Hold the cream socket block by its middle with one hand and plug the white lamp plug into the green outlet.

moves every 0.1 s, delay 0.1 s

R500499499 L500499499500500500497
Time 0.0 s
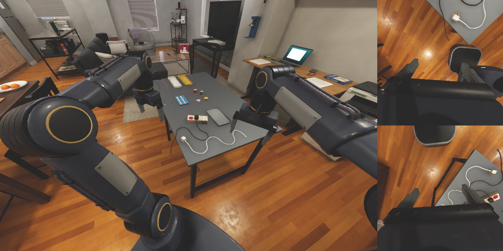C543 R555594333500600500415500553110e567540255 L455593364500600500585500447110e442536287

L502501501500498500500
L506503504500495500494
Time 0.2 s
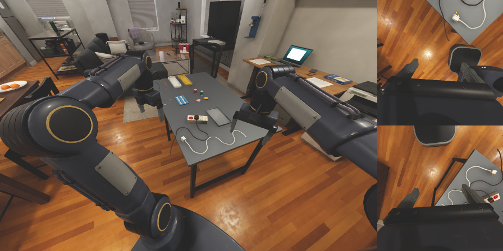C543 R555594333500600500415500553110e567540255 L456593365500600500585500448110e442536287

L512508510501490499500
R501500498 L519514517501483499500
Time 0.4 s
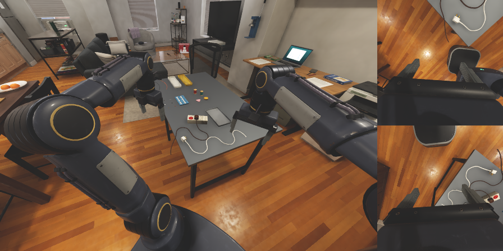C543 R555594333500600500415500553110e567540255 L458595367501600500589499454104e443536290

L525520524501477499500
L530524529501473498495
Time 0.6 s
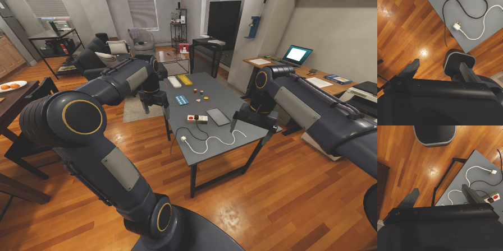C544 R559597331500600500416500554110e569543253 L468603372501600501595499468104e448541296

R500499499 L533526532501470498500
L534526533502470498497
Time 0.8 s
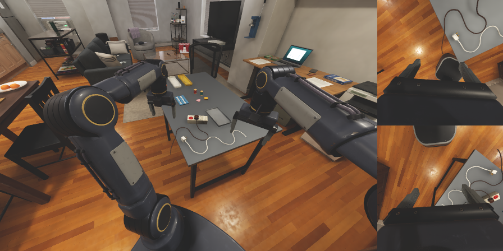C543 R555594333500600500415500553110e567540255 L470605379502600501600498492099e448539303

L534526533502470498500
L533526532502470498497
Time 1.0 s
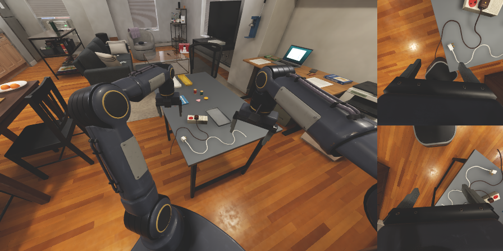C543 R556594332500600500415500553110e568541254 L479612387503600503599497515096e453542311

L532526532502470498500
L533526532502469498497
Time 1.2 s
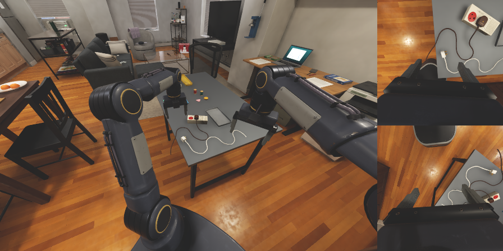C543 R556594332500600500415500553110e568541254 L486618394503600504593495537093e459546318

L532525532502470498500
L532525532502470497500
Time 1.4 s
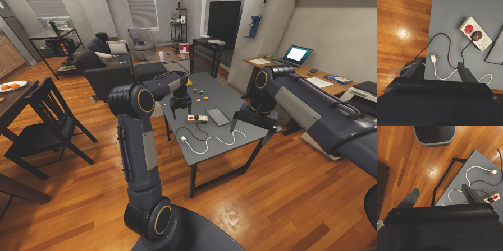C543 R556594332500600500415500553110e568541254 L493624401503600506582494557090e465550325

L532526533502470498500
L533526533502470498495
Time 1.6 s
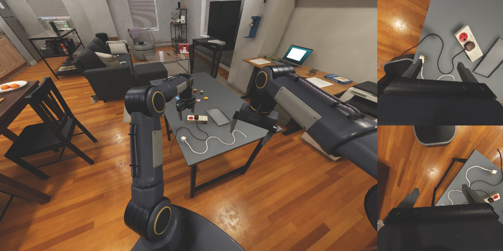C543 R556594332500600500415500553110e568541254 L500630409503600508567492574090e471556332

L532526533502470498500
L532526533502469498500
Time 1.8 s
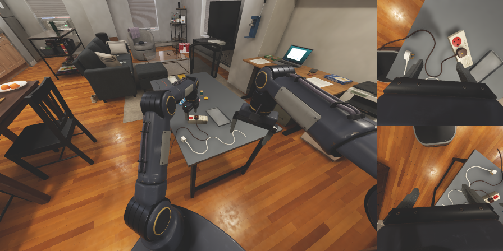C543 R556594332500600500415500553110e568541254 L506634414503600509553491584085e475559335

L530524530502472498500
L525520526502476498500
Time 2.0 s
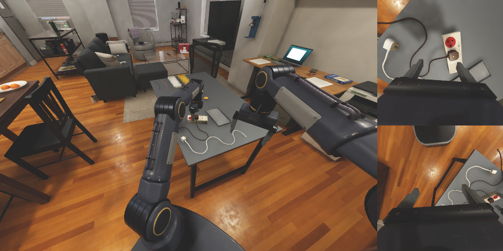C543 R556595332500600500415500553110e567541254 L514642423502599511528489595085e486572343

L519515520502481499500
L512509512501488499500
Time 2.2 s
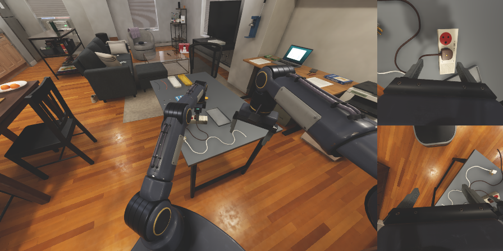C543 R556595332500600500415500553110e567541254 L519645427501599512513488598085e491582347

L506504506501494499500
hold
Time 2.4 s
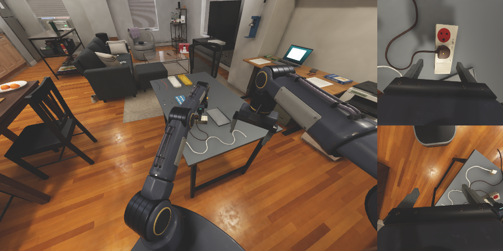C543 R556594332500600500415500553110e567541254 L520647429501599512508488599085e492586348

hold
hold
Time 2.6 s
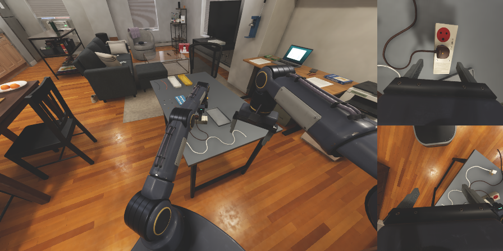C543 R556594332500600500415500553110e567541254 L520647429501599512507488599085e492586348

hold
hold
L500498498
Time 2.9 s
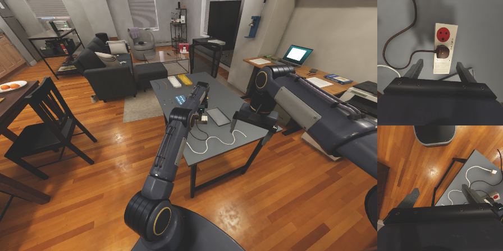C543 R556594332500600500415500553110e567541254 L520647429501599512508488599085e492586348

L500498497
L500498497
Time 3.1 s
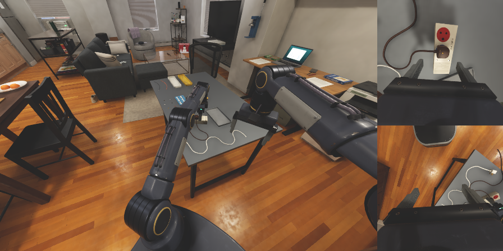C543 R556594332500600500415500553110e567541254 L520646429501599512508487599085e492585348

hold
hold
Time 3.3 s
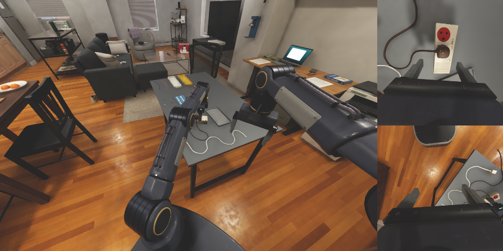C543 R556594332500600500415500553110e567541254 L520646429501599512508487599085e492585348

L500504500500500500488
L499510501500500500487
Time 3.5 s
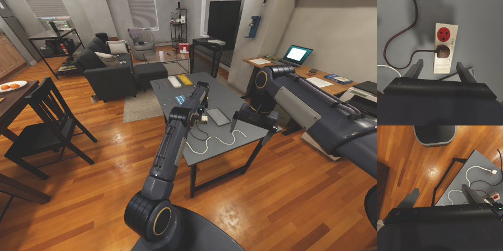C543 R556594332500600500415500553110e567541254 L520647429501599512508488599085e492585348

L498517503501500500500
L498522505
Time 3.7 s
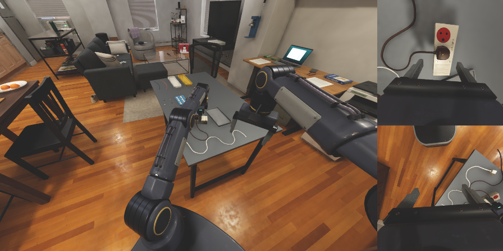C543 R556594332500600500415500553110e567541254 L520651430501599513508487599083e492587349

L499523504
L500519503501500500500
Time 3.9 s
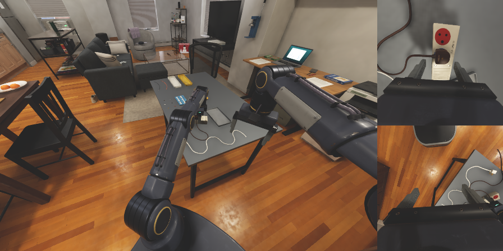C543 R556595332500600500415500553110e567541254 L520656432501599513508487599072e492590350

L500513501
L500506499500500500493
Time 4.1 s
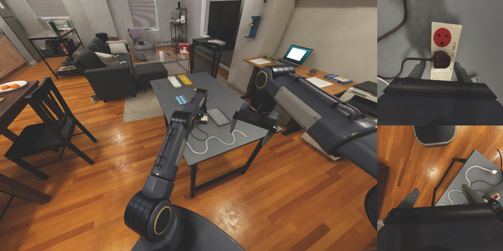C543 R556594332500600500415500553110e567541254 L520660432501599514508486599072e493592350

L500502495499500500500
L499502491497500501496
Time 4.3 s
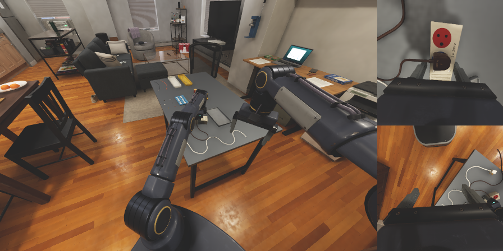C543 R556594332500600500415500553110e567541254 L520660432501599513508487599065e493592350

L499502486493500501500
L499502482491500500500
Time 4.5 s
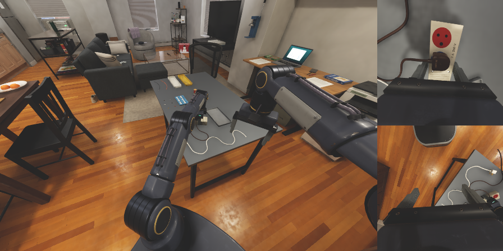C543 R556594332500600500415500553110e567541254 L519661429500600508508492599061e493593351

L499502483492500500500
L499501487495499501500
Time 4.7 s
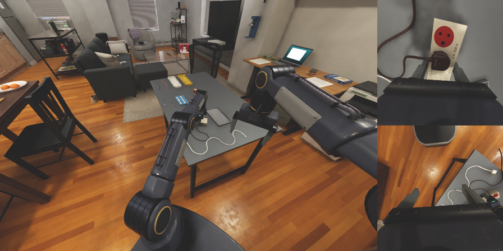C543 R556594332500600500415500553110e567541254 L519661426500600502508498600061e493593351

hold
L499499497499500500500
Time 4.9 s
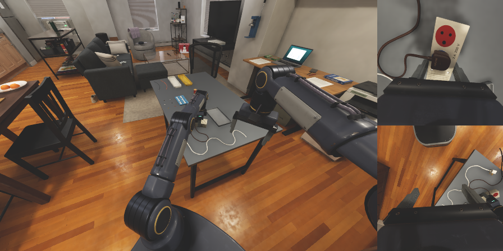C543 R556594332500600500415500553110e567541254 L519662424500600500507500600061e493593351

L499499498
L500499498500500500460
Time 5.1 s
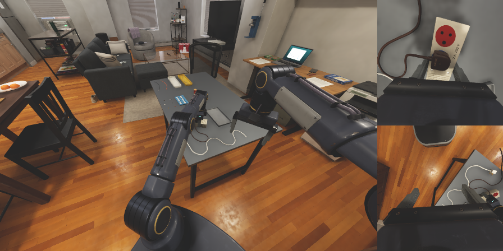C543 R556594332500600500415500553110e567541254 L519662424500600500507500600061e492593351

L500499498500500500460
L500499499500500500460
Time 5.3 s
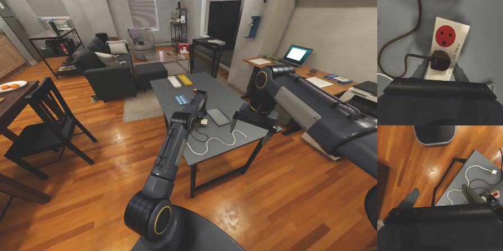C543 R556594332500600500415500553110e567541254 L519662424500600500507500600059e493593351

L500499499500500500460
L500499499500500500490
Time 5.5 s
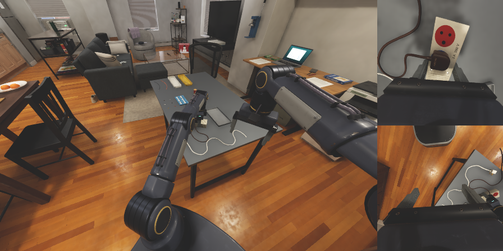C543 R556594332500600500415500553110e567541254 L519662424500600500507500600059e493593351

L500499498500500500490
L500499498500500500490
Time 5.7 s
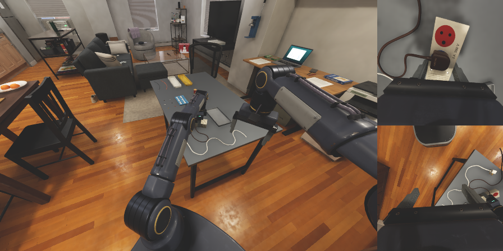C543 R556594332500600500415500553110e567541254 L519662424500600500507500600059e493593351

hold
hold
hold
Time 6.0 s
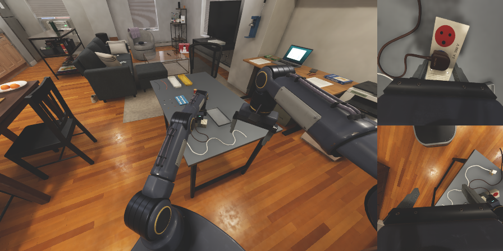C543 R556594332500600500415500553110e567541254 L519662424500600500507500600059e493593351

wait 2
L501499496500502500500
L503499493500505500500
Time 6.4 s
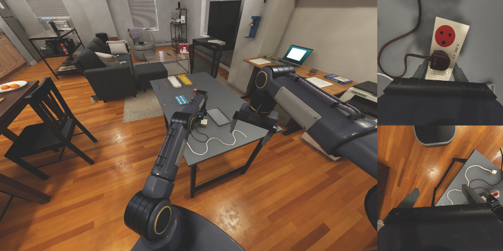C543 R556594332500600500415500553110e567541254 L519662424500600500509500600059e493592351

L507499488500509500500
L510499484500513500500
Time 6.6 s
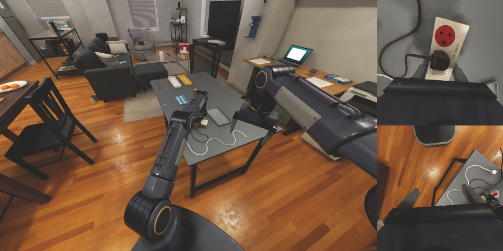C543 R556594332500600500415500553110e567541254 L520662422500600500515500599059e493589349

L511499481500517500500
R500500499500500500497 L512499479500519500500
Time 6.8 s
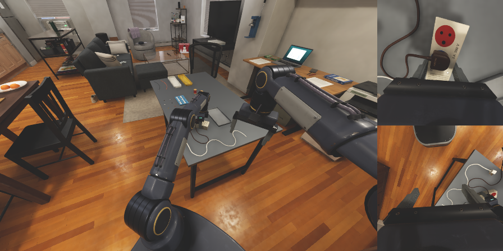C543 R556594332500600500415500553110e567541254 L523662418500600500527500596059e493585348

R499502501500503501500 L513499478500519500500
R498504505500506503495 L513499479500519500500
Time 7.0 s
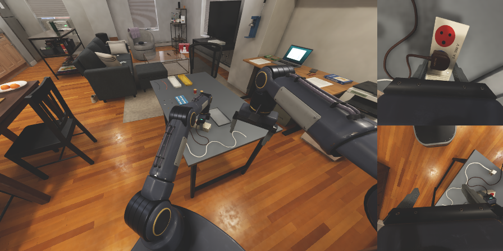C543 R556595332499600500416500555110e567541255 L526662413500600500541500591059e493580345

R497509512500511506500 L512499481500517500500
R496514517499516509497 L510499483500515500500
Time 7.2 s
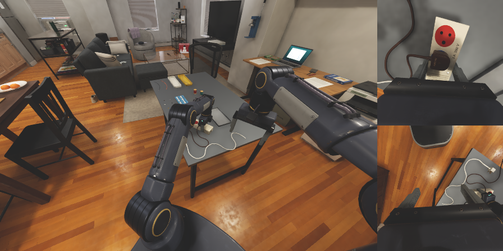C543 R554596335495600500421496561105e567541258 L527661410500600500553500585059e492576344

R494518522499521512500 L507499488500511500500
R493520526499524513497 L505499492500506500516
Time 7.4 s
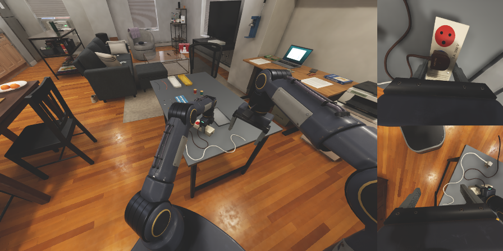C543 R553600340486599500432491572102e567544262 L528661407500600500560500580059e492574343

R493520528499524513500
R492520528500524514500 L500498498
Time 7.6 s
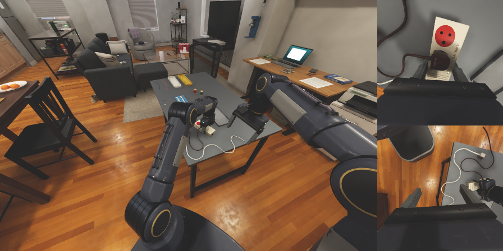C543 R552606346477597502448486584099e569548266 L531662406500600500562500578067e494575342

R492520528500525514500 L499493499500500500500
R493520529499526514495 L500485499
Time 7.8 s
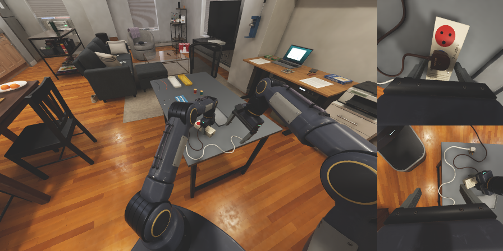C543 R551609351470595506461482591099e570549268 L531661406500600500562500578075e494575342

R493520530499525514500 L500476500500498500500
R494520529499525514497 L499470501500494500497
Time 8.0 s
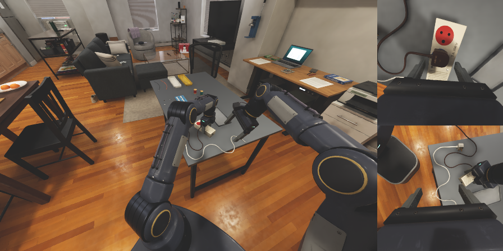C543 R549615360460591513487480597094e572554273 L531656406500600500561500579075e493573341

R494520529500525514500 L499474503500486500500
R495520530500525513500 L500482506500478500500
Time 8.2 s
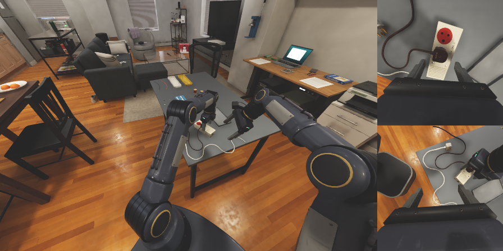C543 R548619366454586521508481598091e573557276 L530650407500600500554500584071e493571340

R495519531499525513500 L499490509500472500500
R495520531499525514495 L499495510500468500497
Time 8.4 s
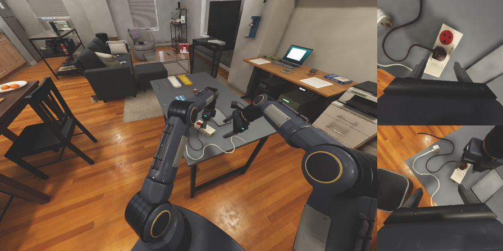C543 R547624373450582529528484595091e573560279 L530648409500600500535500594072e494573341

R495520530500525514500 L498497510500467500500
R495519530500525513500 L499496510500467500500
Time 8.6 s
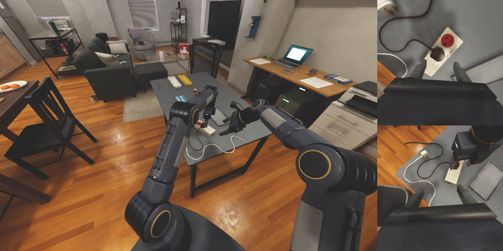C543 R546629380448576538547489588086e574563282 L530647411500600500510500599069e496575342

R496516526499522512500 L499496510501469500500
R497515522499519510500 L499497509501471500500
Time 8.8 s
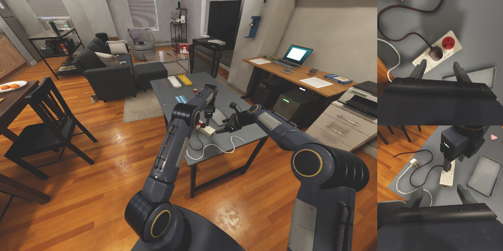C543 R545632386448572546562495578086e573566284 L530646414500600500486500599069e497578343

R499510515500513507500 L499498505500479500500
R499505509501508504500 L499498503500486500500
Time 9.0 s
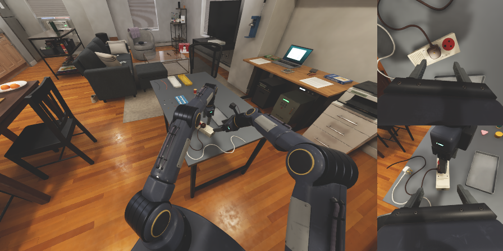C543 R544635390449569551570499571086e573568286 L530646415500600500469500595069e498580344

R500502503501504502500
hold
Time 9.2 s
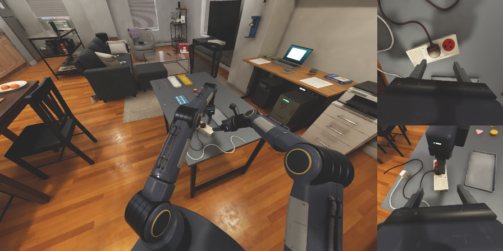C544 R544636391450568553573500569086e573568286 L529646416500600500464500593069e498581344

L500499499500500500500
R500498499
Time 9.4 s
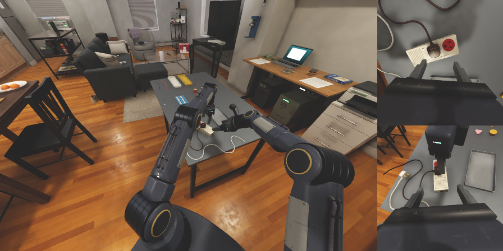C543 R544636391450568553573500569086e573568286 L529646416500600500464500593069e498581344

hold
L499499497500500500497
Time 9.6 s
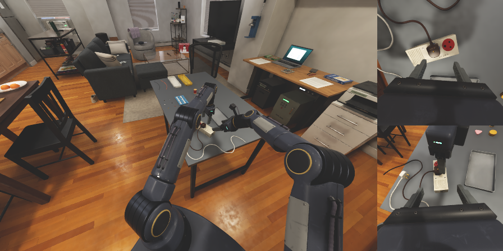C543 R544636391450568553573500569086e573568286 L529646416500600500464500593069e498582344

R499501500 L496499494500501501500
R497502501 L491499490500501502500
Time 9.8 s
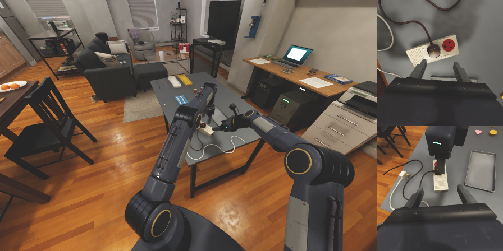C543 R544636392450568553573500569086e573569286 L529646415499600500464500593069e498580344

R495505504 L482499483499502503500
R493508506 L473499474499503505496e485468487
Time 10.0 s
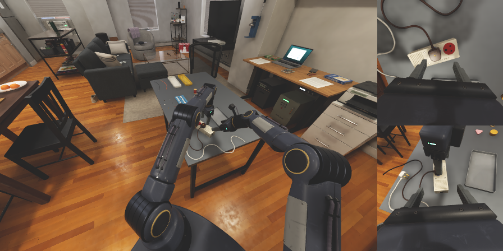C544 R543637393450568553573500569086e572570287 L525646412497600499465500594066e496575341

R490513509 L463499467498504507500
R488514511 L458499462498505508500
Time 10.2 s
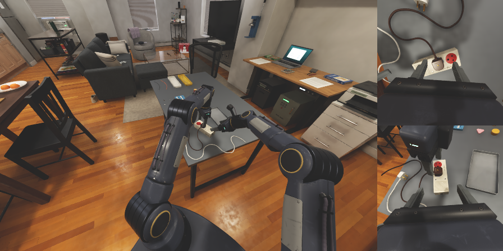C544 R541640395450568553573500569086e571573290 L517646405492600498468499595064e491566337

R488515512 L457499460497506509500
R488515512 L457499460497505509500
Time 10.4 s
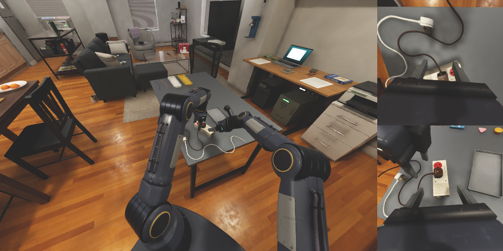C543 R538643398450568553572500569086e569577292 L508646397486599497473499596064e487558332

R490513510 L462500465497504508500
R492510508 L468499471498504507500
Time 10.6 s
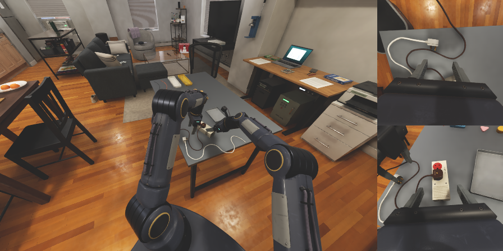C543 R536647400450568553572500569086e567581295 L499647389480598496476499597064e484553327

R495506505 L479499479498503505500
R497503502 L488499487499501503500
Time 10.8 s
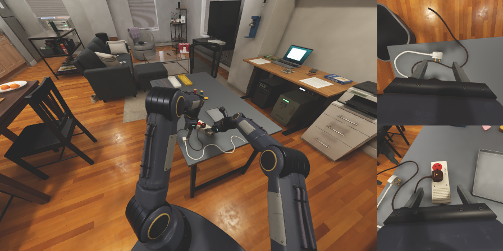C543 R535648402450568553572500569086e566583296 L494647385476597495478500598064e482551324

L494499494
R500499499
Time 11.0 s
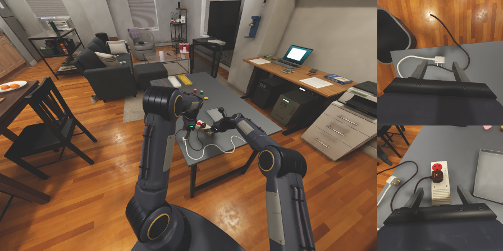C543 R534649402450568553573500569086e566583296 L493647383475597495478499598064e482550323

hold
hold
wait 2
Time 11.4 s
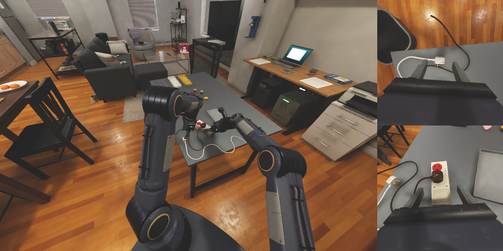C543 R534649402450568553573500569086e566583296 L492647384475597495478500598064e482550324

R501498498
hold
R500498498
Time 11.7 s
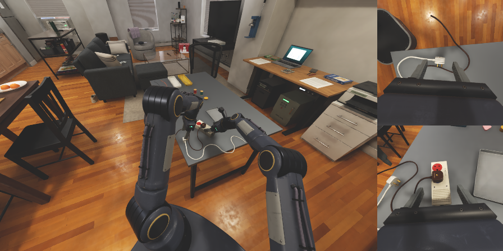C543 R534649402450568553573500569086e566583296 L493647384475597495478500598064e482550324

hold
hold
R499503500500500500487 L499504498500501500484
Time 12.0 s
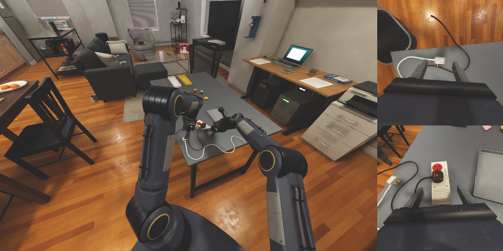C543 R534648402450568553573500569086e566583296 L493647384475597495478500598064e482550324

R497509503500500500486 L497510498500501500482
R493516507 L494518498500502500500
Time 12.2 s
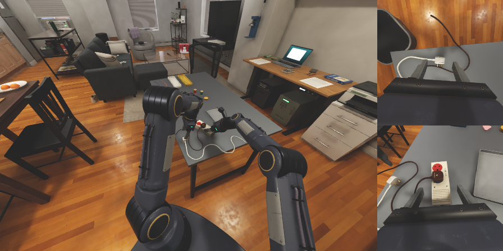C543 R534650402450568553573500569086e565585297 L492648383475597495479500598064e482551324

R491521510 L492524498
R490520510 L493523498500501501500
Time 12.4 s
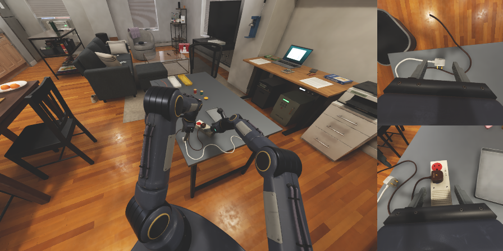C543 R532654405450568553573500569072e563590299 L491653383475597495480500598058e482552326

R491515508 L495519498500501501500
R493509505 L497513498
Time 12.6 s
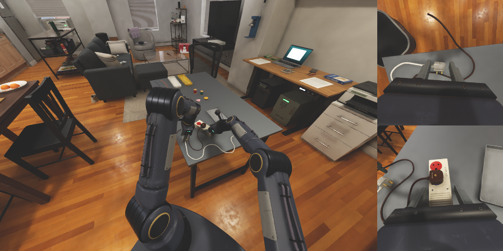C543 R530658407450568553572500569072e561595301 L489658383474596495481500598046e483554328

R496505503 L498507498
L499502499
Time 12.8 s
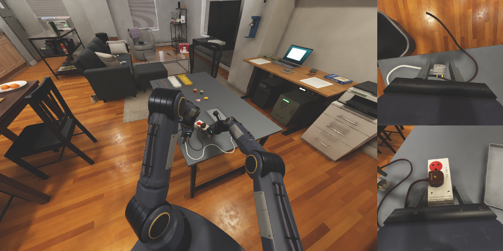C543 R529660408450568553573500569072e560598302 L489661383474596495481500598046e484554328

hold
hold
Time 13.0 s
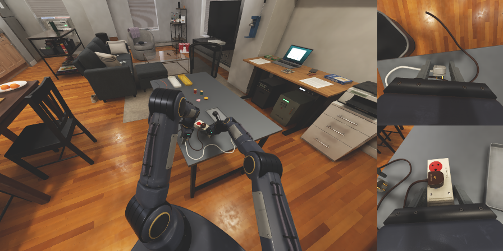C543 R528660408450568553573500569072e560598302 L488661383474596495481500598046e484554328

R500499499500500500460 L500499498500500500460
R500499499500500500460 L500499498500500500460
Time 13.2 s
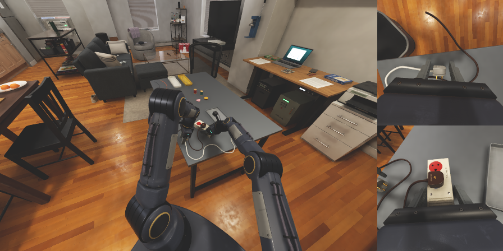C543 R528660408450568553573500569072e560598302 L488661383474596495481500598046e483554328

R500499498500499500460 L500499499500500500460
R500499498500500500460 L501499499500500500463
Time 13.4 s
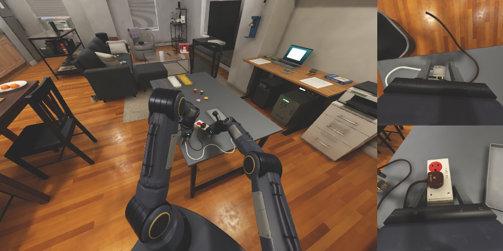C543 R528660409450568553572500569061e560598302 L488661383474596495481500598033e483554328

R500499499500500500460 L501499499
R500499498500500500490
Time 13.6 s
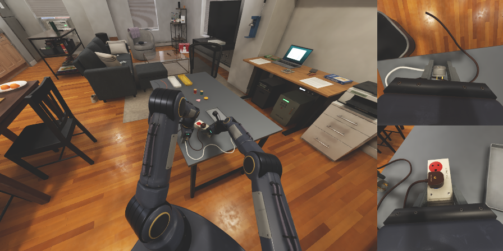C543 R528660408450568553572500569056e560598302 L488661383474596495481500598032e484554328

R500499498500500500490
R500499498500500500490
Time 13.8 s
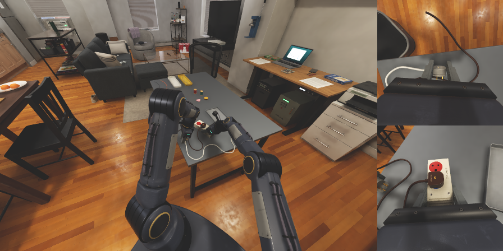C543 R528660408450568553572500569056e560598302 L488661383474596495481500598032e484554328

hold
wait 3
L500493500
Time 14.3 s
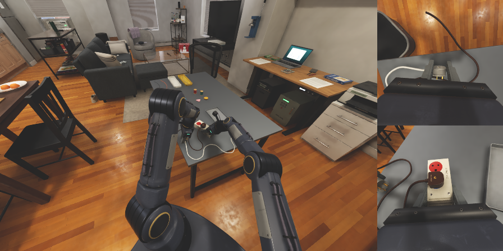C543 R528660408450568553572500569056e560598302 L488661383474596495481500598032e484554328

L500487501
L500481506500504500500
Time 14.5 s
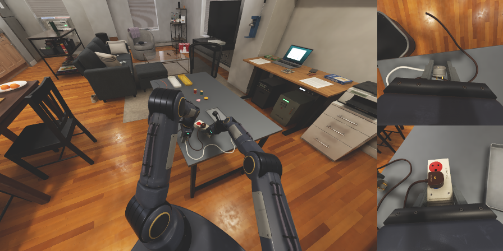C543 R528660408450568553572500569056e560598302 L488659383474596495481500598032e483554328

L499476513500509500500
L499474521501516500500
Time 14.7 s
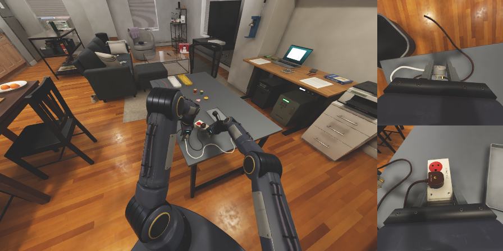C543 R528660408450568553572500569056e560598302 L488654386474596496488500599032e482553327

L498476528501522500500
L499480534500527500500
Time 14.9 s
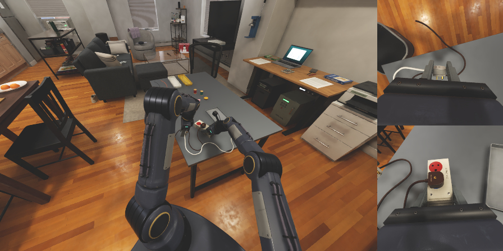C543 R528660408450568553572500569056e560598302 L488648392474597501504500600032e480553327

L501484537500530500500
L504489536500532500500
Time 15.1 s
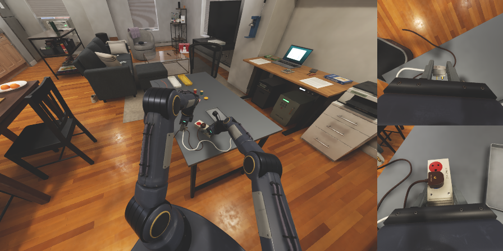C543 R528660408449568553572500569056e560598302 L488645401475597507527500596032e479554330

L507492534501533500500
L511494533501533500500
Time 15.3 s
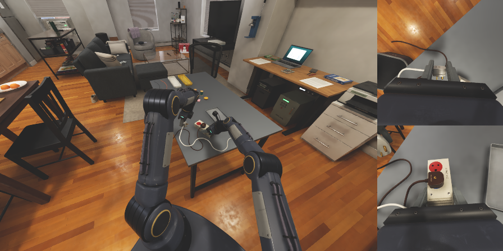C543 R528660408450568553572500569056e560598302 L489644409477597513550500587032e478557332

L515495531501532500500
L517497530501532500500
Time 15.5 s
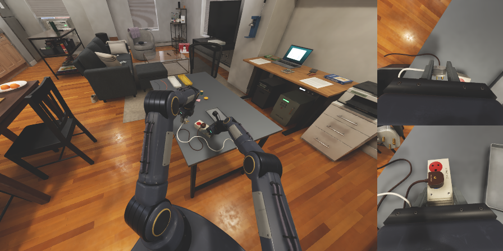C543 R528660408450568553572500569056e560598302 L493643416481596518569500572032e478560335

L518498528501532500500
L521500525500532500500
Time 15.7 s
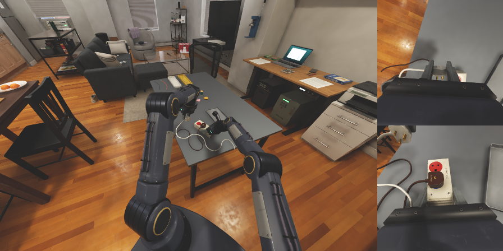C543 R528660408450568553572500569056e560598302 L496642422486596523584500554032e478563338

L525502522500533500500
L528505518501532500500
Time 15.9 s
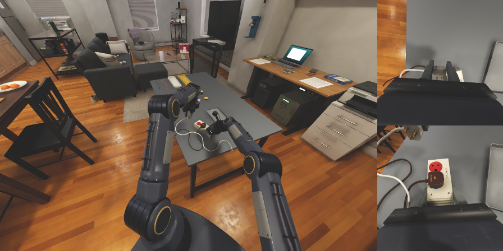C543 R528660408450568553572500569056e560598302 L502643427492597525595500531032e478568342

L531507515501533500500
L533508512501532500500
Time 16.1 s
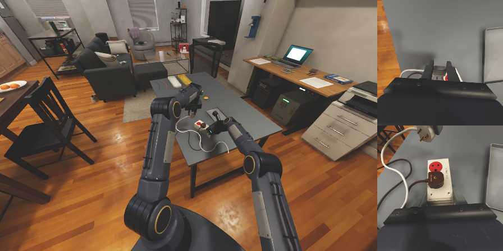C544 R528660408450568553572500569056e560598302 L508645431498596526600500507032e479572344

L534508510501532500500
L533510506500531500500
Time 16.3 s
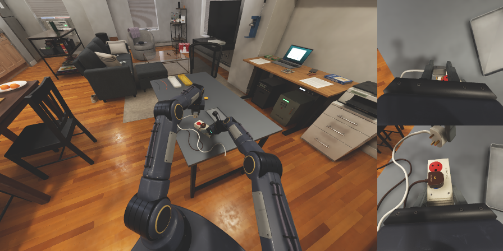C544 R528660408450568553572500569056e560598302 L516647433504596527599500483032e481577347

L533512500500530500500
L532513493501527500500
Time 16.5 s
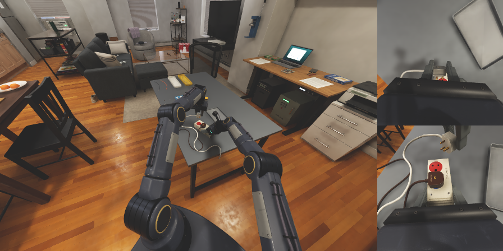C544 R528660408450568553572500569056e560598302 L523650434510596524592500461032e483583349

L531513488501525500500
L528512487500522500500
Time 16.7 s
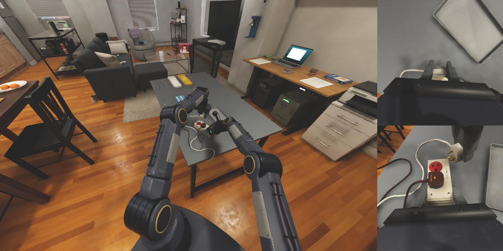C544 R528660408450568553572500569056e560598302 L530653432515596522583500444032e485584349

L523511488500518500500
L516508491500512500500
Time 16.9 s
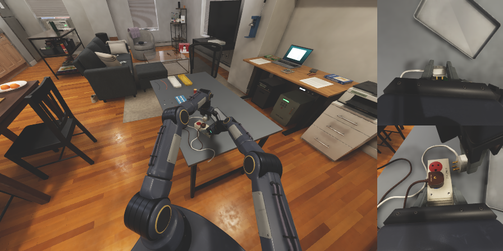C544 R528660408450568553572500569056e560598302 L535656429518596520574500433032e486586350

L510504494500507500500
L504501496500504500500
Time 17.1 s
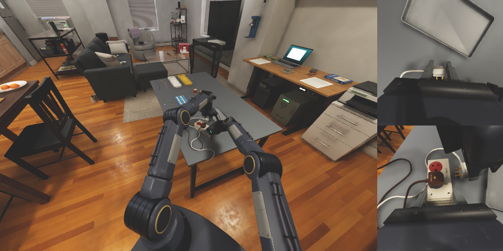C544 R528660408450568553572500569056e560598302 L537657428519596519570500428032e487587350

hold
hold
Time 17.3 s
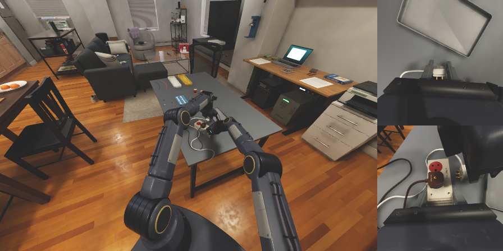C544 R528660408450568553572500569056e560598302 L538657428519596518569500427032e487587350

hold
L499502498501501500500
L499505497501502501500
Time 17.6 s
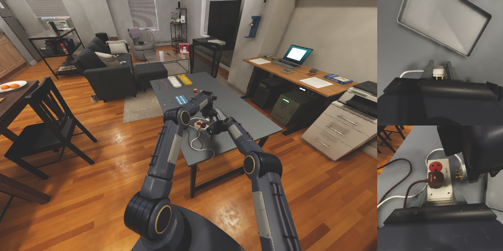C544 R528660408450568553572500569056e560598302 L538657428519596519569500427032e487587350

L497506495501502502500e496502502
L497505494501502502500
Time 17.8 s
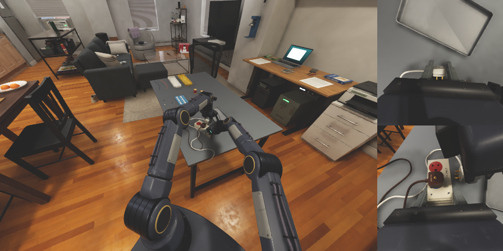C544 R528660408450568553572500569056e560598302 L537659428519596519567501426032e486587350

L496502494
L496500494
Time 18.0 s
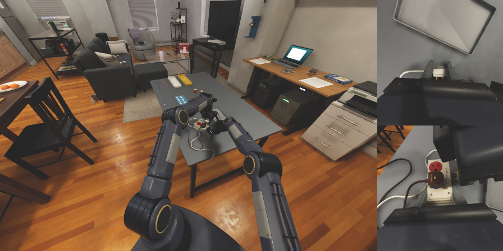C544 R528660408450568553572500569056e560598302 L536660427518596519566503425032e484586350

L495499494
L495499494
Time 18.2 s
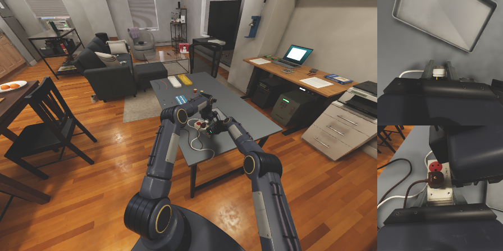C544 R528660408450568553572500569056e560598302 L535660426518596519566503425032e483584350

L496499495
L497499496
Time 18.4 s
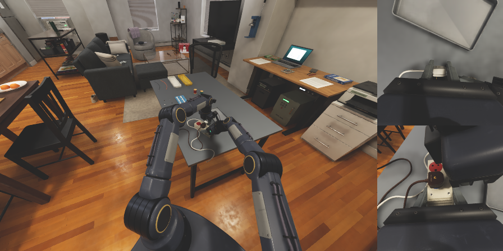C544 R528660408449568552572500570056e560598302 L535660425518596520566503425032e482583350

L498499496
hold
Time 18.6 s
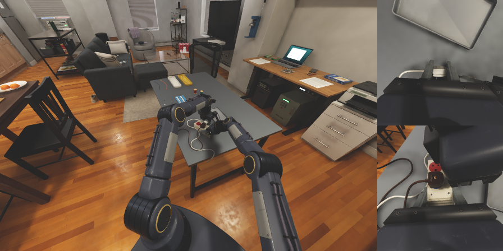C544 R528660408449568552571500570056e560598302 L534660425519596520566502425032e482583349

R503499501
hold
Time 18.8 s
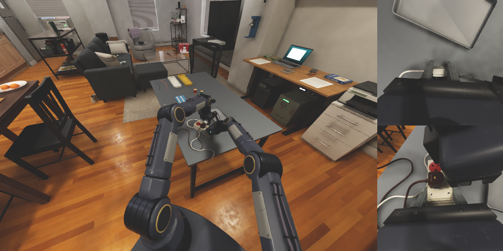C544 R528660408449568552571500570056e560598302 L534660425519596520566502425032e482583349

hold
L498499496
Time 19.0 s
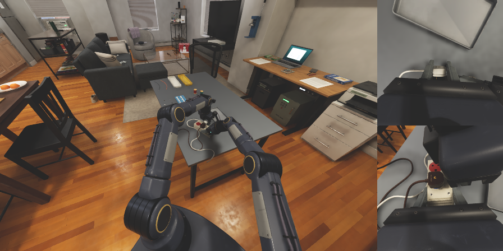C544 R528660408449568552571500570056e560598302 L534660425519596520566503425032e482583349

R504499502 L497499495499500502500
R505499503 L495500493498499503500
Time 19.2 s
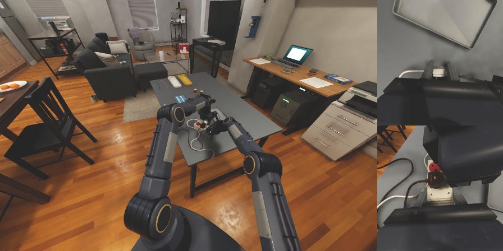C544 R527660408448568551571501571056e560598302 L534660425519596520566503425032e481582349

R507499504 L494500492497498503500
R509499506 L493500490497498503500
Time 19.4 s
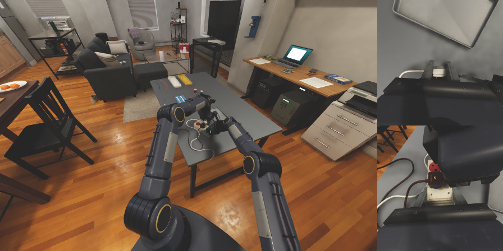C544 R527660408447568551570501571056e560599302 L533660424518596519567502425032e481582349

R509499506 L493500491498498504500
L493500490497498504500
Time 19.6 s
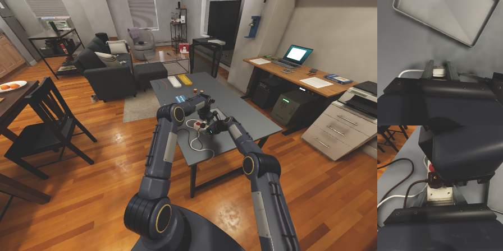C544 R527660408447568550569501572056e560601302 L532660424517597519568502427032e481582349

R511500507 L493501490
hold
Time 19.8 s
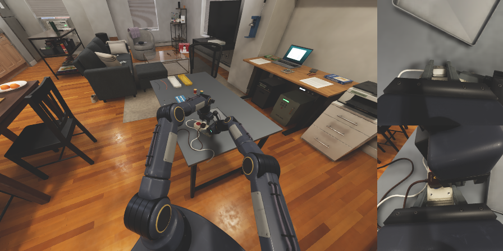C543 R528660408447568550569501572056e560601302 L532660423516597518568502427032e481582349

hold
R509499505 L496500493
R507499504 L498500494499501502500
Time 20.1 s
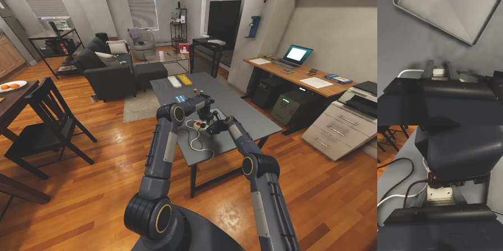C543 R528660408447568550569501572056e560601302 L532660423516597518569502427032e481582349

R505499502 L500499496500502501500
R503499500 L502499498501502500500
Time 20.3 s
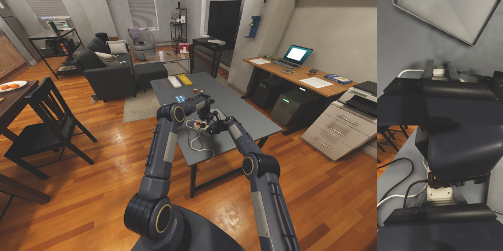C544 R528660408447568550570501572056e560601302 L532660423517597518568502427032e481582349

R501499498 L503499500502502500500
R499499498 L502499500
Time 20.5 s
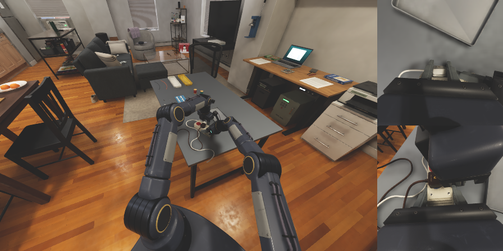C544 R528660408449568552572500570056e560598302 L533660423518597518567502426032e481582349

L501499501
hold
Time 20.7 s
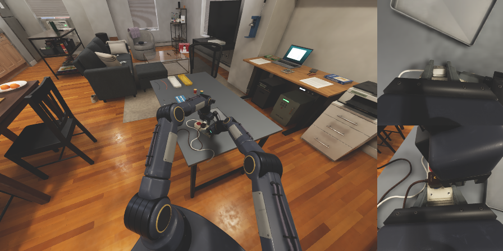C544 R528660408450568553572500569056e560598302 L533660423518597518566502425032e481582349

R499499497
L501499500
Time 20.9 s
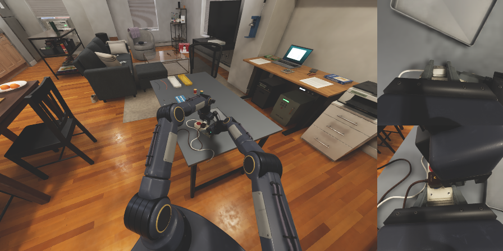C544 R528660408450568553573500569056e560598302 L533660423518597518566502425032e481582349

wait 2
R499499498 L500499500
R500499499500499500510 L500499499
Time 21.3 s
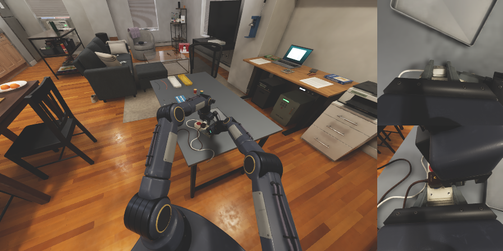C544 R528660408450568553573500569056e560598302 L533660423518597518566502425032e481582349

R500499499500499500505
L500499499
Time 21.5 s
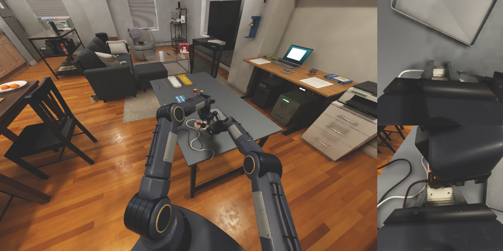C543 R528660408449568553572500569056e560598302 L533660423518597518566502425032e481582349

R500499499500500500500
hold
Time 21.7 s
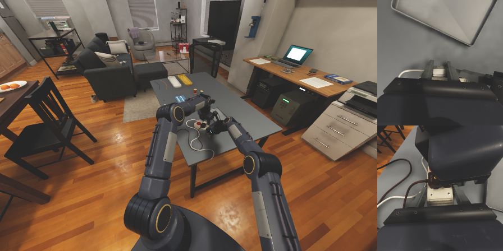C544 R528660408449568553572500569065e560598302 L533660423518597518566502425032e481582349

hold
R501498497500500500509
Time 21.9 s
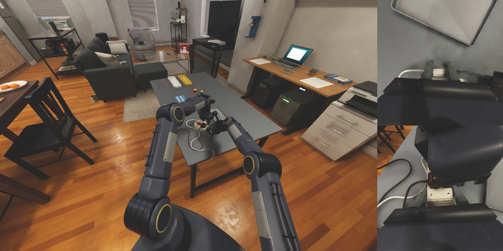C544 R528660409450568553572500569061e560599302 L533660423518597519566502425032e481582349

R504494495
R507488492500500500511
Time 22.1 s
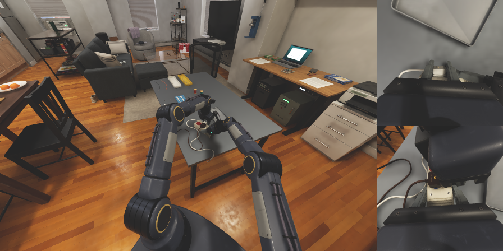C544 R529660408450569553572500569061e561597301 L533660423518597519566502425032e481582349

R511478485
R515471478
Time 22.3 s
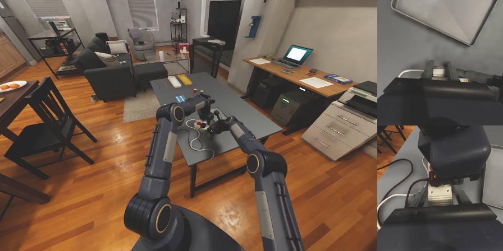C544 R531656405450569553572500569072e563591299 L533660423518597518566502425032e481582349

R516468470 L498499500501498500500
R513471464 L495499503501496500500
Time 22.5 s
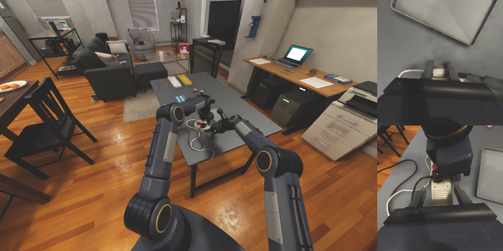C544 R534649399450568553572500569072e567580295 L533660423518597518567502426032e481581349

R511471460 L489499508501492501500
R510473458 L485499512501487501500
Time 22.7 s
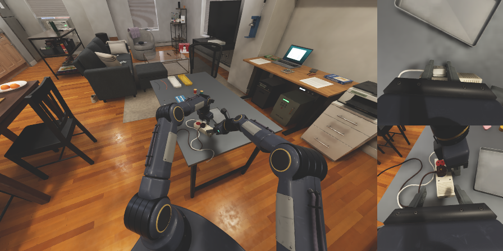C543 R537643391450568553573500569072e571570288 L530660425517597519571502430032e481582349

R509475459 L482499515501484500500
R507478463 L479499516501482500500
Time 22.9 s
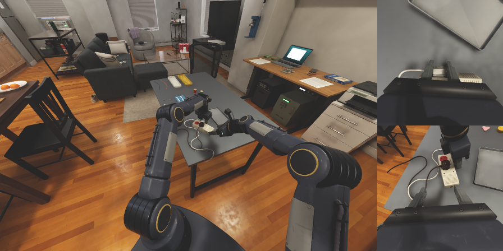C543 R539637382450568553573500569072e574562280 L527660429514597521579502439032e480583350

R505484473 L478499517501480501500
R504490483 L478499517501480501500
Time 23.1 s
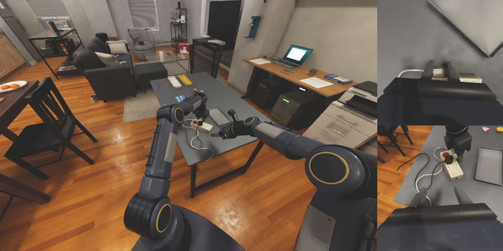C543 R540633376450568553572500569072e576557275 L522660432511597523588502452032e481585351

R502495491 L478499517501480501500
L477499517501481501500
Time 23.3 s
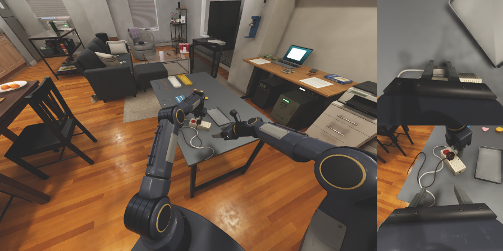C543 R540632374450569553572500569072e576555273 L517660436507597524594502465032e482587351

L480500515501483501500
L483500512501485501500
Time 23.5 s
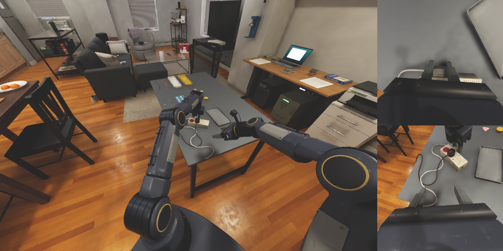C543 R540632374450569553572500569072e576555273 L512660440504597525597502478032e482591353

L489499508501489501500
L493499505501494501500
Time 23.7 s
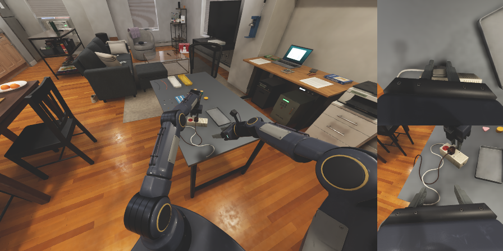C543 R540632374450569552572500569072e576555273 L510660442502597525599502486032e483593353

hold
L499499500501499501500
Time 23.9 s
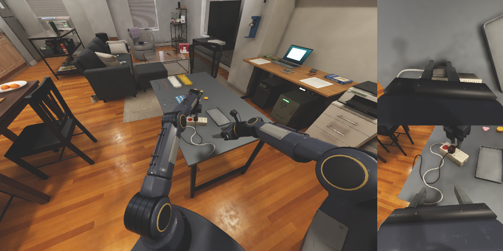C543 R540632374450569552572500569072e576555273 L509660443501597526599502489032e483595354

hold
L500499499
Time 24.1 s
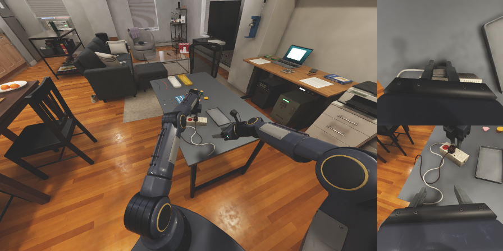C543 R540632374450569552572500569072e576555273 L509660443501597526599502489032e483595354

hold
hold
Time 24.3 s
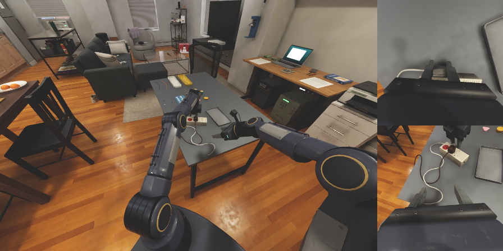C543 R540632374450569552572500569072e576555273 L509660443501597526599502489032e483595354

hold
hold
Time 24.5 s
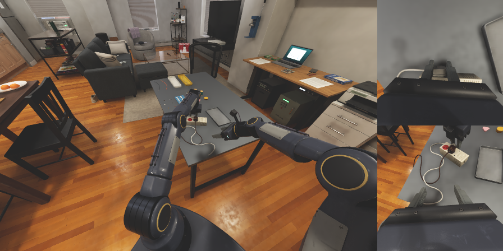C543 R540632374450569552572500569072e576555273 L509660443501597526599502489032e483595354

hold
hold
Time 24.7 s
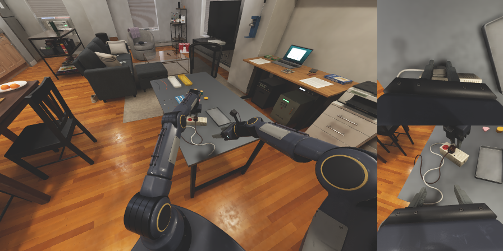C543 R540632374450569552572500569072e576555273 L509660443501597526599502489032e483594354

hold
hold
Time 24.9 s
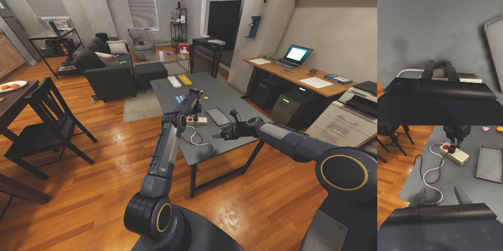C543 R540632374450569552572500569072e576555273 L509660443501597526599502489032e483594354

hold
hold
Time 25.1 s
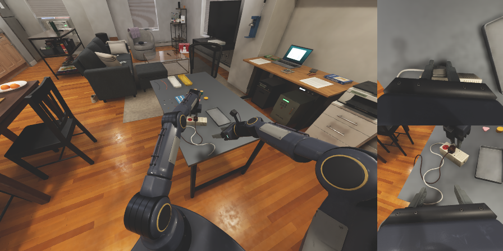C543 R540632374450569552572500569072e576555273 L509660443501597526599502489032e483594354

hold
hold
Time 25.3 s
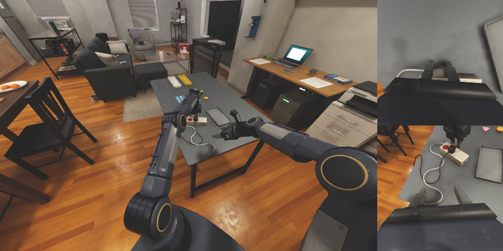C543 R540632374450569552572500569072e576555273 L509660443501597526599502489032e483594354

hold
hold
L500499499500500501512
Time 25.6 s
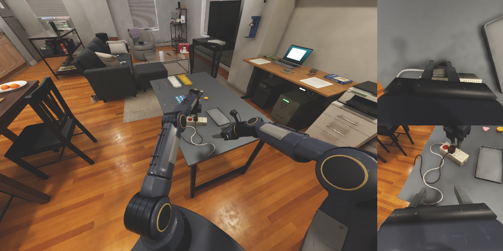C543 R540632374450569552572500569072e576555273 L509660443501597526599502489032e483594354

hold
hold
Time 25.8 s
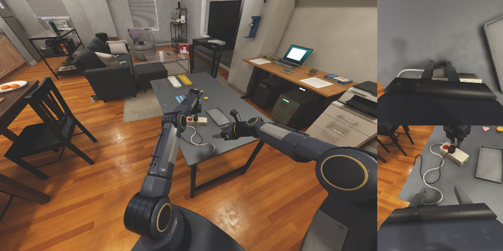C543 R540632374450569552572500569072e576555273 L509660443501597525599502489032e484595354

hold
hold
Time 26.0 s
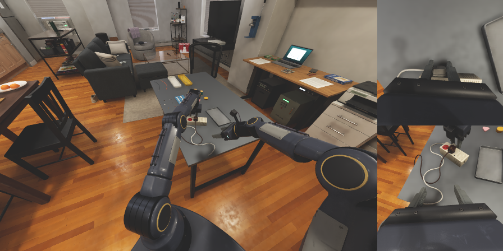C543 R540632374450569552572500569072e576555273 L509660443501597525599502489044e484595354

hold
L500498498
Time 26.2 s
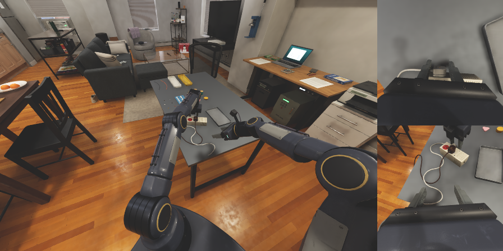C543 R540632374450569552572500569072e576555273 L509660443500597526599502489044e484595354

L500495497
L500491496
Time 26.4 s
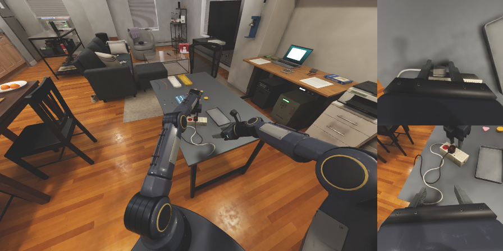C543 R540632374450569552572500569072e576555273 L509660443500597526599503489044e484595353

L500483494
L500477493
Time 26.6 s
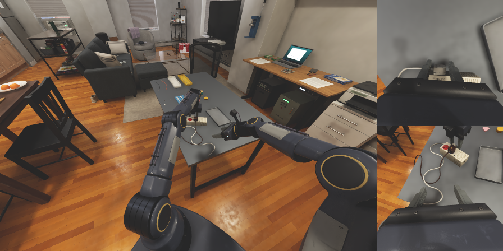C543 R540632374450569552572500569072e576555273 L509658442500597526599503489044e483593353

L500473492
L500472492
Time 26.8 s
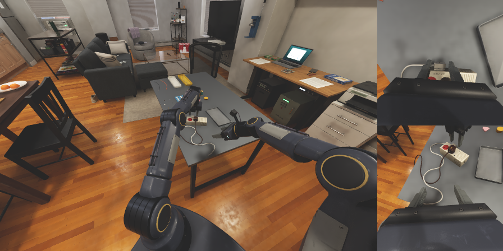C543 R540632374450569552572500569072e576555273 L509651441500597526599503489044e482588351

L500477493
L500485495
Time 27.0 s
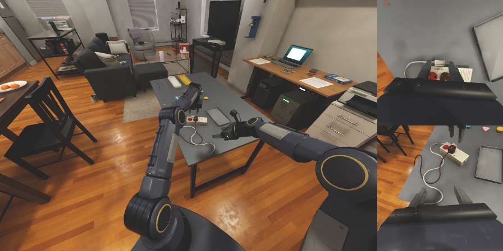C543 R540632374450569552572500569072e576555273 L509646439500597526599503489044e482584350

L500493497
L500497498
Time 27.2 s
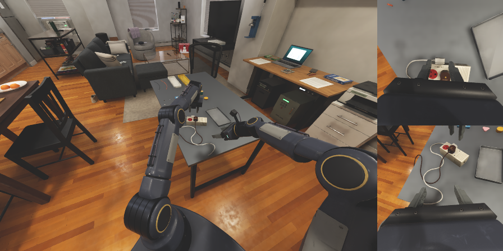C543 R540632374450569552572500569072e576555273 L509644439500597526599503489044e482584350

hold
hold
L497499493500497499500
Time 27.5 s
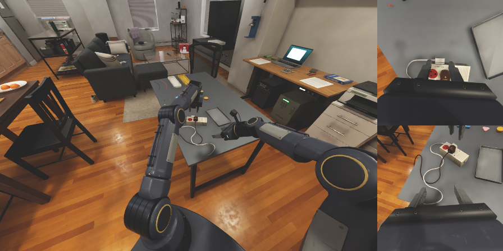C543 R540632374450569552572500569072e576555273 L509644439500597526599503489044e482583350

L492499486499492499500
L484499476496485498500
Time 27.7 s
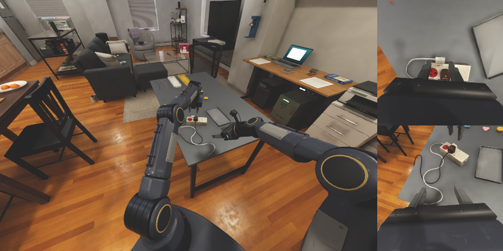C544 R540632374450569552572500569072e576555273 L507644436500597525600502495044e480579348

L479500466494480497497
L474501458493475497500
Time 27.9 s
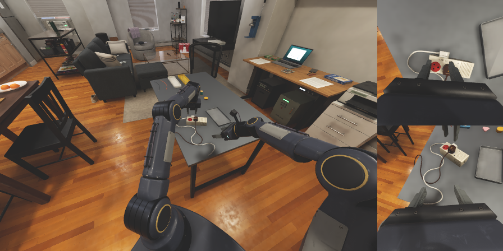C543 R540632374450569552572500569072e576555273 L502645429499598521600499510044e476572345

L473501455493473497500
L472505454492472496500
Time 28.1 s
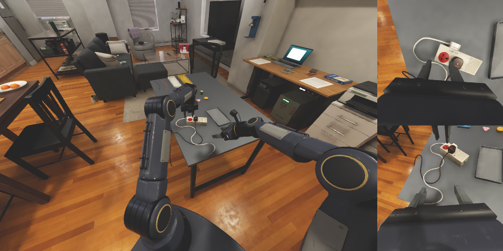C543 R540632374450569552572500569072e576555273 L497645420497599515595498530041e472565340

L472508454492472496491
L474511458492474497500
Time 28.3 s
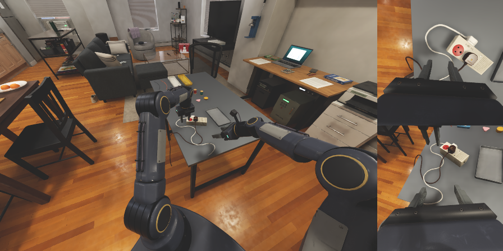C543 R540632374450569552572500569072e576556274 L492647413498599511589497545034e469562338

L478512461493476497500e484489488
L484510472495483498500e488494493
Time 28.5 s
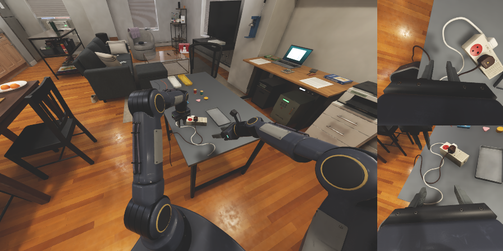C543 R540632374450569552572500569072e576556274 L485650402499600504576498565032e464557333

L490505483497490499500
L496502491
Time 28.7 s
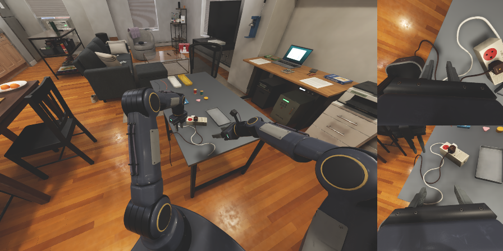C543 R541632374450569552572500569072e576555274 L483652398500600501571499571032e463555331

L499500496499499500500
hold
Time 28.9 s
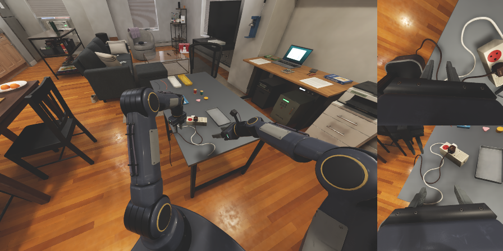C543 R541632374450569552572500569072e576556274 L483652397500600501570500572032e462555331

hold
L501503499
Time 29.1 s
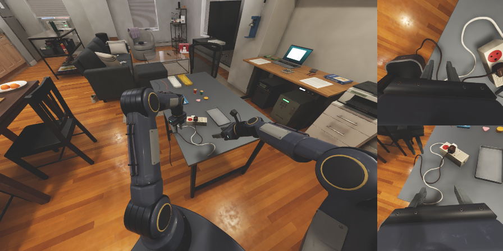C543 R540632374450569552572500569072e576556274 L483652398500600500570500572032e462555331

L501508500500501500496
L501515500
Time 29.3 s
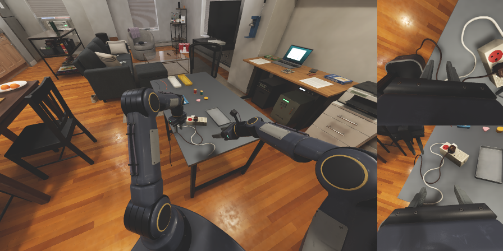C543 R541632374450569552572500569072e576555274 L483654398500600500570500571032e463556332

L502520500500502500494
L502520500
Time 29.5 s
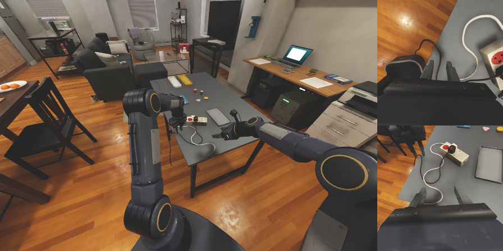C543 R541632374450569552572500569072e576555274 L483659398500600500571500570031e463558334

L501514500
L501508499
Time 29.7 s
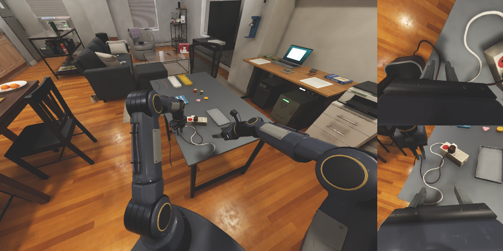C543 R541632374450569552572500569072e576555273 L483662398500600500571500570026e464560336

L501505499
hold
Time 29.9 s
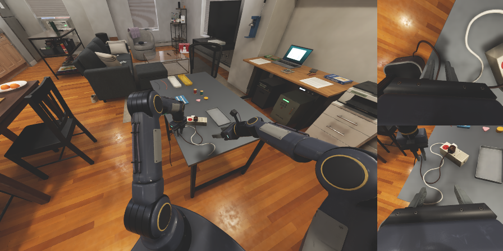C543 R540632374450569552572500569072e576555273 L484663398500600500571500570026e464560336

hold
L500499499500500500474
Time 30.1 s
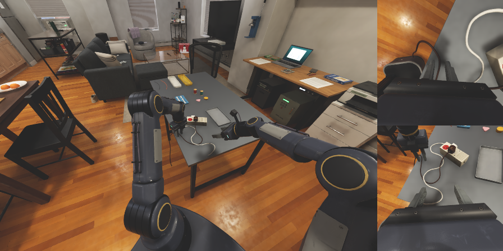C543 R540632374450569552572500569072e576555273 L483664398500600500571500570026e464560336

hold
hold
hold
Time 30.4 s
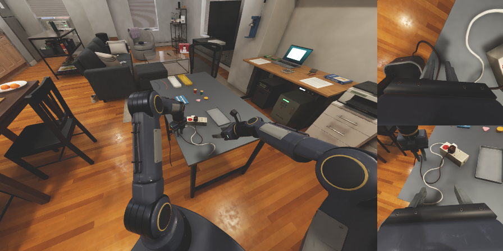C543 R540632374450569552572500569072e576555273 L483664398500600500571500570016e464560336

hold
hold
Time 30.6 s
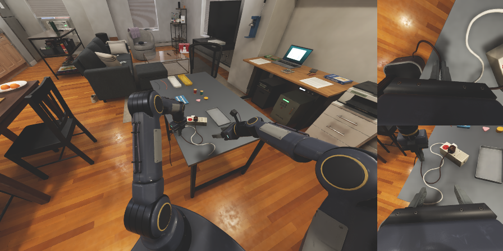C543 R540632374450569552572500569072e576555273 L483664398500600500571500570003e464560336

hold
hold
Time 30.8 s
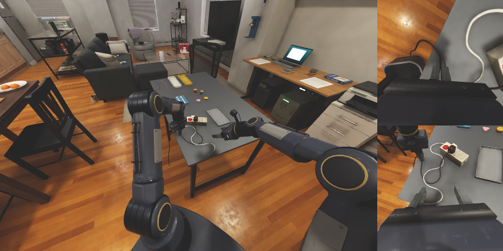C543 R540632374450569552572500569072e576555273 L483664398500600500571500570003e464560336

hold
hold
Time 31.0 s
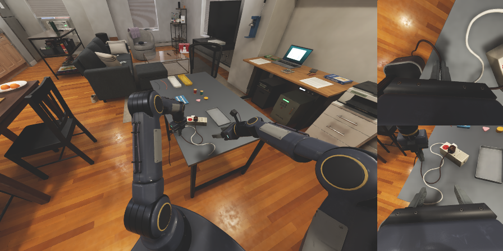C543 R540632374450569552572500569072e576555273 L483664398500600500571500570003e464560336

L503497500
L507496503
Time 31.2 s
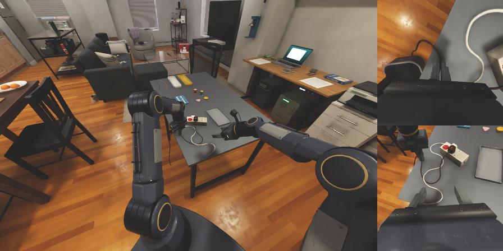C543 R540632374450569552572500569072e576555273 L484664398500600500571500570003e464560336

L513496507
L518496510500499499500
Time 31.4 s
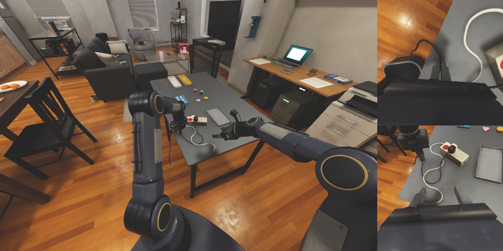C543 R541632374450569552572500569072e576555273 L485663399500600500571500570003e466561337

L521497512
L523498513501499500500
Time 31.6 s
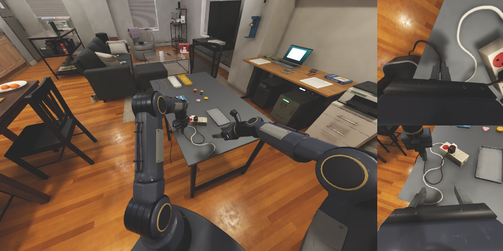C543 R541632374450569552572500569072e576555273 L490662402501600499571500571003e468563339

L521500512
L517501511
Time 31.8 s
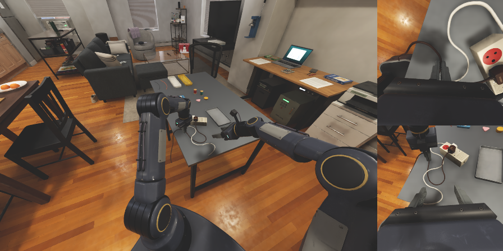C543 R540632374450569552572500569072e576555273 L494662404500600500571500571003e470565340

L512501507500499500500
L508501504
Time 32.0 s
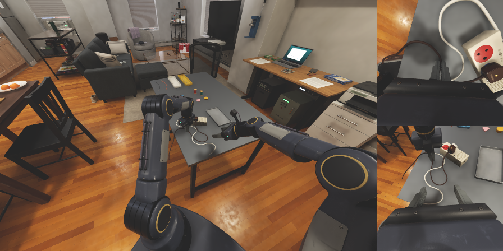C543 R540632374450569552572500569072e576555273 L498663408500600500570500571003e474568342

hold
L501500499
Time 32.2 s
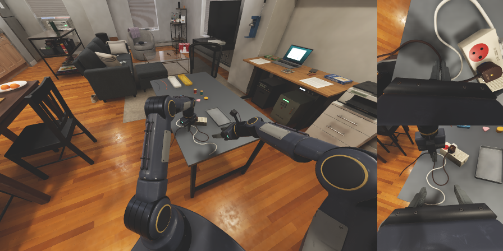C543 R540632374450569552572500569072e576555273 L499663408500600500570500572003e474569343

hold
hold
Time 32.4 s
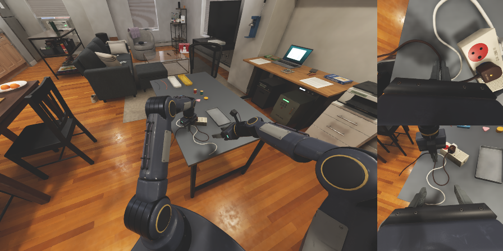C543 R540632374450569552572500569072e576555273 L499663408500600500570500572003e474569343

L500498499500500500519
hold
L500499499
hold
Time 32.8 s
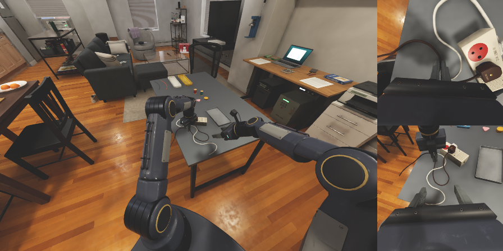C543 R540632374450569552572500569072e576555273 L499663408500600500570500572010e474569343

hold
hold
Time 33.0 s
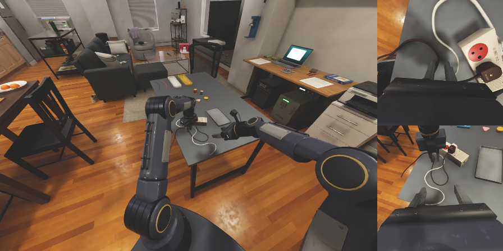C543 R540632374450569552572500569072e576555273 L499663408500600500570500572022e474569343

L500498499
L500494499
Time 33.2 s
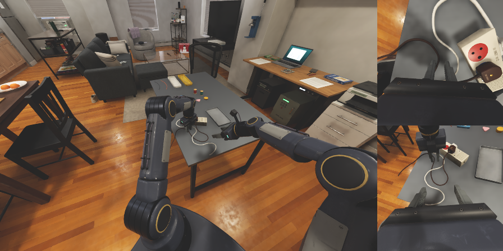C543 R540632374450569552572500569072e576555273 L499663408500600500570500572022e474569343

L500487498
L500477496
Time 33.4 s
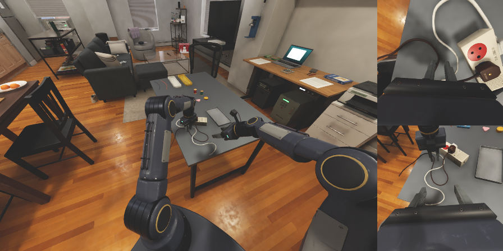C543 R540632374450569552572500569072e576555273 L499661408500600500570500572022e474568342

L499469493
L497462485
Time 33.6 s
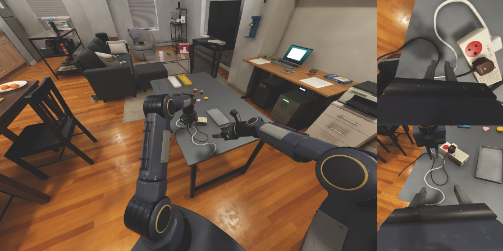C543 R540632374450569552572500569072e576555273 L499655407500600500570500572022e473564340

L496459477
L495459473
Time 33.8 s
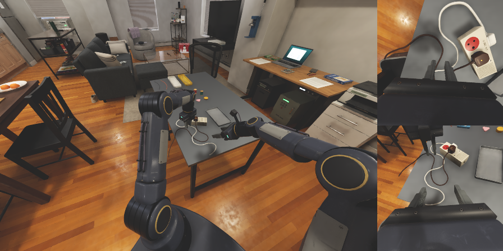C543 R540632374450569552572500569072e576555273 L498646402500600500570500572022e471558334

L494464474
L495473480
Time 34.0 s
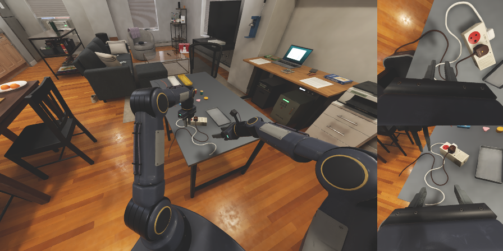C543 R540632374450569552572500569072e576555274 L497638397500600500570500572022e468552328

L497483487
L499492493
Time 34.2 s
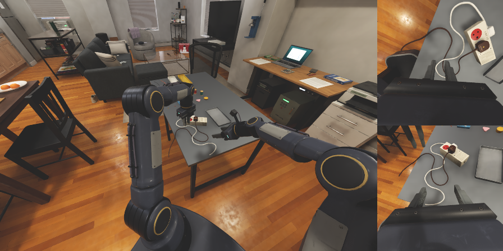C543 R539632375449569552572500570072e575555274 L494633395500600500569500572022e465549326

hold
hold
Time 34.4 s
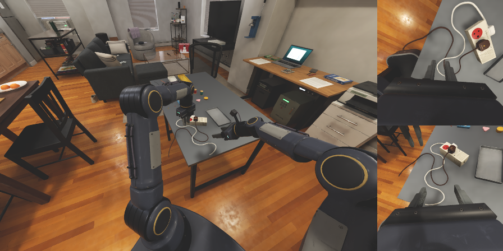C543 R540632374450569552572500569072e576556274 L496633394500600500570500572022e466550325

hold
hold
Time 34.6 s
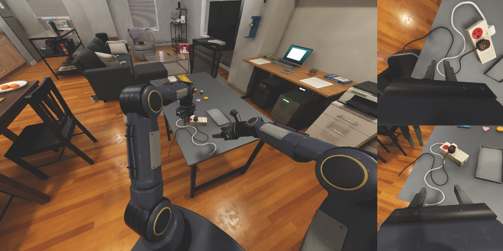C543 R540632374450569552572500569072e576556274 L496634394500600500570500572022e466550325

hold
hold
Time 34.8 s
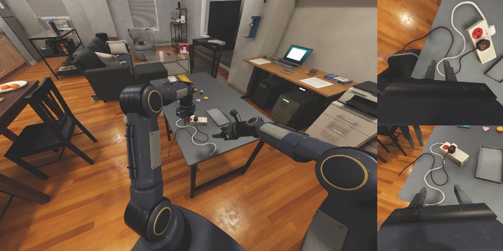C543 R540632374450569552572500569072e576556274 L496634394500600500570500572022e466550325

hold
hold
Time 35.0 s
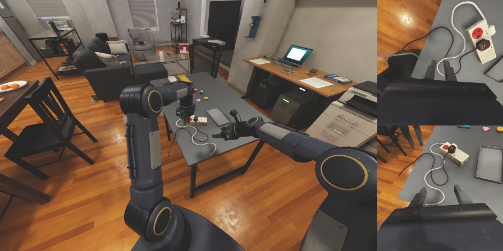C543 R540632374450569552572500569072e576555274 L496634394500600500570500572022e466550325

done
